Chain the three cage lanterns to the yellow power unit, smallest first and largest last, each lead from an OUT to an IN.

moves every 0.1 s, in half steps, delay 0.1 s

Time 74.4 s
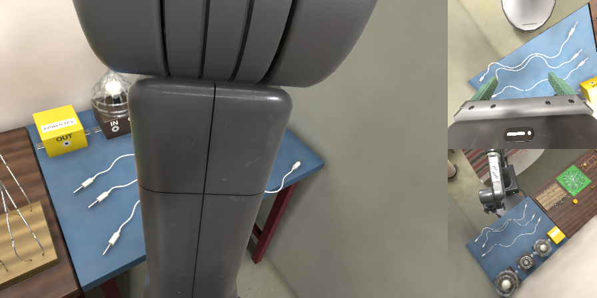C545 R515603366500600500401500486110e502506283

hold
B499496500
B498487500
B496473499
R506500499 B493460499
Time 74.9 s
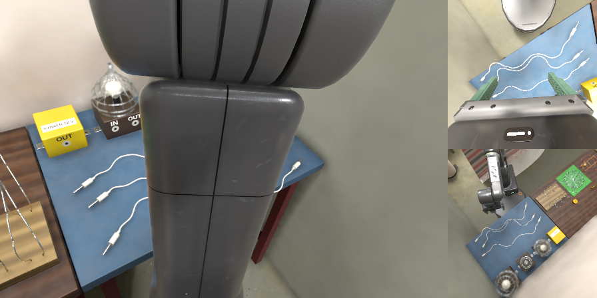C545 R520602366500600500401500486110e508506283

B491451499
B491444499
B490440499
B490439499
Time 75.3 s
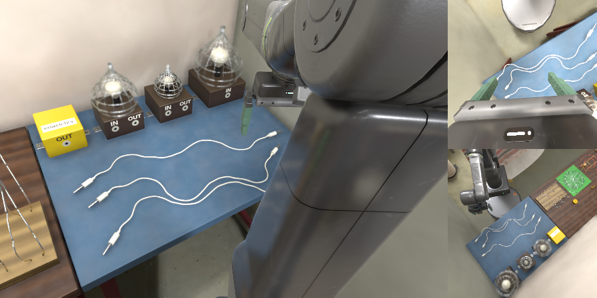C545 R545603366500600500401500487110e532506282

B490442498
B491448498
B493456499
B495466500
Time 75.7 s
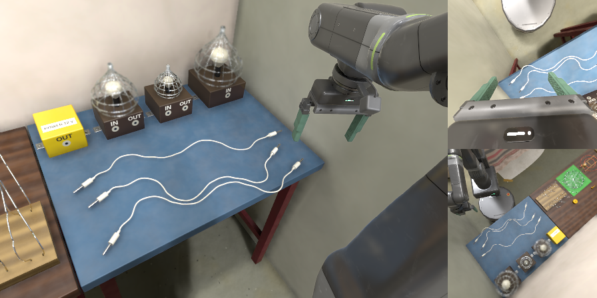C545 R570603365500600500401500487110e556506281

B496478500
hold
hold
hold
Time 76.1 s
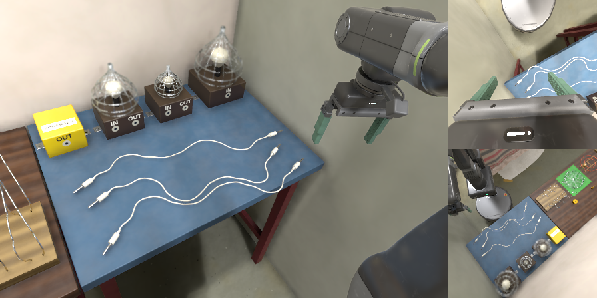C545 R575602364500600500401500487110e562506281

hold
hold
hold
hold
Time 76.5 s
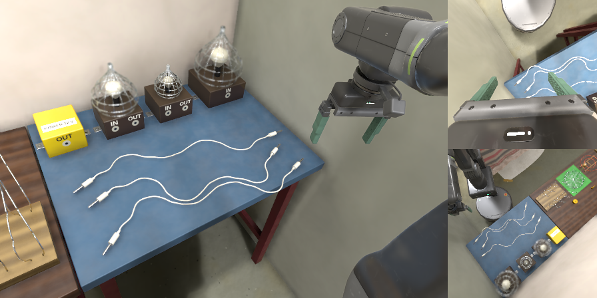C545 R575603364500600500401500487110e562506281

R486504501500494500460
R468508503502486500460
R440516506504474502460
R414524509506462501460
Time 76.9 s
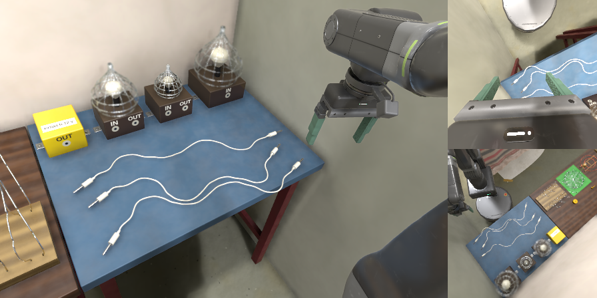C545 R568605365500600501403500476078e561506281

R397530511506454503460
R388534509506450503460
R385536512507448505471
R385536512507446505500
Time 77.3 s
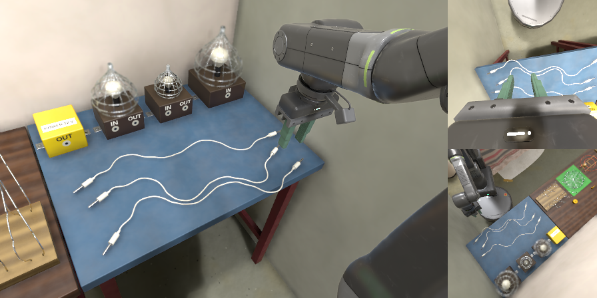C545 R544612368496600505418500443029e557507286

R385536512507446505500
R384538510505448508500
R384538510505448508500
R384538510505448508500
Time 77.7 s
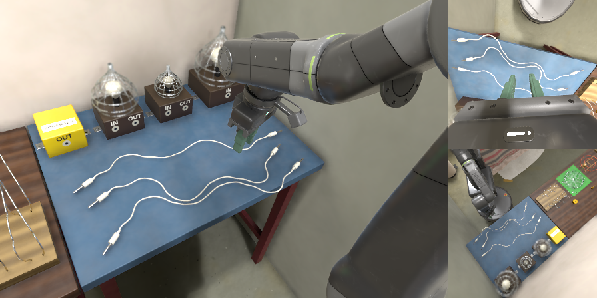C545 R522619370491599506443500418029e551508292

R384538510503448510500
R386540510503448510500
R386540510503448510500
R386540510501446510500
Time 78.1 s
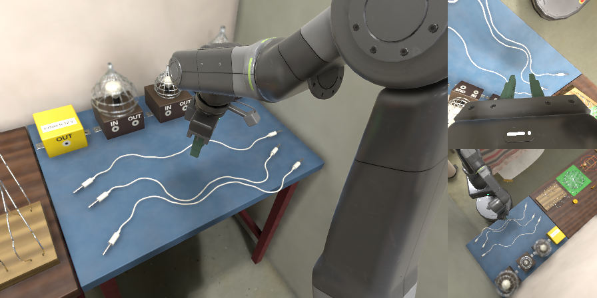C545 R493629372482598503484500401029e535515304

R386542508499446508500
R388544507499448508500
R390544507499448510500
R392544507499448510500
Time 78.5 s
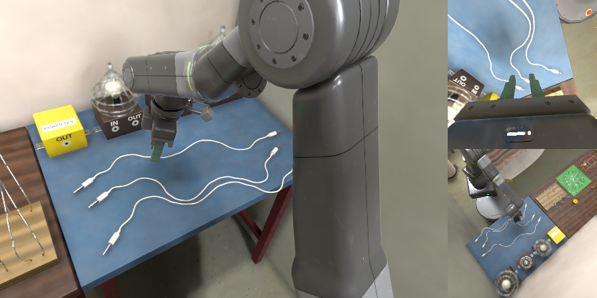C545 R468639374478597494524499403029e520525315

R392546507499448508500
R394550507497448508500
R396554507495448509500
R402556506495448509500
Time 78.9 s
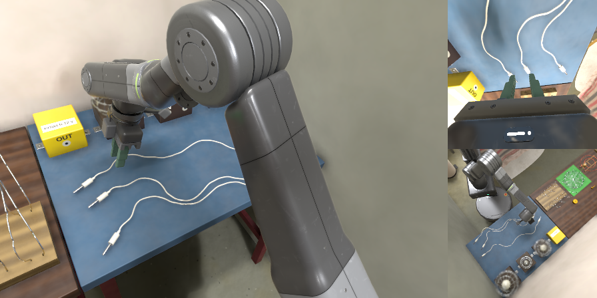C545 R445650376477596482560499420029e503541324

R416558503497452506500
R432556503496458504500
R454544503496470504500
R476530500498482504500
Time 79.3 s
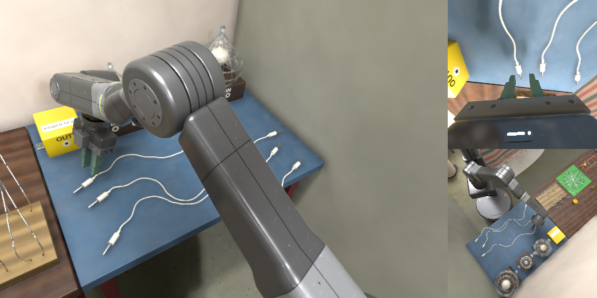C545 R430661376481594473581499441029e493556329

R492512499500492502500
R500502498
hold
hold
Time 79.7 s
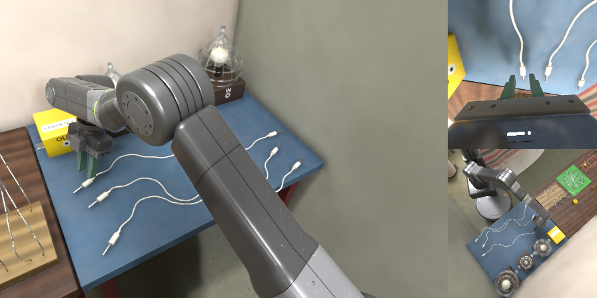C545 R428664376482594471584500446029e489562331

hold
hold
hold
R504496498
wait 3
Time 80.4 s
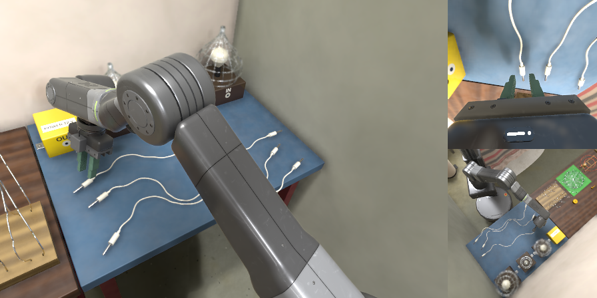C545 R428664376482594471584500445029e490561331

R500504498
R499512494
R499524492
R497530492500500502500
R497528494
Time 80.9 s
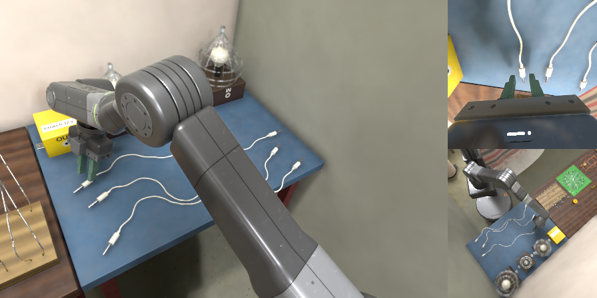C545 R427668375482594471584500445029e488564331

R500522496
R502516496
R502508498
R502502498
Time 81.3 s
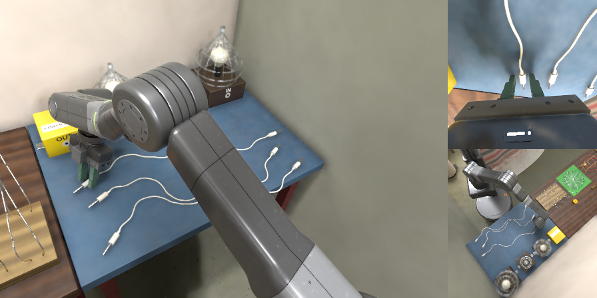C545 R427673375481594471584500445029e487566332

hold
R502498500500500500471
hold
hold
hold
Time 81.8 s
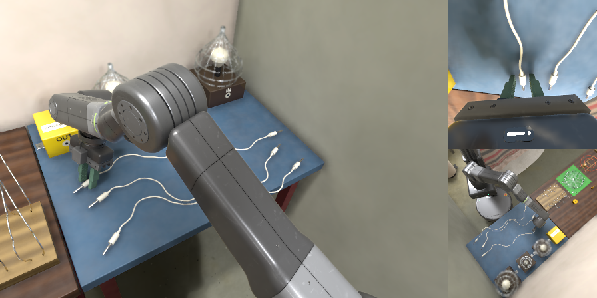C545 R427674375481594471584500445014e487566332

hold
R502498498
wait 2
R502492498500504500500
R500486500500510500500
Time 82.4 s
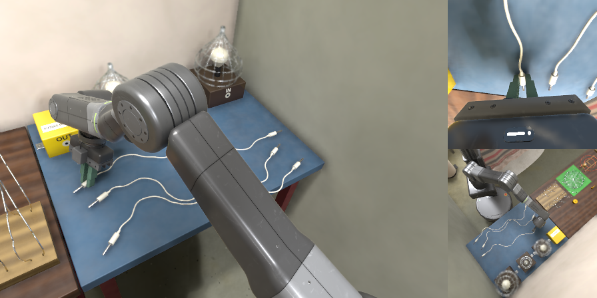C545 R427674375481594471584500445013e487566332

R498480502500524500500
R494478505498538498500
R491478507498550498500
R487480511498560498500
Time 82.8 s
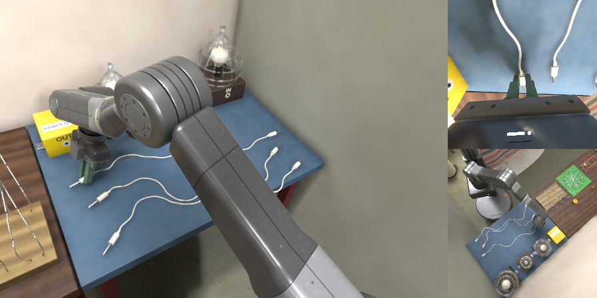C545 R425669376475594477565499424013e489561330

R485484514498564498500
R484486516498564500500
R484488518498564500500
R484488518498566500500
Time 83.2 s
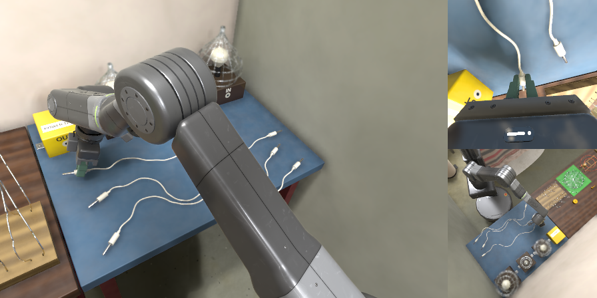C545 R422667379468594487528497404013e490558328

R484490518498566500500
R484492518498564500500
R484494520496564500500
R484496520496566500500
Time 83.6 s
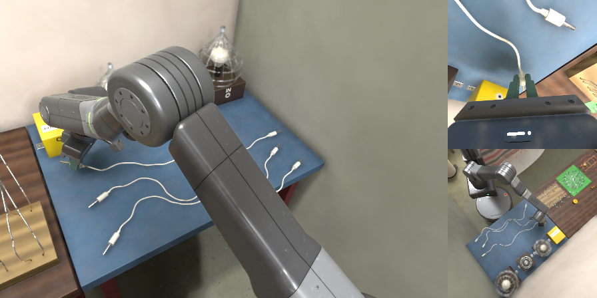C545 R418665384465594502479495402013e489556325

R486496520498566500500
R486498518498564502500
R488500517498560502500
R491502515498554502500
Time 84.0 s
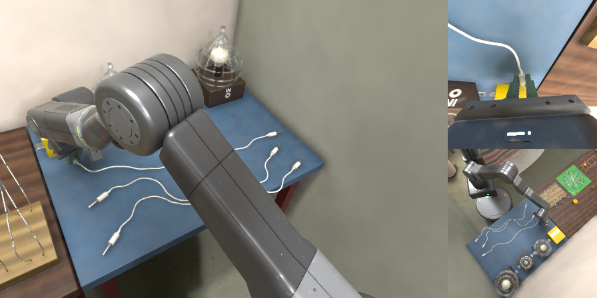C545 R414665389470594518432492427013e485559322

R495502511500538502500
R499500506500524502500
R500498502500512502500
R502498500500504500500
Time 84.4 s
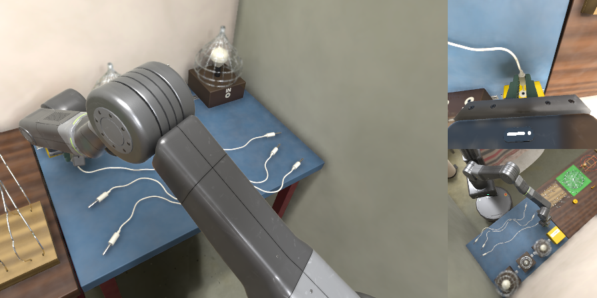C545 R413666391473594523418491443013e483560322

hold
hold
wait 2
R500496504
R497496508
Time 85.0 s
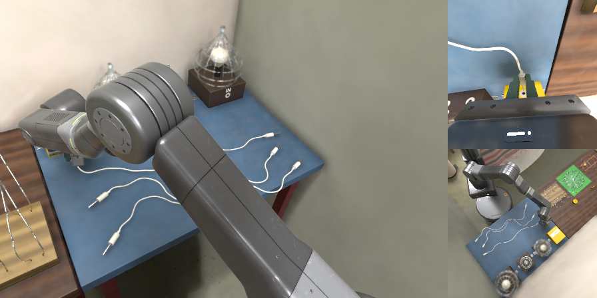C545 R413666391474594523418491443013e483561322

R497498508
R495498509
R495496509
R495496507
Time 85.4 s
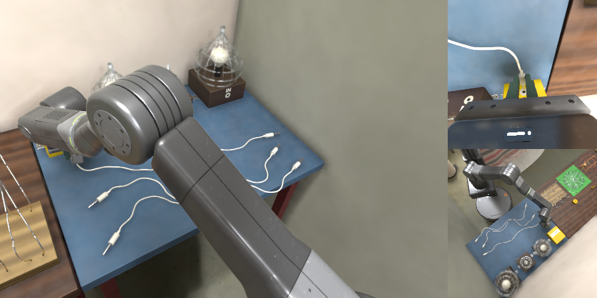C545 R412666393474594523418491443013e483563323

R497498506
R497498508
R495498509
R495498509
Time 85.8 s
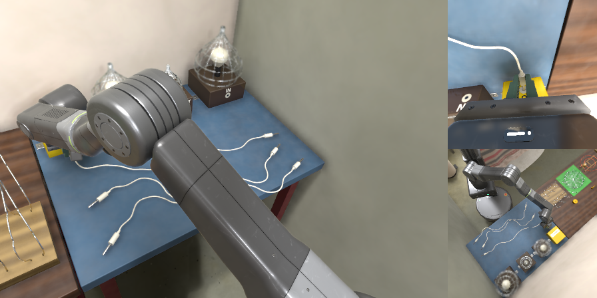C545 R410666395474594523418491443013e482565324

R495498507
R495496509
R493498511
R491498513
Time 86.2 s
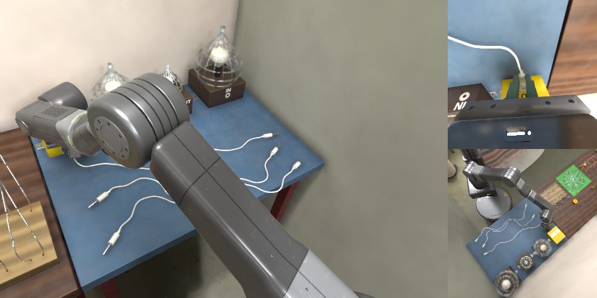C545 R409666396474594523418491443013e482567325

R491498511
R491498513
R489498515
R488498517
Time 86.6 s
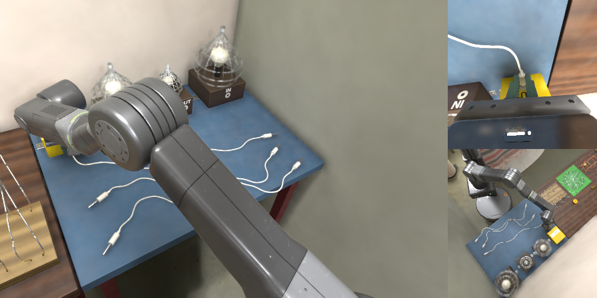C545 R408666398475594522418492444013e481569326

R486498520
R486498522
R486498520
hold
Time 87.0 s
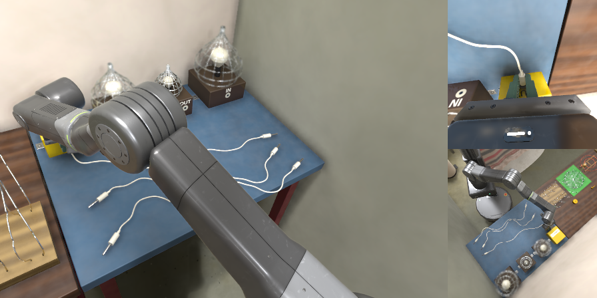C545 R407666399475594522418492444013e480572327

R491498513
hold
hold
R498498502
R504498496
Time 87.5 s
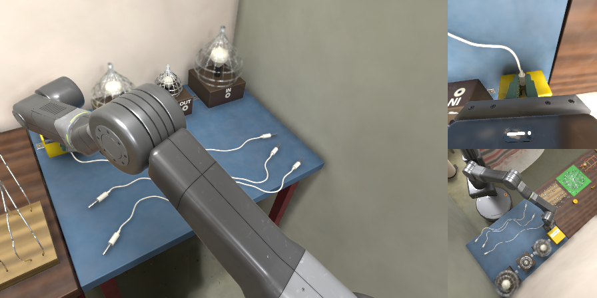C545 R407666400475594522418492444013e480571327

R505498493
hold
hold
R504496498500500500500
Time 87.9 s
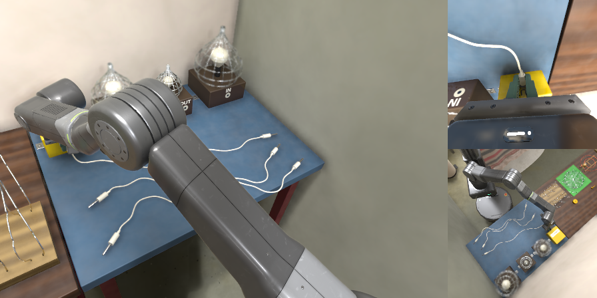C545 R407666400474593524418491443013e481570326

hold
hold
hold
R504496496500500500517
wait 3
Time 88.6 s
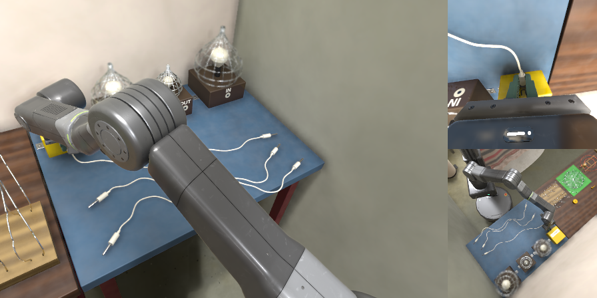C545 R407666400473593524418491443013e481570326

hold
hold
hold
hold
R505490493
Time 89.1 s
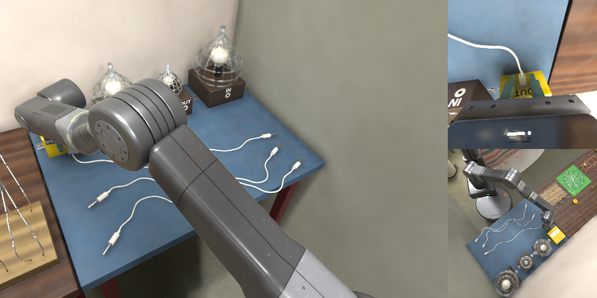C545 R407666399474594524418491443030e481569326

R513482489500502500500
R533468491500510500500
R556462494500518500500
R581460506502526498500
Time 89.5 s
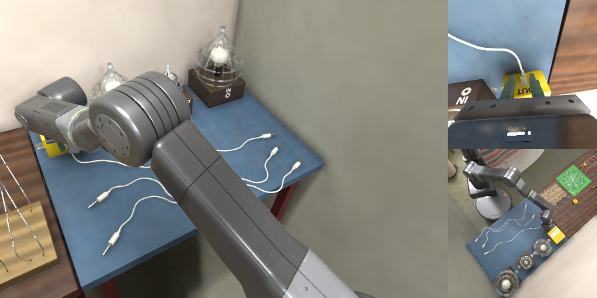C545 R412661398475594525415491448030e485561324

R602466516502534498500
R615474524500538498500
R620480530500540498500
R622486534500542498500
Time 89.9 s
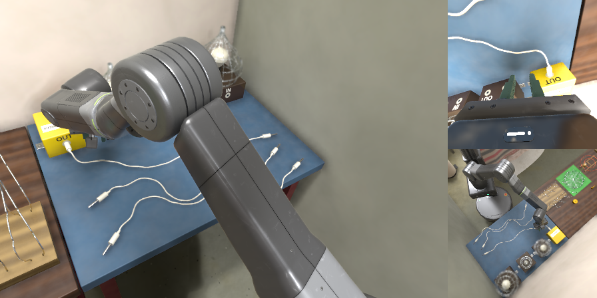C545 R434655402483594531405492471030e495548325

R620488534502542498500
R620492534502540496500
R620494532500540496500
R620496534500540498500
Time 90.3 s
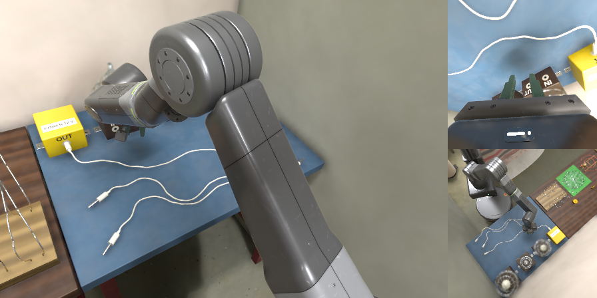C545 R461653410495594534400494502030e505542328

R620494534500540498500
R620498534500540498500
R620498534500540496500
R620500534500542496500
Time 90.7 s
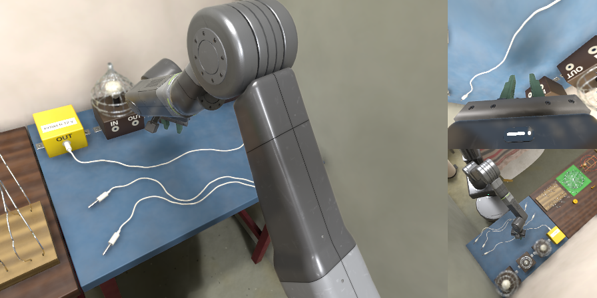C545 R487653418507594534405495532030e515540334

R618502536500542498500
R618504534500540498500
R618506534500540498500
R618508534500540498500
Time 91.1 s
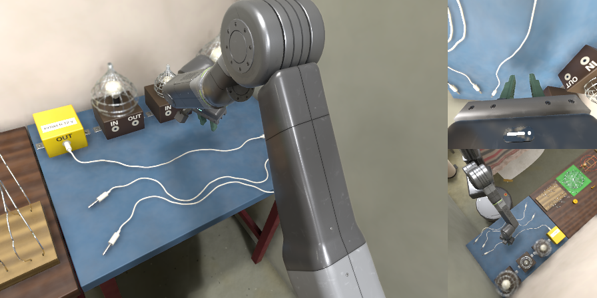C545 R510653425517594530418497557030e522541339

R618510534498540498500
R618514532498540498500
R614518533500540498500
R602526530500538498500
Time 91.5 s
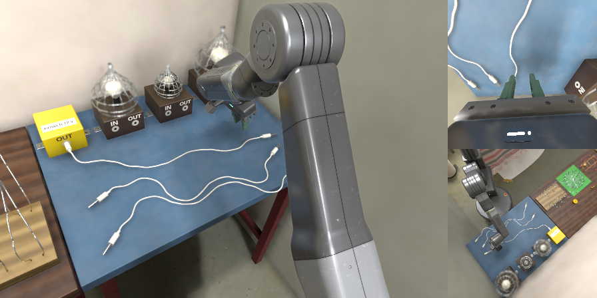C545 R539657434527594521442499582030e535547350

R585532525500532498500
R558528516500524498500
R533520507500516498500
R514510501
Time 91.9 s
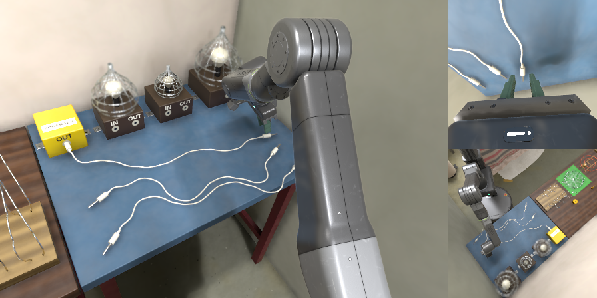C545 R555663439532594513462500592030e540553357

R504502500
hold
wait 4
R498498500
hold
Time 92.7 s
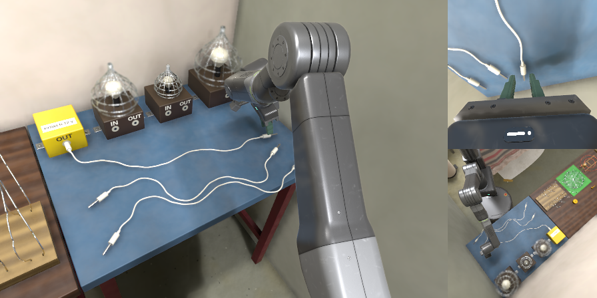C545 R556664439532594513463500593030e540554358

hold
hold
R502506498
R504514500500500502500
R508524501
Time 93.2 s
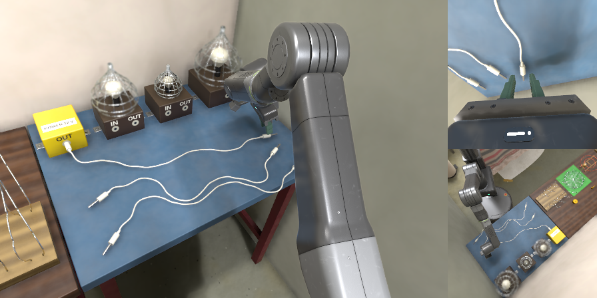C545 R556665439532594513463500593030e540555358

R508530503500502500500
R506530501500502500500
R504524500
R502516498
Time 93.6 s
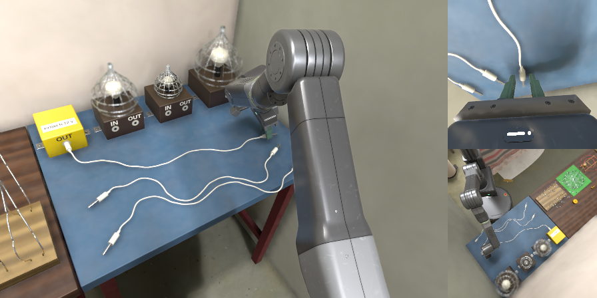C545 R557671440532594512464500593030e540558360

R500508498
R500502498
hold
R502500498500500500470
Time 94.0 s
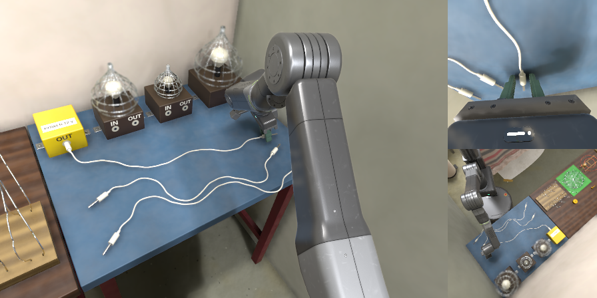C545 R557673440532594512464500593030e540560361

hold
hold
R500498500
hold
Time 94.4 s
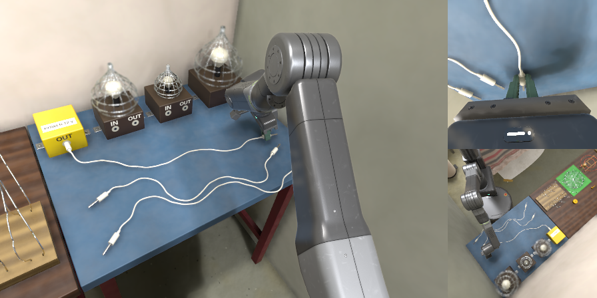C545 R557674440532594512464500593013e540560361

R500498498
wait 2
R498488498500496500500
R492476497500488500500
R474460497500474500500
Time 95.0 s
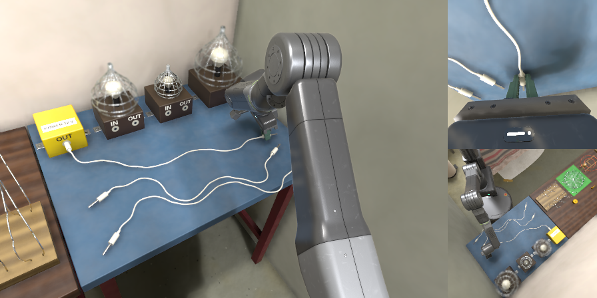C545 R557672440531594513462500592013e540558360

R453450495500458500500
R429450491500446500500
R412460489500438500500
R400472486500434502500
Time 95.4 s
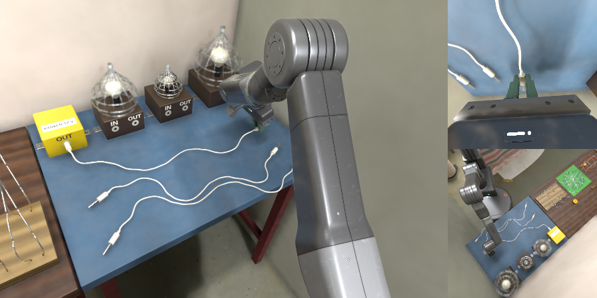C545 R544662438525594523433500574013e535549352

R394480487500432502500
R392488487500432500500
R392494487500432500500
R390498489500432502500
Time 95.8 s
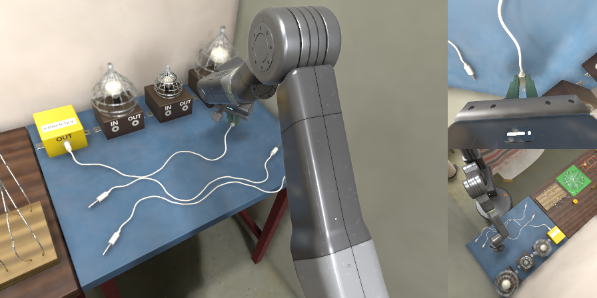C545 R521659436511594532405500531013e528545346

R391502491500432502500
R393508493500432500500
R395512495500434500500
R404518502500438502500
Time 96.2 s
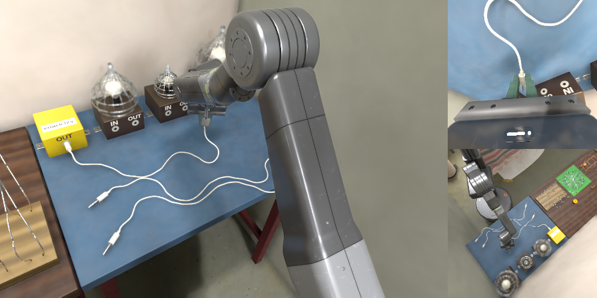C545 R500660434495594534401500486013e522547345

R418522506500444502500
R444520508500458500500
R467512507500474500500
R486504503500488502500
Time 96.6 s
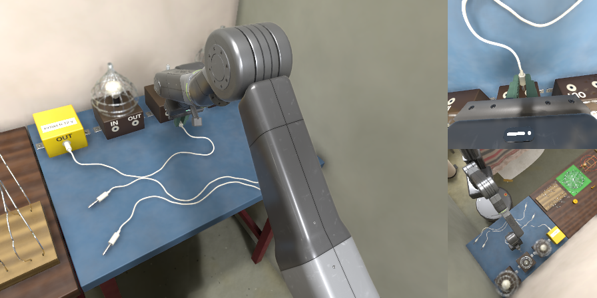C545 R482665436482594529415500448013e516554348

hold
hold
hold
hold
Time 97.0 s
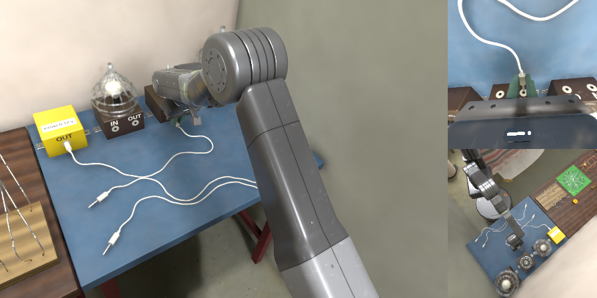C545 R480665436480594528418499443013e515556348

R504498498
hold
R504498500
hold
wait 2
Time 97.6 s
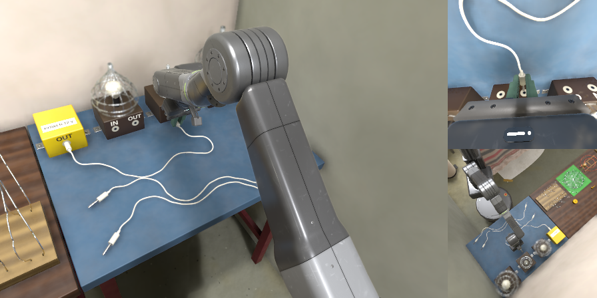C545 R480666437480594528417499444013e515556349

R500498500
R496500502
R494500505500500498500
R495498507
R495498509
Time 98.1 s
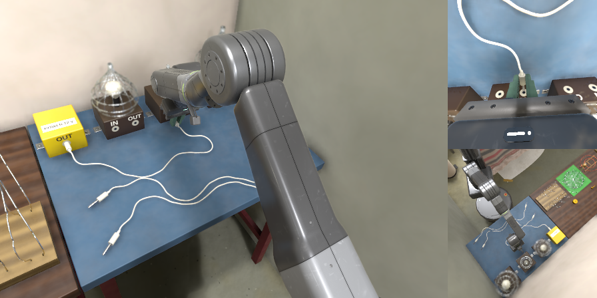C545 R479666438481594528418500443013e515557349

R495498509
R495498509
R497498506
R495498509
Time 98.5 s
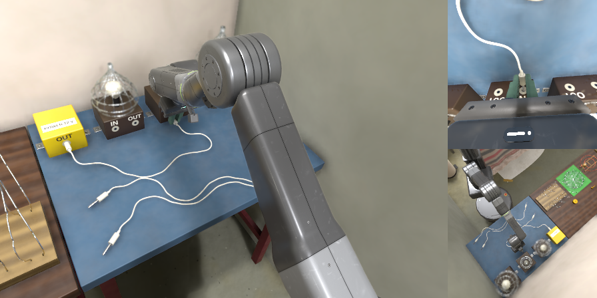C545 R477666439481594528417500443013e514559350

R495498509
R495498507
R495498509
R493498509
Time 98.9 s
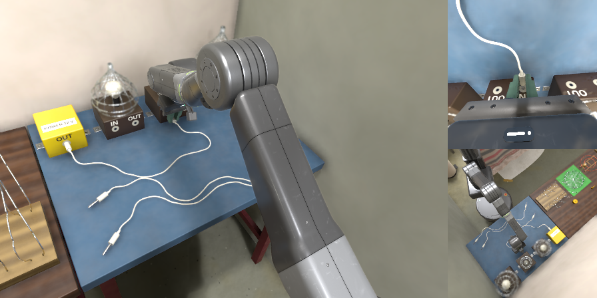C545 R476666441481594528417500444013e513561351

R493498511
R493498511
R493498511
R491498513
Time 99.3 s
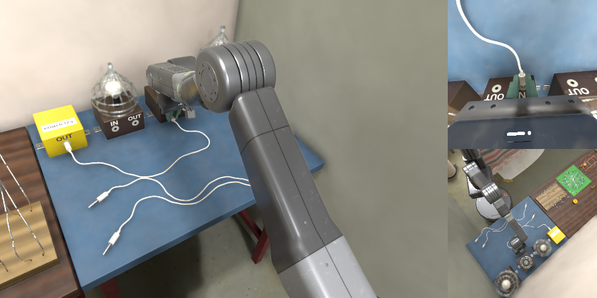C545 R475666443482594527417500444013e513563352

R489498515
R488498519
R486500520
R486498520
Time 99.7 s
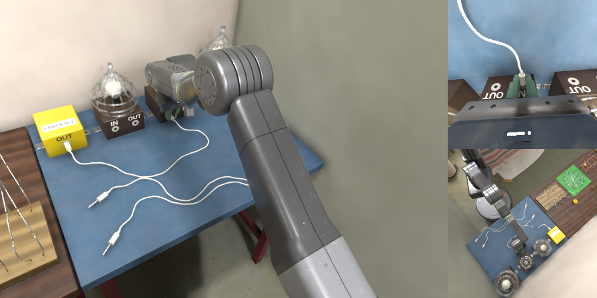C545 R474666445482595527417500444013e512566353

hold
R491498513
hold
hold
R498500502
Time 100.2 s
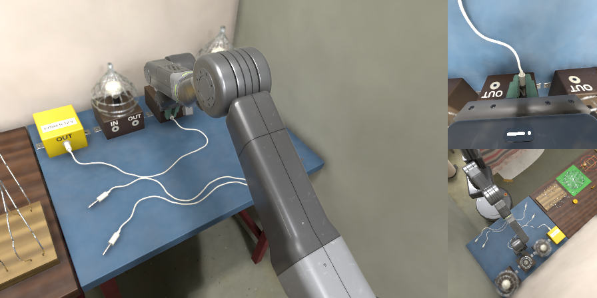C545 R474666445482595526417500444013e512567353

R504500496
R503498494
R503498494
hold
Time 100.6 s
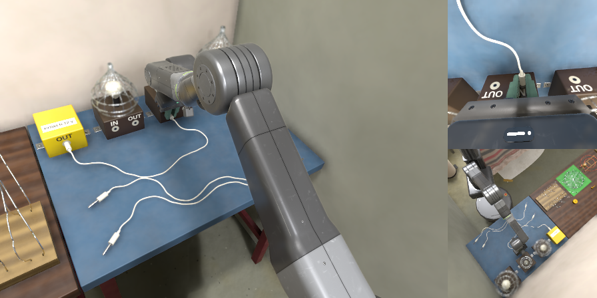C545 R474666445481594528417500444013e512565353

hold
R502496498
hold
hold
hold
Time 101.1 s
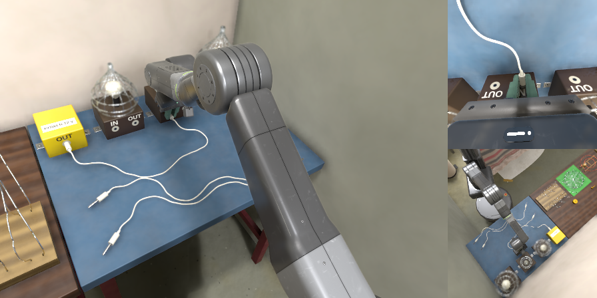C545 R474666445481594528417500444013e512565353

R502498498
hold
hold
hold
R502498498500500500517
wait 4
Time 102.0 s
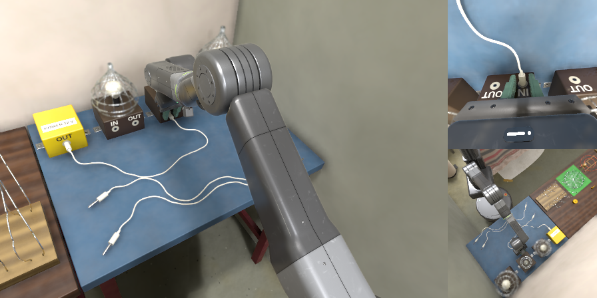C545 R474666445481594528417500444030e512565353

hold
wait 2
R505490493
R513482487500502500500
R526470481502508502500
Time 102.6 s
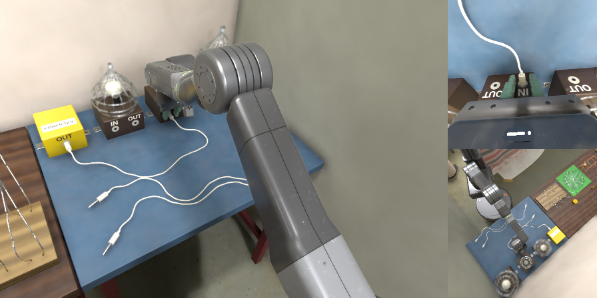C545 R475664444481594528417500444030e513563352

R542462476500516502500
R565456469500526500500
R587460465500534500500
R601470466500538500500
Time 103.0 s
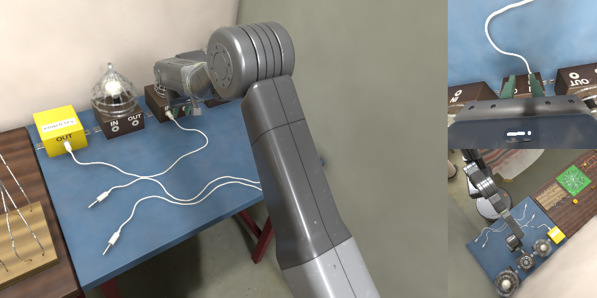C545 R485657439485594531410500457030e517553347

R609480469500540500500
R614488470500542500500
R616492472500542500500
R614496472500540500500
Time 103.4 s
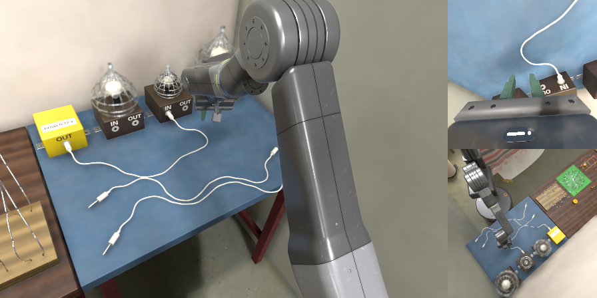C545 R509653432495594534401499487030e527541342

R614500472500540500500
R614504474500542500500
R614510474500542498500
R612516474498542498500
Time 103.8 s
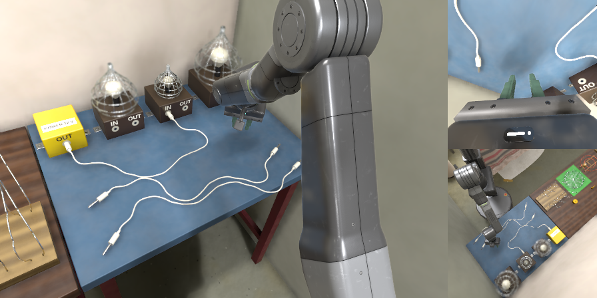C545 R537654426507594534402499522030e539535340

R608524475500542500500
R594532478500538500500
R577536482500532500500
R551532487500524500500
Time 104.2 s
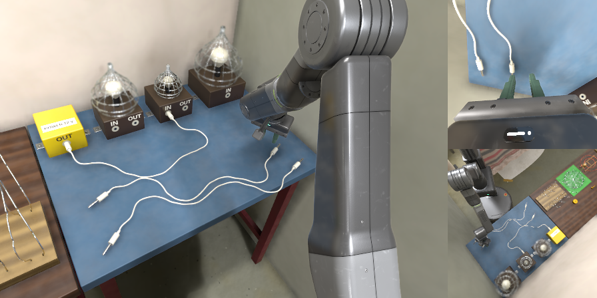C545 R558661422516594530413499549030e547536344

R529524491500514498500
R512512495500506498500
hold
hold
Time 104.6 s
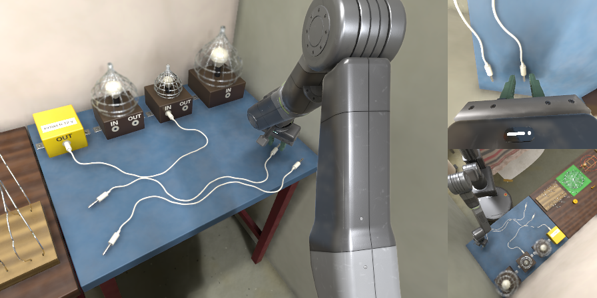C545 R562665420518594529416500554030e548538346

hold
hold
hold
R498498498
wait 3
R502506500
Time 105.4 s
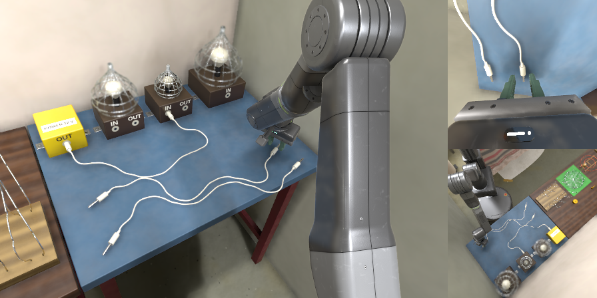C545 R562665420518594529416500554030e547538346

R502514504
R503522506
R505528506
R504528504
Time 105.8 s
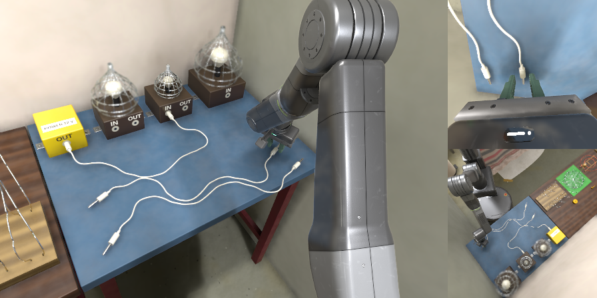C545 R562669422518594529416500554030e547541349

R500522502
R500514500
R500508498
hold
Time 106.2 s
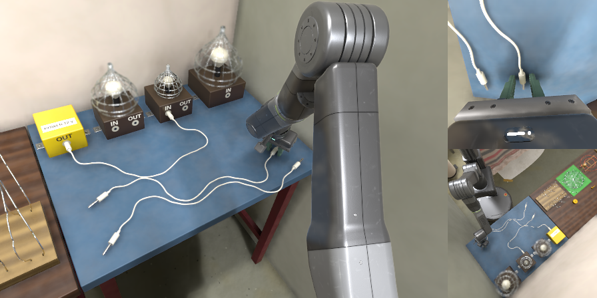C545 R562673422518594529416500554030e547544351

R500500498
hold
R500500498502500500470
hold
R502498498500500500500
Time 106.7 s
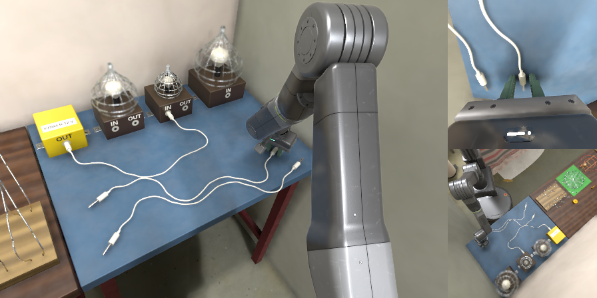C545 R562673422518594529416500554030e547544352

hold
hold
hold
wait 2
R496488500500496500500
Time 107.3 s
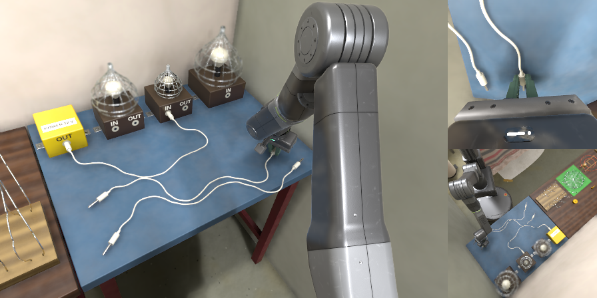C545 R562673422518594529416500554013e547544352

R488476501500492500500
R470460505500482500500
R449448513500470500500
R424450520500458500500
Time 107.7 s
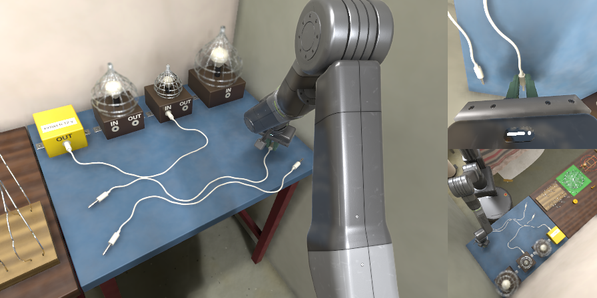C545 R556666424514594531409500542013e545540347

R402458524500452500500
R390470529500450500500
R385482532500448500500
R383494532500448500500
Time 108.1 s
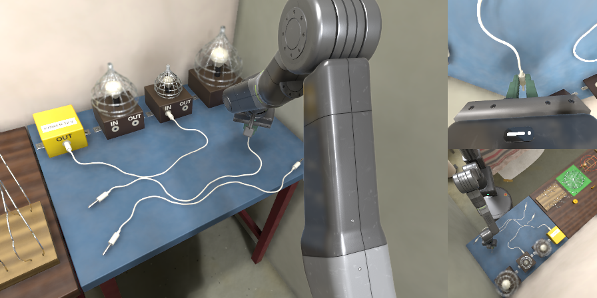C545 R533659431502594534400500505013e537539345

R383500532500448502500
R385506534500448502500
R391512535500448502500
R403518538500452500500
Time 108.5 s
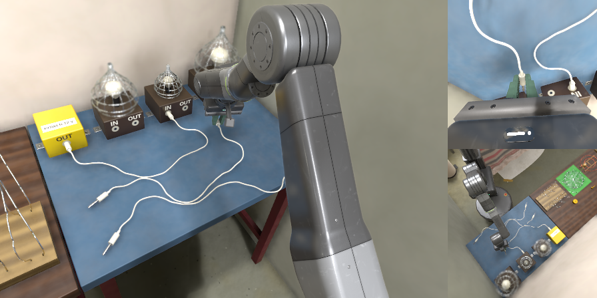C545 R507661438488594532406500467013e528547348

R417522537502458500500
R443520528502470502500
R467514515500480502500
R489506507
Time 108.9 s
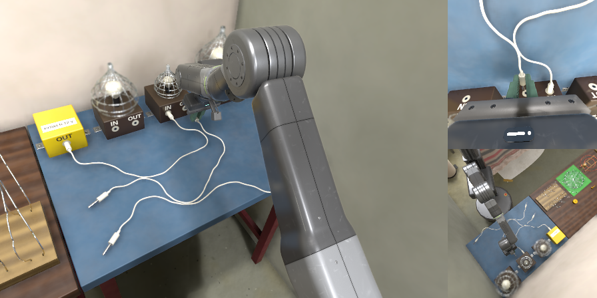C545 R493665445481594529417500445013e522557353

R498500502
hold
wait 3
R504498498
hold
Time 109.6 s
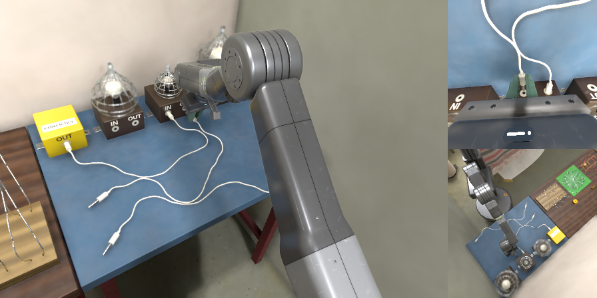C545 R493666445480594528417500444013e522558354

hold
hold
R500498500500498500500
R498498504
R497498508
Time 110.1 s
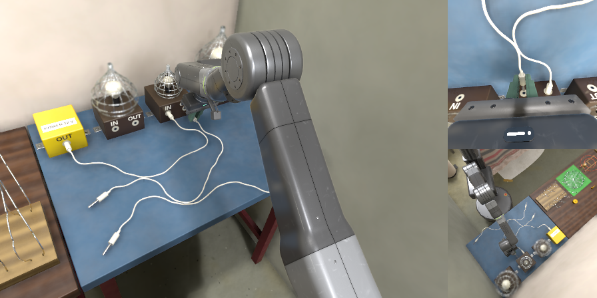C545 R493666445480594528417500444013e522558354

R495498509502500500500
R495496507
R495496507
R495498509
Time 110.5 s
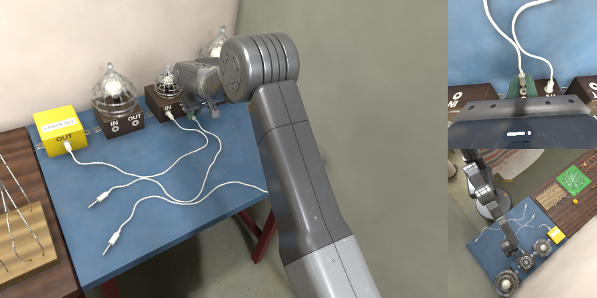C545 R492666448480594529417500444013e522560355

R495498509
R495498509
R495496509
R495496509
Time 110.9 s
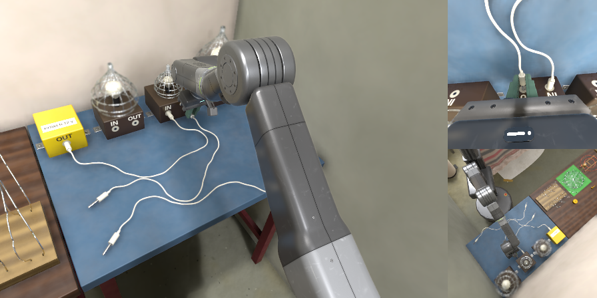C545 R490666450481594529418500443013e521562356

R495496509
R495496509
R493498511
R493498513
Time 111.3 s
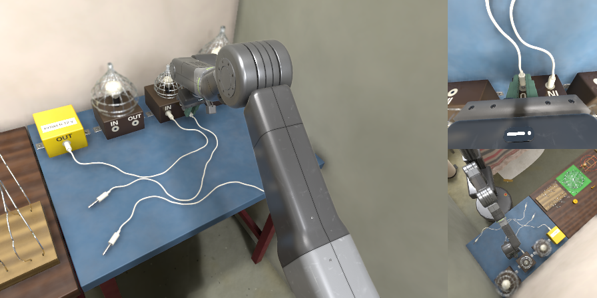C545 R489666451481594528418500443013e520564357

R493496513
R491496513
R490498517
R488498519504500502500
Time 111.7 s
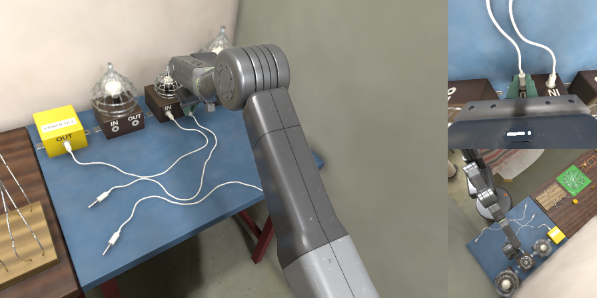C545 R488666452481594527418500443013e520566357

R486498522
R486498522
hold
R491498513
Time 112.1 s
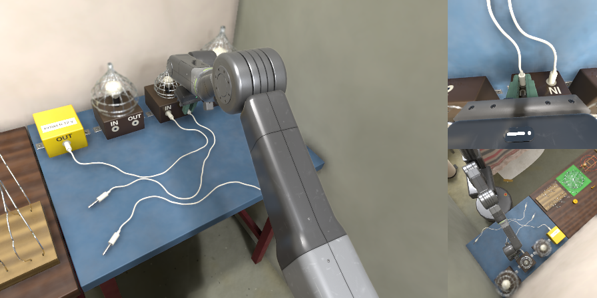C545 R487666454481594527418500443013e519568358

hold
hold
R498498502
R504498496
R503498494
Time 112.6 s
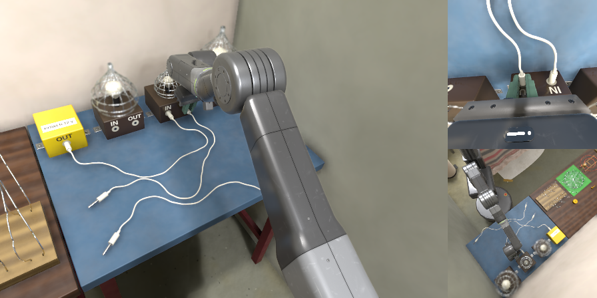C545 R487666454481594528418500443013e519567358

R503496494
hold
hold
R502496498
hold
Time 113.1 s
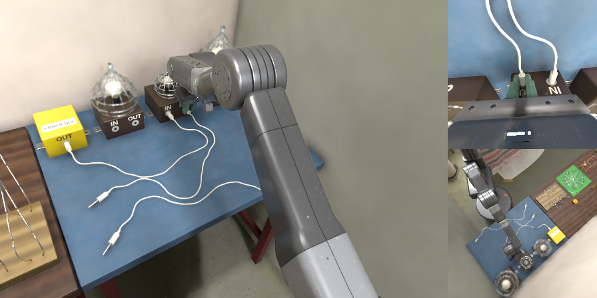C545 R487666454481594529417501443013e519567358

hold
hold
R502498498
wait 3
R502498498500500500517
hold
hold
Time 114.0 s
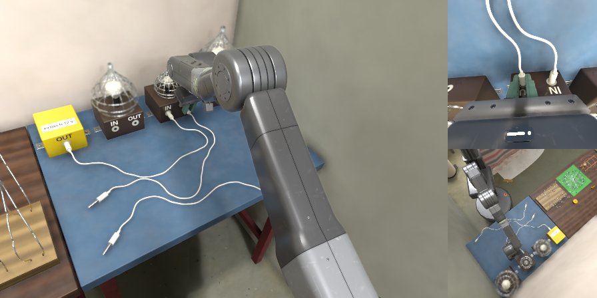C545 R487666454481594529418501443013e519567358

hold
hold
hold
hold
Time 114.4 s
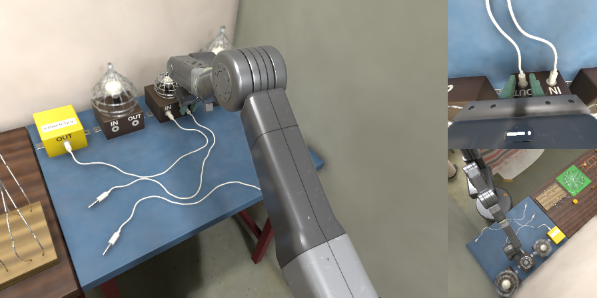C545 R487666454481594529418501443030e519567358

hold
R505490491
R508480483500496500500
R503464466500484502500
R493454446502472502500
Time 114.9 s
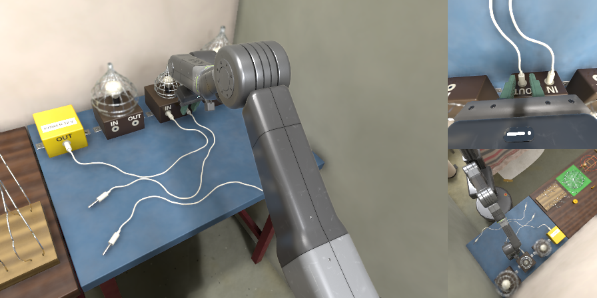C545 R488662450479594528421500439030e521561355

R476454424502456502500
R462462405502442502500
R449472395502434504500
R440480389500432504500
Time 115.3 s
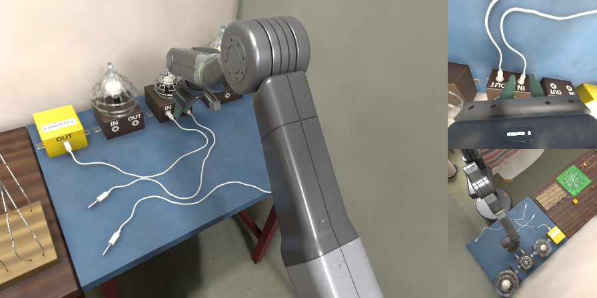C545 R481654434469593521445501416030e522551348

R436486390500432504500
R436492388499432506500
R436496388499432506500
R436500390498432504500
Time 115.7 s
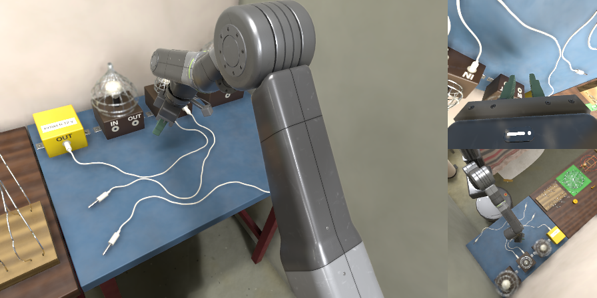C545 R466652407459591500500501400030e518542338

R436504388498430504500
R436508390496430504500
R439514392496432504500
R441520395496434504500
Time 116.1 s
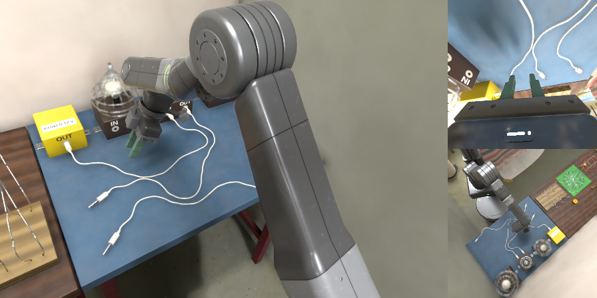C545 R452654383462590478550500414030e509543332

R448528407496438504500
R458534424496444504500
R475532448496460502500
R487524469498476502500
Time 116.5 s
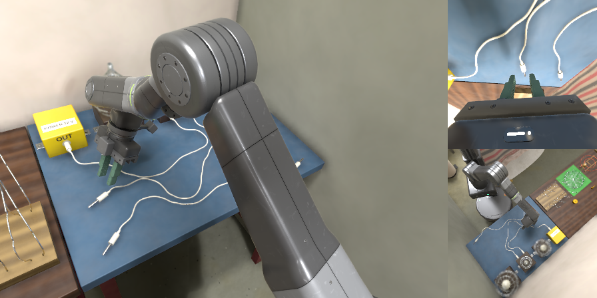C545 R442661367473588462581499441030e499549330

R497512486500488502500
hold
hold
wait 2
R500504498
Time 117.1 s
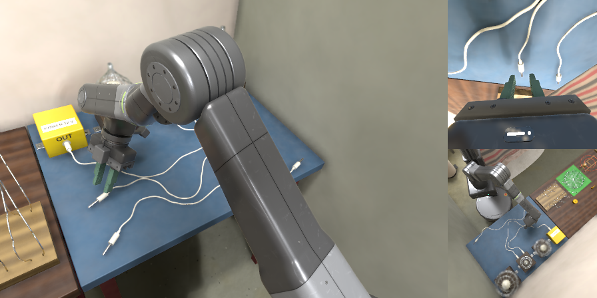C545 R441663365474588461584500445030e498551330

R498514496500502500500
R497526494
R497532494500504500500
R498530496
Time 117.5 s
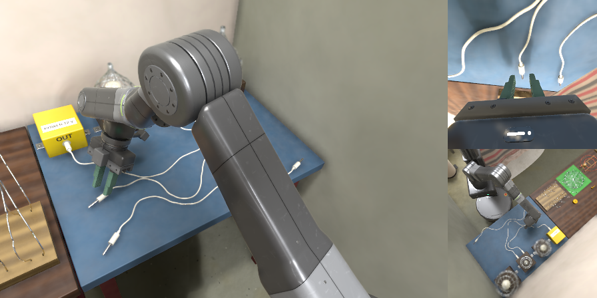C545 R440666365474588461583500444030e497552331

R500524498
R500516498
R502510498
hold
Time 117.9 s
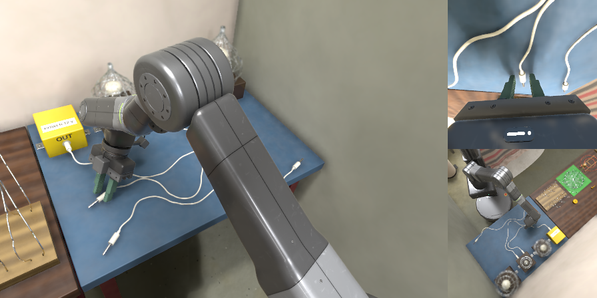C545 R440673364473588461582500443030e495556332

hold
R502498500500500500470
hold
hold
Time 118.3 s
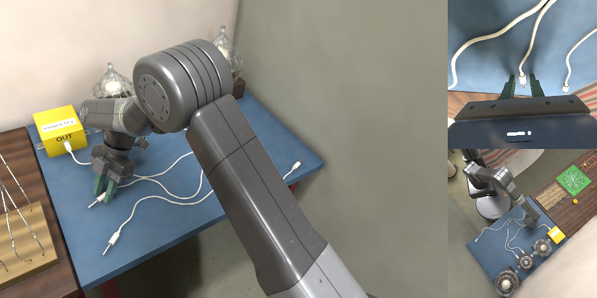C545 R440673364473588461582500443029e495556332

hold
hold
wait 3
R502490500500504500500
R500482502500510500500
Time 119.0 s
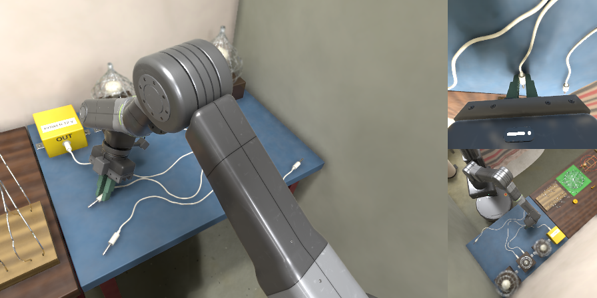C545 R440673365473588461582499442012e495556332

R501472508500524502500
R502468518500538502500
R503466530500550500500
R504468540500558500500
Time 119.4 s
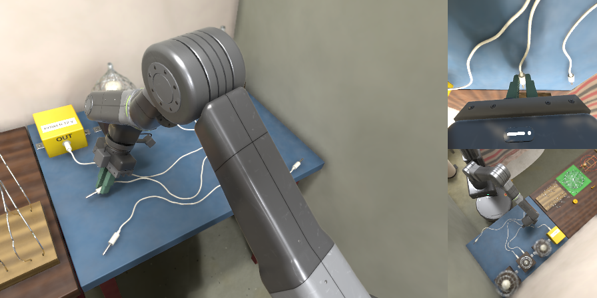C545 R440667368465588468567500426012e498551331

R505474550502562500500
R506480556502564500500
R506486556500564500500
R506490558500564500500
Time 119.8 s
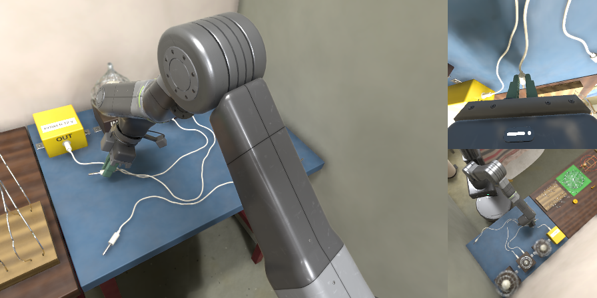C545 R440662379454588488526500403012e503545330

R508494557500566500500
R508496557502566500500
R508496557502564500500
R508500557500564502500
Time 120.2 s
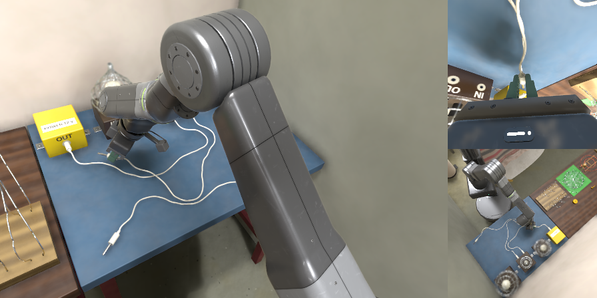C545 R442661394455588514471500404012e504544329

R506504558500564502500
R506508556502564500500
R503508550502560500500
R500510542502552500500
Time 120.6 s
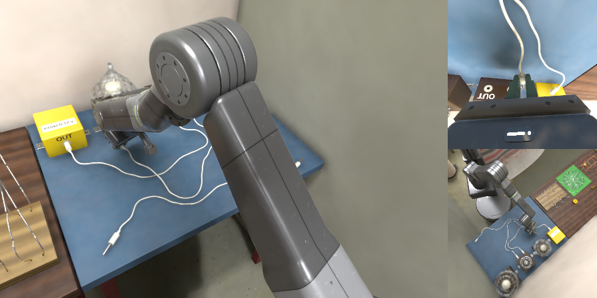C545 R443663405464588531434500425012e501547329

R499508528502538500500
R500506516500524502500
R501502506500512502500
hold
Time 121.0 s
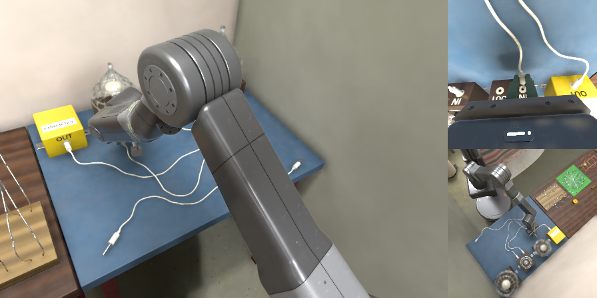C545 R442665411473588539417500444012e497552330

hold
hold
R502498502
R503500506498500498500
R501500508
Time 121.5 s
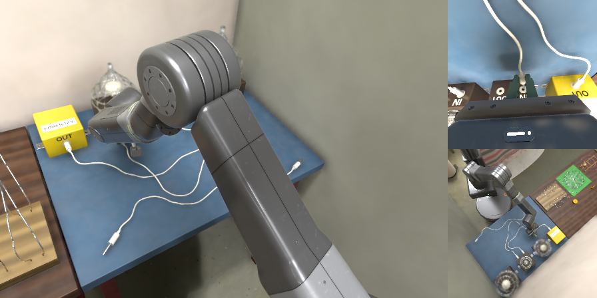C545 R442665411473588539417500444012e497553331

R497500508
R495498509
R495496509
R495496507
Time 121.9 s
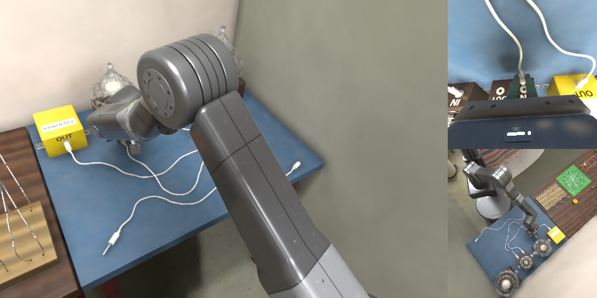C545 R441666414474588539417500444012e496554332

R497498506
R497498508
R495498509
R495498509
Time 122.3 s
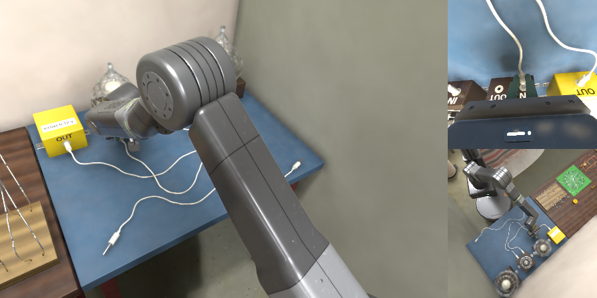C545 R440665415474588539418500443012e496556333

R495498509
R495496511
R493496513
R491498515
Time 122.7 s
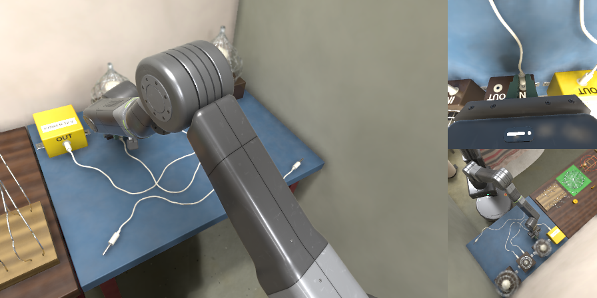C545 R439666417474589538418500443012e495558334

R493498513
R491496515
R490496517
R488496519
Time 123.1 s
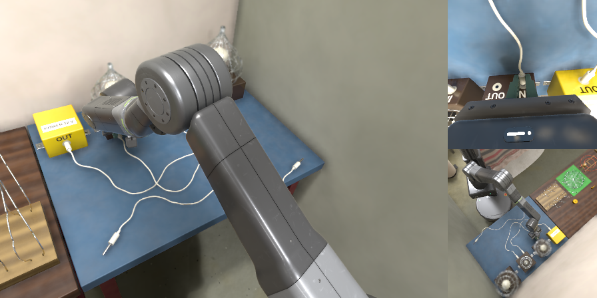C545 R438666418475589537417500444012e495559335

R486496524
R485498526
R488496521
hold
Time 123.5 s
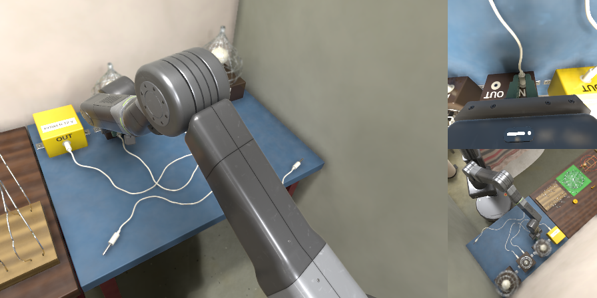C545 R437666420475590537417500444013e494561335

hold
R493496513
hold
R497496508
R502496500
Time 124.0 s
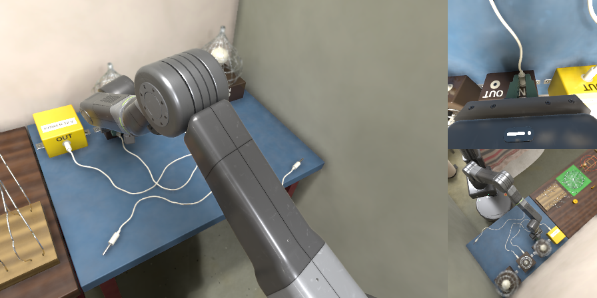C545 R436666420475589537417500444012e494561336

R506496495
hold
hold
R506496495500500500517
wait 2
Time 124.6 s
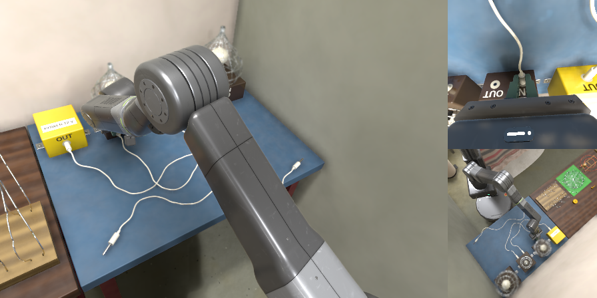C545 R436666420473588539418500443012e494560335

hold
hold
hold
hold
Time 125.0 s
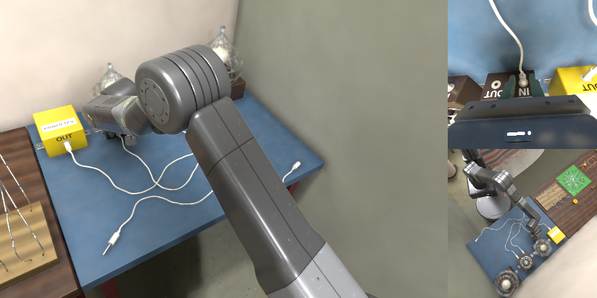C545 R437665420474588539418500443029e495559335

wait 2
R504490496
R507482489500496500500
R511468475500484500500
R516460458500472500500
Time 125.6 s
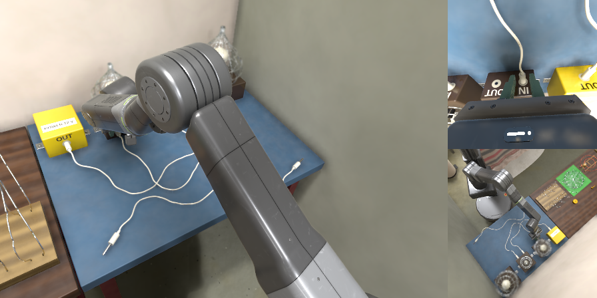C545 R438663418473588538419500441029e496555333

R518458440500456500500
R519464426500442500500
R518472416500436500500
R519478410498434500500
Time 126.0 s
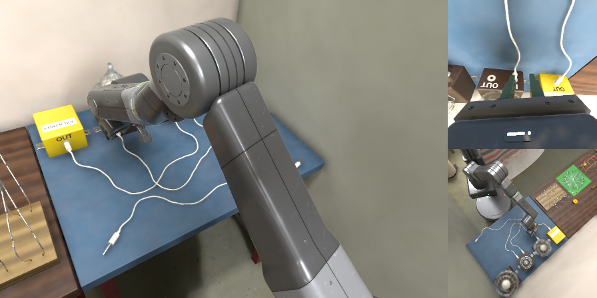C545 R441656407463588528440500420029e502546329

R519484406498432500500
R517490406500430500500
R516494404500430500500
R518496404498432500500
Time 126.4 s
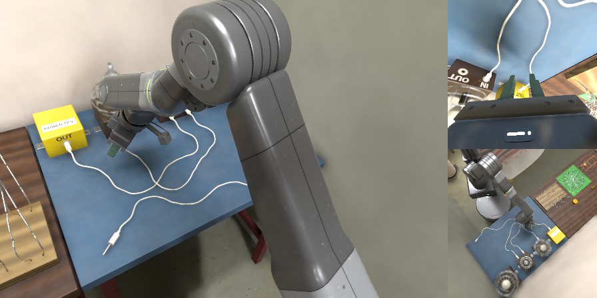C545 R444653387453588507487501401029e509537325

R520500403498432500500
R522502405498430500500
R522506403498430498500
R522510405500432498500
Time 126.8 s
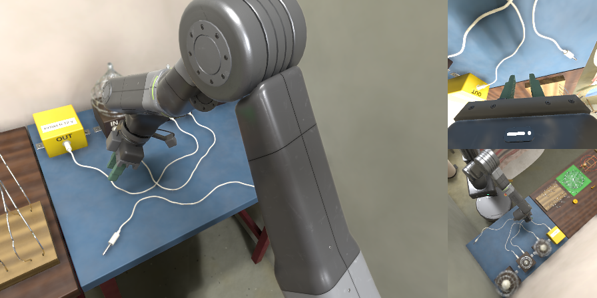C545 R449653364457588480544501410029e510534321

R523518407500432500500
R521522413498432500500
R521530426498436500500
R518536440500444500500
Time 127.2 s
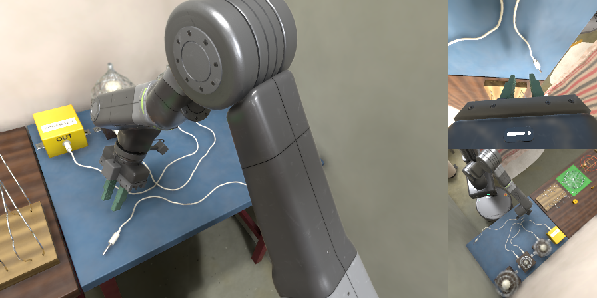C545 R453657345473588461582500443029e505535318

R514530460500460500500
R510520479500476500500
R505510489500488500500
R502502496
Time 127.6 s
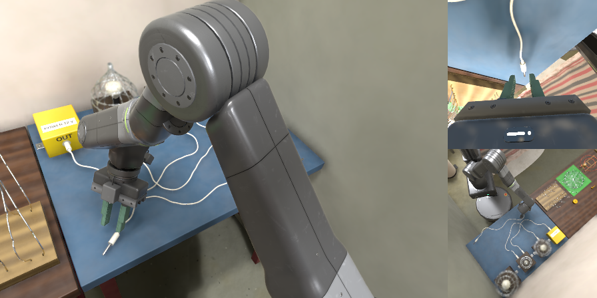C545 R455663337484588456594500466029e501538317

hold
hold
R502506498
R502514496
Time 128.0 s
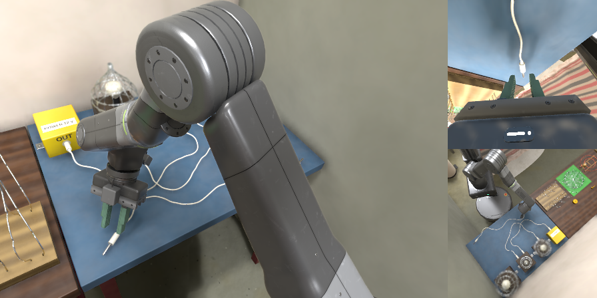C545 R455664337485588456595500468029e501538317

R501524492
R501530490500498500500
R501530494
R502524498
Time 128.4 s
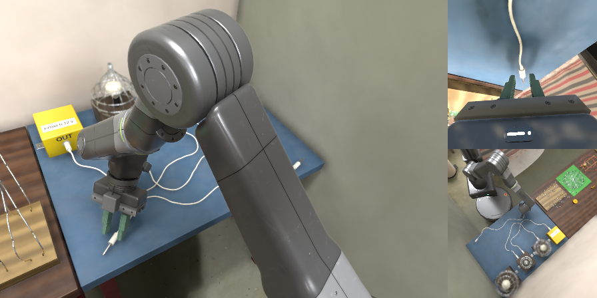C545 R455670336485588455595500469029e497542319

R502516498
R502508498
hold
R502500500
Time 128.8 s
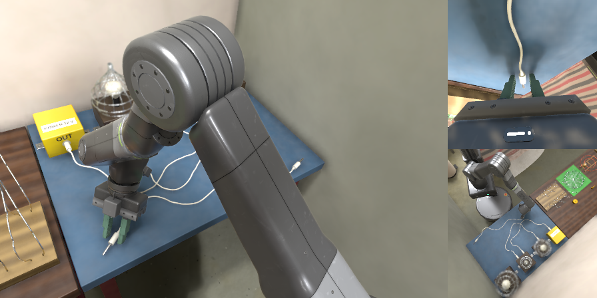C545 R455673335485588455595500469029e496544320

R502500500500500500471
hold
hold
hold
hold
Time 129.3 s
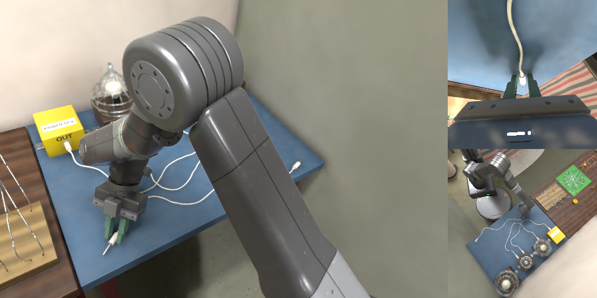C545 R455673336485588455595500469013e496544320

hold
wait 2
R502488500500504500500
R500478504500512500500
R502466518500524500500
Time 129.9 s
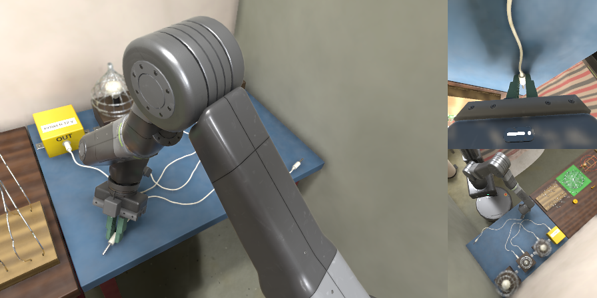C545 R455672336484588456594500466012e498542319

R501456534500538500500
R502454554500552500500
R501460570500560500500
R502470580502564500500
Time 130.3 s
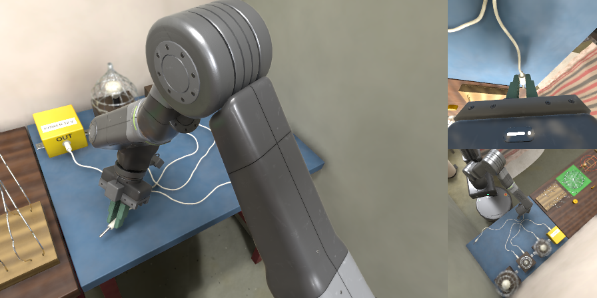C545 R455664343473588461582500443012e504537320

R503478586502566500500
R503484590500566502500
R505488592500564502500
R505492590502564500500
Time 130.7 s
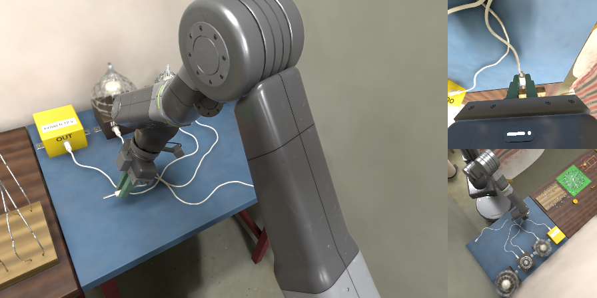C545 R455659362458588479544500410012e511535324

R505496590502566500500
R505498592500566500500
R505500592500564500500
R505504592502566500500
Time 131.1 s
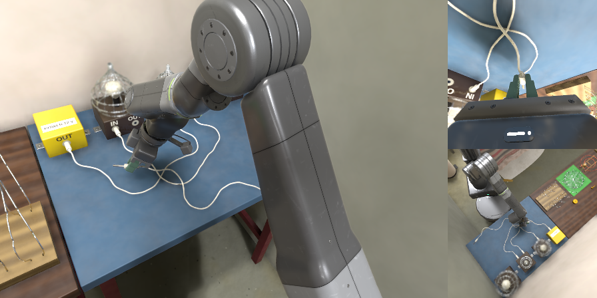C545 R456659386453588504490499400012e513537328

R507506592502566500500
R505510590502566500500
R503514588502564500500
R498516579502560500500
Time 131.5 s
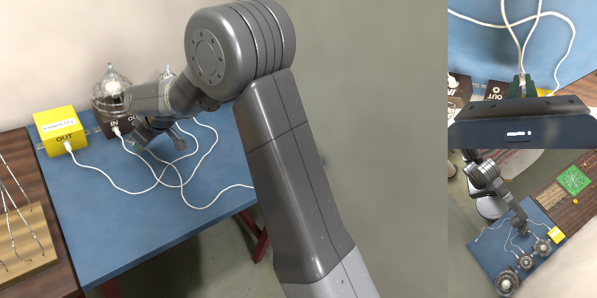C545 R457661406461588526444500417012e509543333

R497518567502552500500
R497518547502538500500
R499512526502524500500
R499504510500512500500
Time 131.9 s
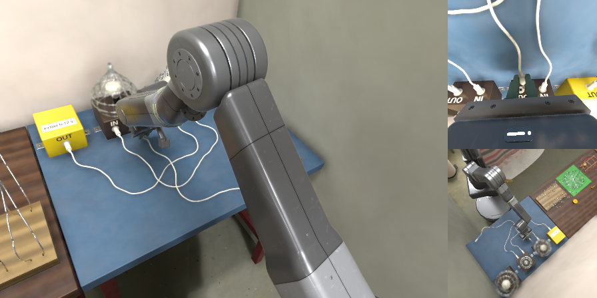C545 R456664418472588537420500439012e505550336

R500500502500504500500
R502498498
hold
hold
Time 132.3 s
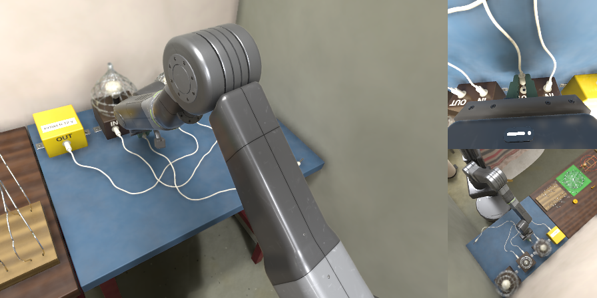C545 R456665420474588539417500444012e504551336

hold
R500498500
R498500504
R497500506
R497498508
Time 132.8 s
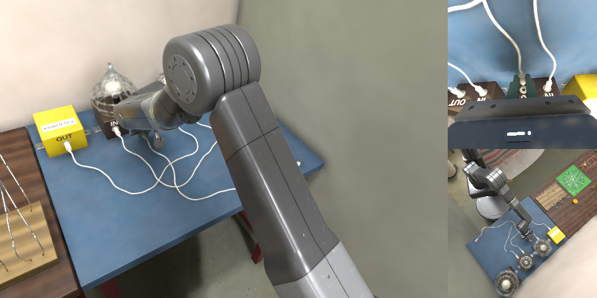C545 R455665421474588539417500444012e503552337

R495498509
R495498509
R495498509
R497498508
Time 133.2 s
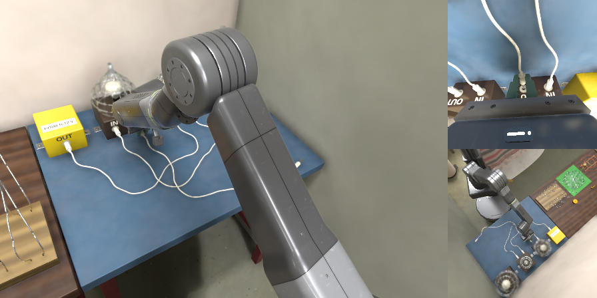C545 R454666423474588539417500444012e503554338

R497498506
R495496507
R495498509
R495498509
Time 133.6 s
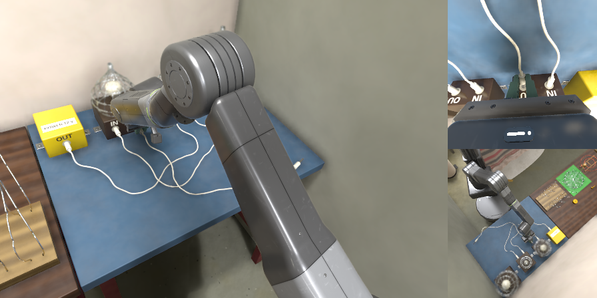C545 R453665425474588539417500444012e502556339

R495498509
R493496511
R491496513
R491496513
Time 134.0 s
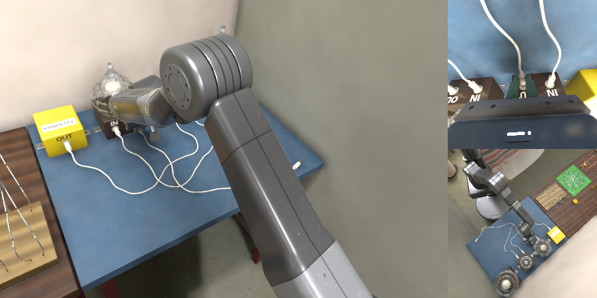C545 R452666426474589538417500444012e501557340

R491496513
R490496517
R488496519
R486496522
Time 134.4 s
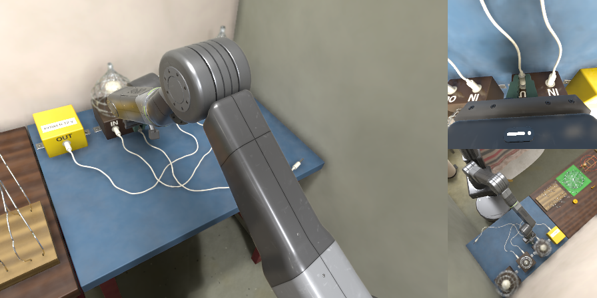C545 R451666427475589537417500444012e501559340

R486496522
R486496520
hold
R491496513
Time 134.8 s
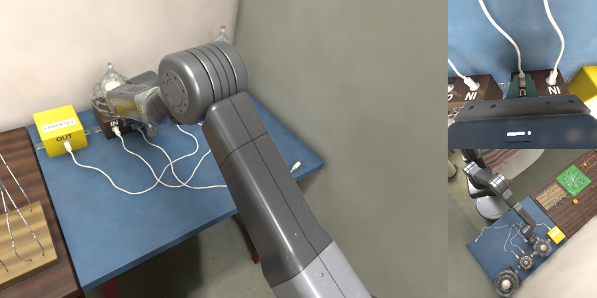C545 R450666429475589537417500444012e501560341

hold
hold
R498496504
R502496498
R504496496
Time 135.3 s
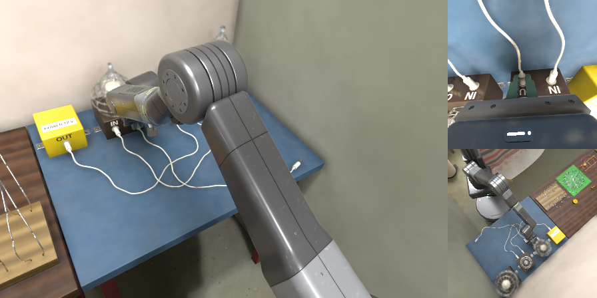C545 R450666429474589539417500444012e501559341

hold
hold
hold
R504496498500498502517
hold
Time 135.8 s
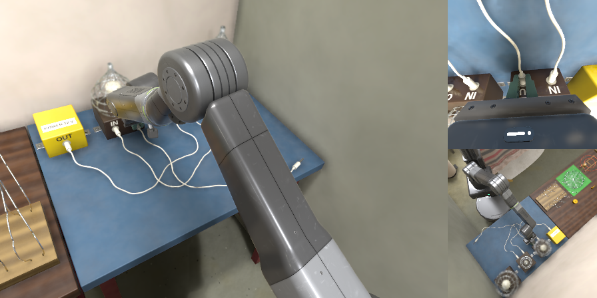C545 R450666429474588539417500444012e501559341

R504496496500500500500
hold
R502498498
hold
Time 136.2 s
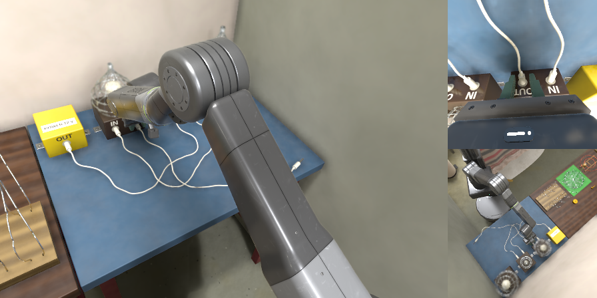C545 R450665429473588539417500444029e501558340

hold
hold
R506490495
R513480489500502500500
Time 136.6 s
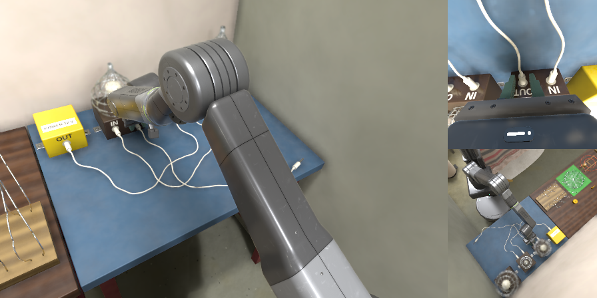C545 R450665429473588539417500444029e501558340

R530468481500508500500
R552458477500516500500
R582458476500524500500
R604464473502530500500
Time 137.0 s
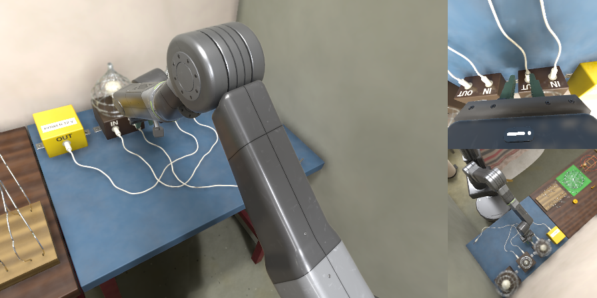C545 R458658425477588541413500451029e505551337

R616472476502534500500
R620480478500536500500
R625488481500536500500
R627490481500536500500
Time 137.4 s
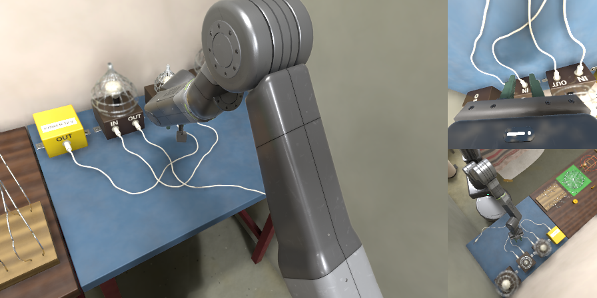C545 R484653420488588546403500475029e516539333

R627492481500536500500
R627496483500536500500
R627498483500536500500
R625500481502536500500
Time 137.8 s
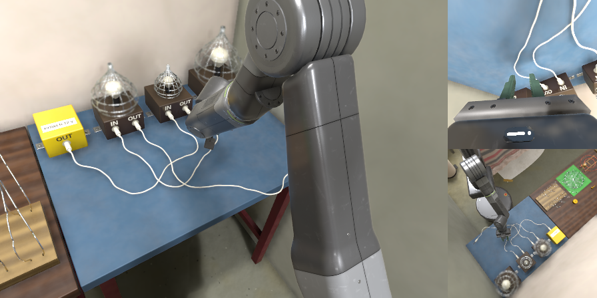C545 R515652416502588547400500505029e530531332

R625502481502536500500
R627504483500536500500
R625506483500536500500
R625510483500536498500
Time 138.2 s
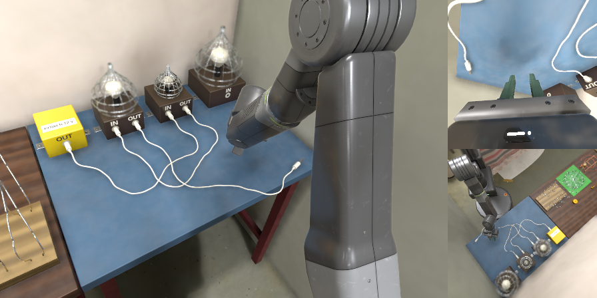C545 R543653412515588546405499532029e542528333

R625516481500536498500
R621522482502536500500
R609528485502534500500
R591532487500530500500
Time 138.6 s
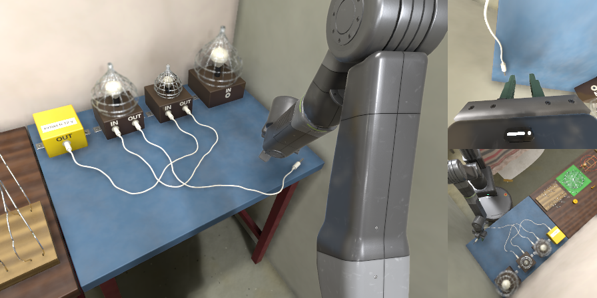C545 R569658409527588540417499556029e554530338

R561530490500522498500
R535522492500514498500
R516510496
R504502498
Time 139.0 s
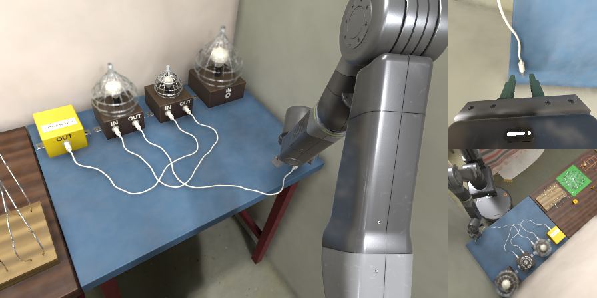C545 R578663407532588537424500565029e558533342

hold
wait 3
R498498498
hold
hold
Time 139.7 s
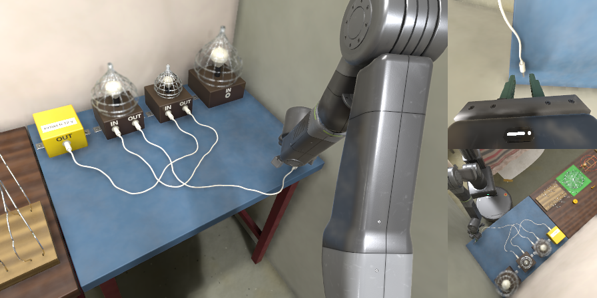C545 R578664407532587537424500565029e558533342

hold
R500506500
R500514502
R502524504
R505532506
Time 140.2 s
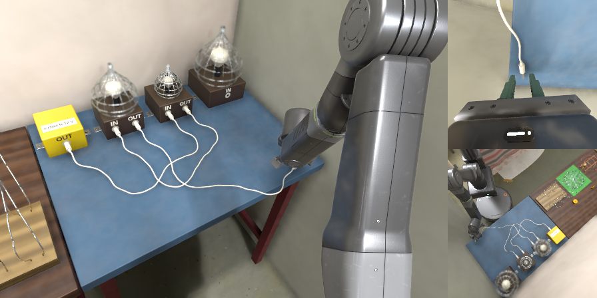C545 R578666408532587537424500565029e559535344

R504532504
R502524500
R500516498
R500510498
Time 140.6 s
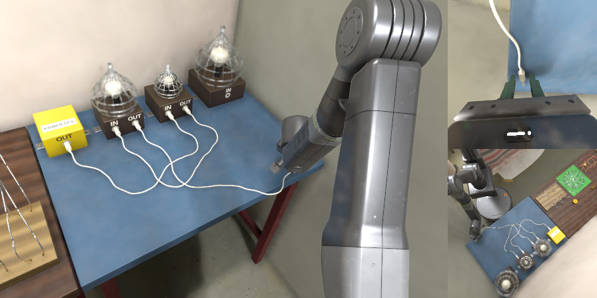C545 R579672409532587537424500565029e561539349

hold
hold
R500498498500500500471
hold
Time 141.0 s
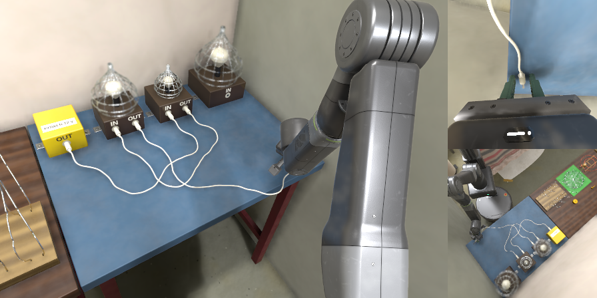C545 R579673409532588537424500565029e561540349

hold
hold
hold
hold
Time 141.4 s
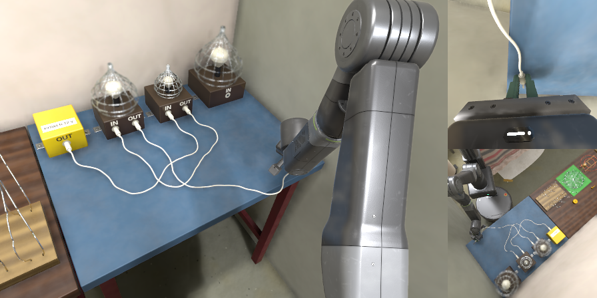C545 R579673409532588537424500565012e561540349

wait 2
R498490502502496500500
R495478507502492500500
R486464518500482502500
R471454533500472500500
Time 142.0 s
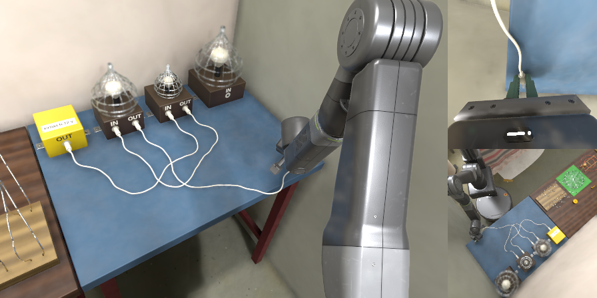C545 R578670410530587539421500562012e561537346

R459454550500466500500
R450460561500460500500
R447468568500458498500
R447476570502458498500
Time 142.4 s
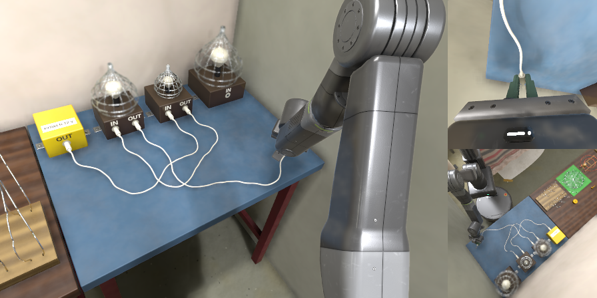C545 R570662420519588544409499541012e556535344

R445486570500458500500
R443490572500458500500
R437496575500456500500
R434500579500454500500
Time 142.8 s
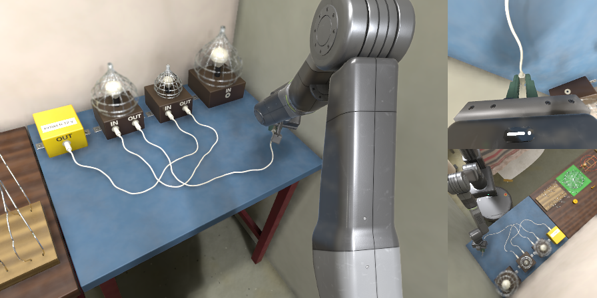C545 R556658438503587549400500507012e549540349

R430504584500450500500
R430508584500448500500
R432512581502448500500
R437516575502452500500
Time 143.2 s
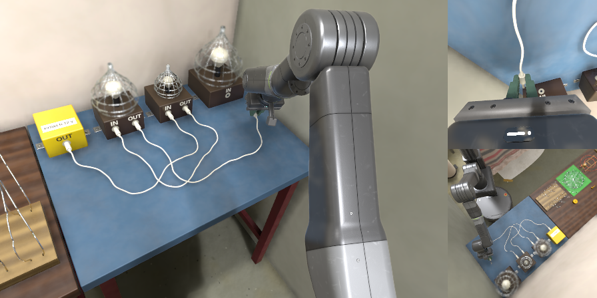C545 R543660455488588547403500475012e547549355

R448520564502460500500
R464518544500470500500
R478512524500480500500
R491504511
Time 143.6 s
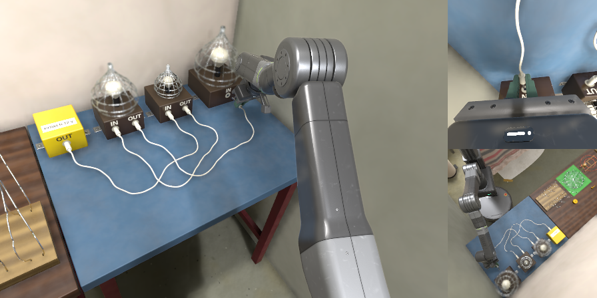C545 R531664469474587541415500447012e545564365

hold
hold
hold
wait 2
R502498498
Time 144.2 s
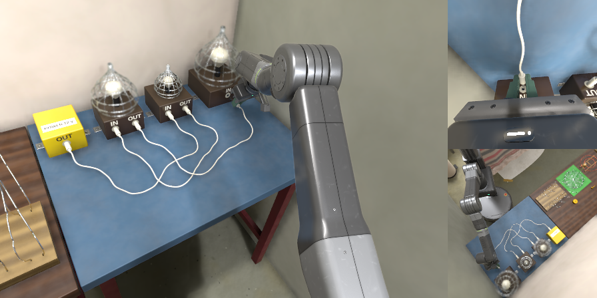C545 R530665470473587540417500444012e545566366

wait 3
R500500502
R499500506
R497502508
R495500509
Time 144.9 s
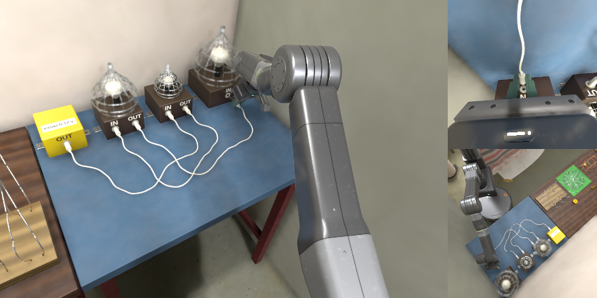C545 R530665471473587541417500444012e545567366

R493498507
R493496507500498500500
R495498507
R495498509
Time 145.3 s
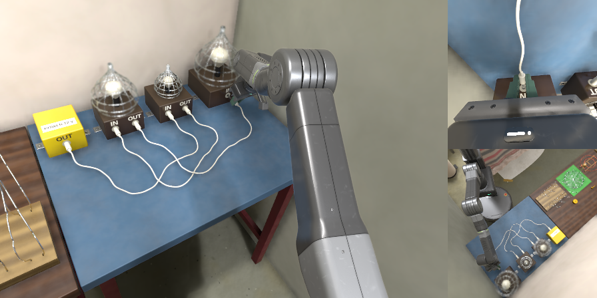C545 R528665474473587540418500443012e544570368

R493498509
R493498509
R495498507
R495498507
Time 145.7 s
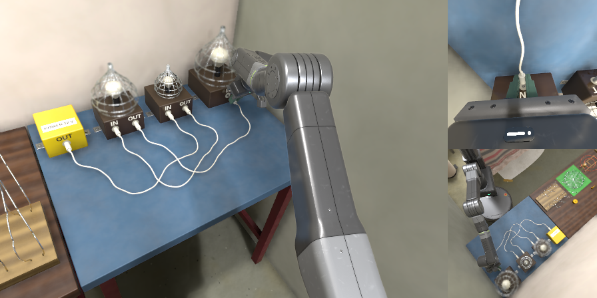C545 R527665476473587540418500443012e543572368

R493498509
R491498511
R491498511
R491498511
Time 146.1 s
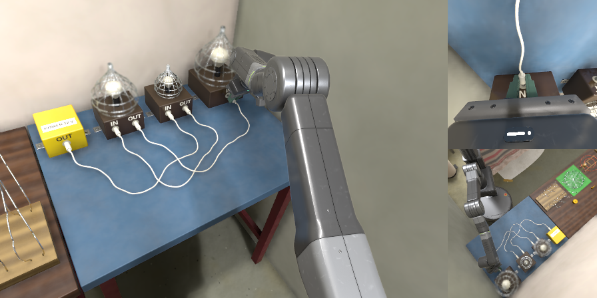C545 R526665477473588540418500443012e543575369

R491498513
R489498515
R488498517
R486498520
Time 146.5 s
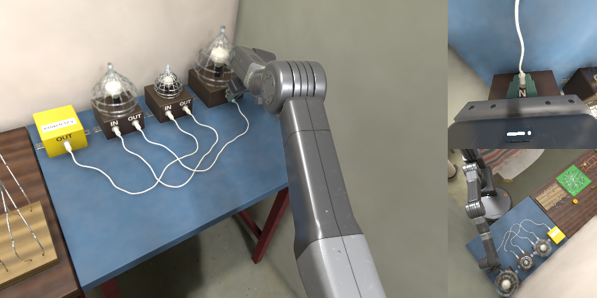C545 R525665478473588539418500443012e542577370

R486498520
hold
R491498513
hold
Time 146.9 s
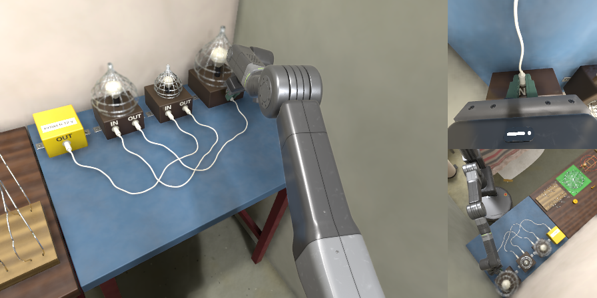C545 R524665480473588538418500443012e541580371

hold
R498498504
R504498496
R503498494
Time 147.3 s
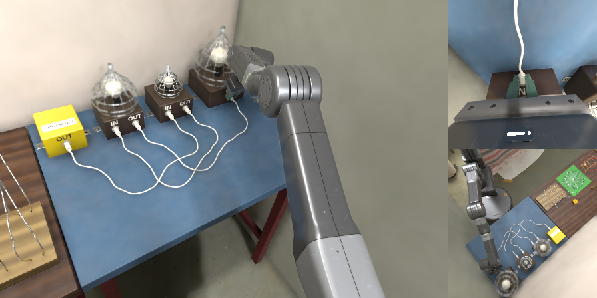C545 R524665480473588539418500443012e542579371

hold
hold
R501498494500500500517
hold
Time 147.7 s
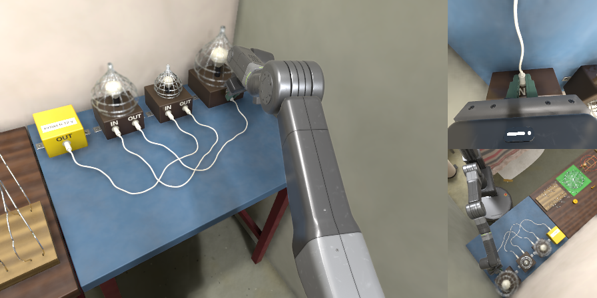C545 R524665480473587540418500443012e542577370

hold
hold
hold
hold
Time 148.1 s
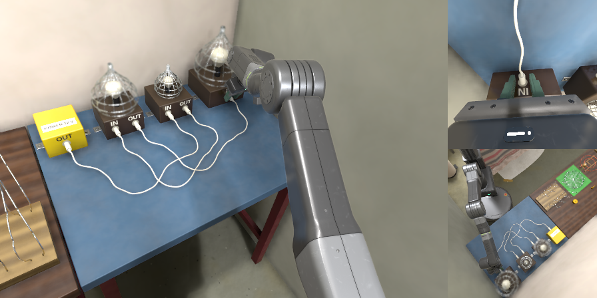C545 R525665479473587540418500443029e542576370

R504494496
R505486491
R510472483
R517462474
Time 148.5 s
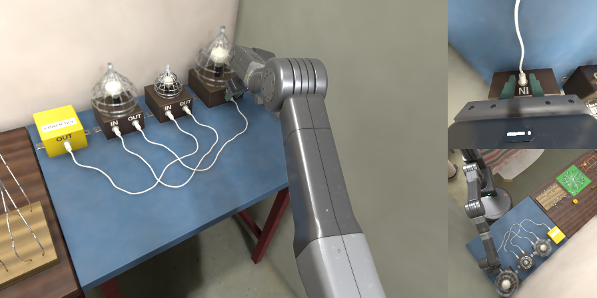C545 R526663477473587540418500443029e543573368

R526450461
R531444453
R531444453
R530454457
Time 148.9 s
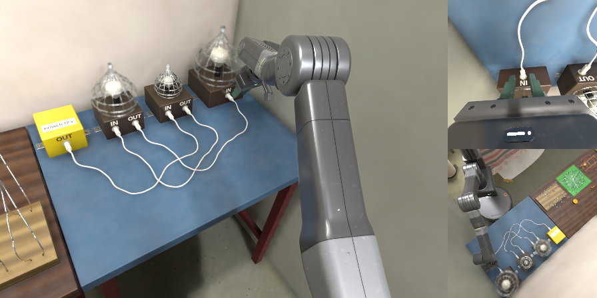C545 R532651468473587541418500443029e547558361

R523468468
R514480480
R505490491498500500500
R500496496
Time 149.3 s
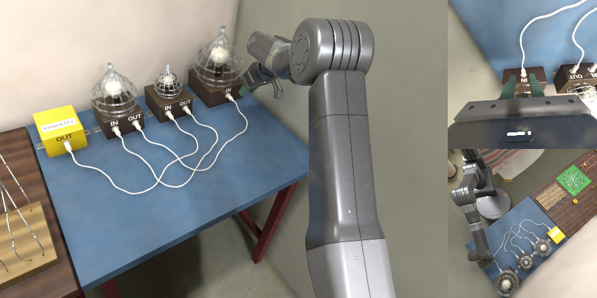C545 R535647464473587540418500443029e549552358

hold
hold
hold
hold
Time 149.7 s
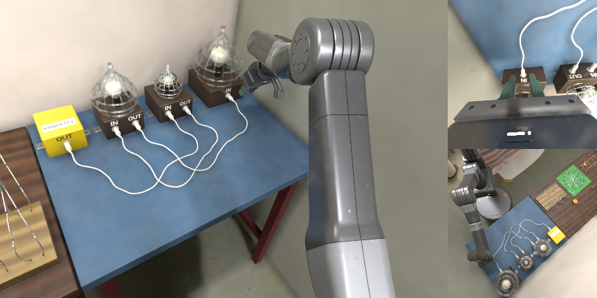C545 R535647464473588540418500443029e548552358

hold
hold
hold
hold
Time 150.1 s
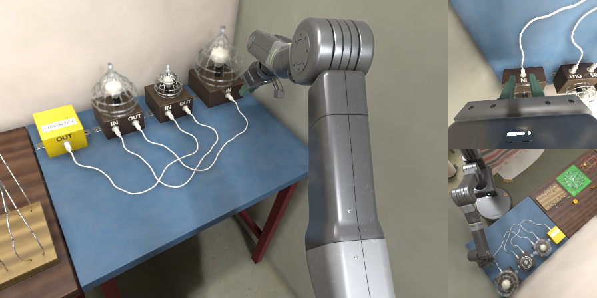C545 R535647464473588540418500443029e548552358

done
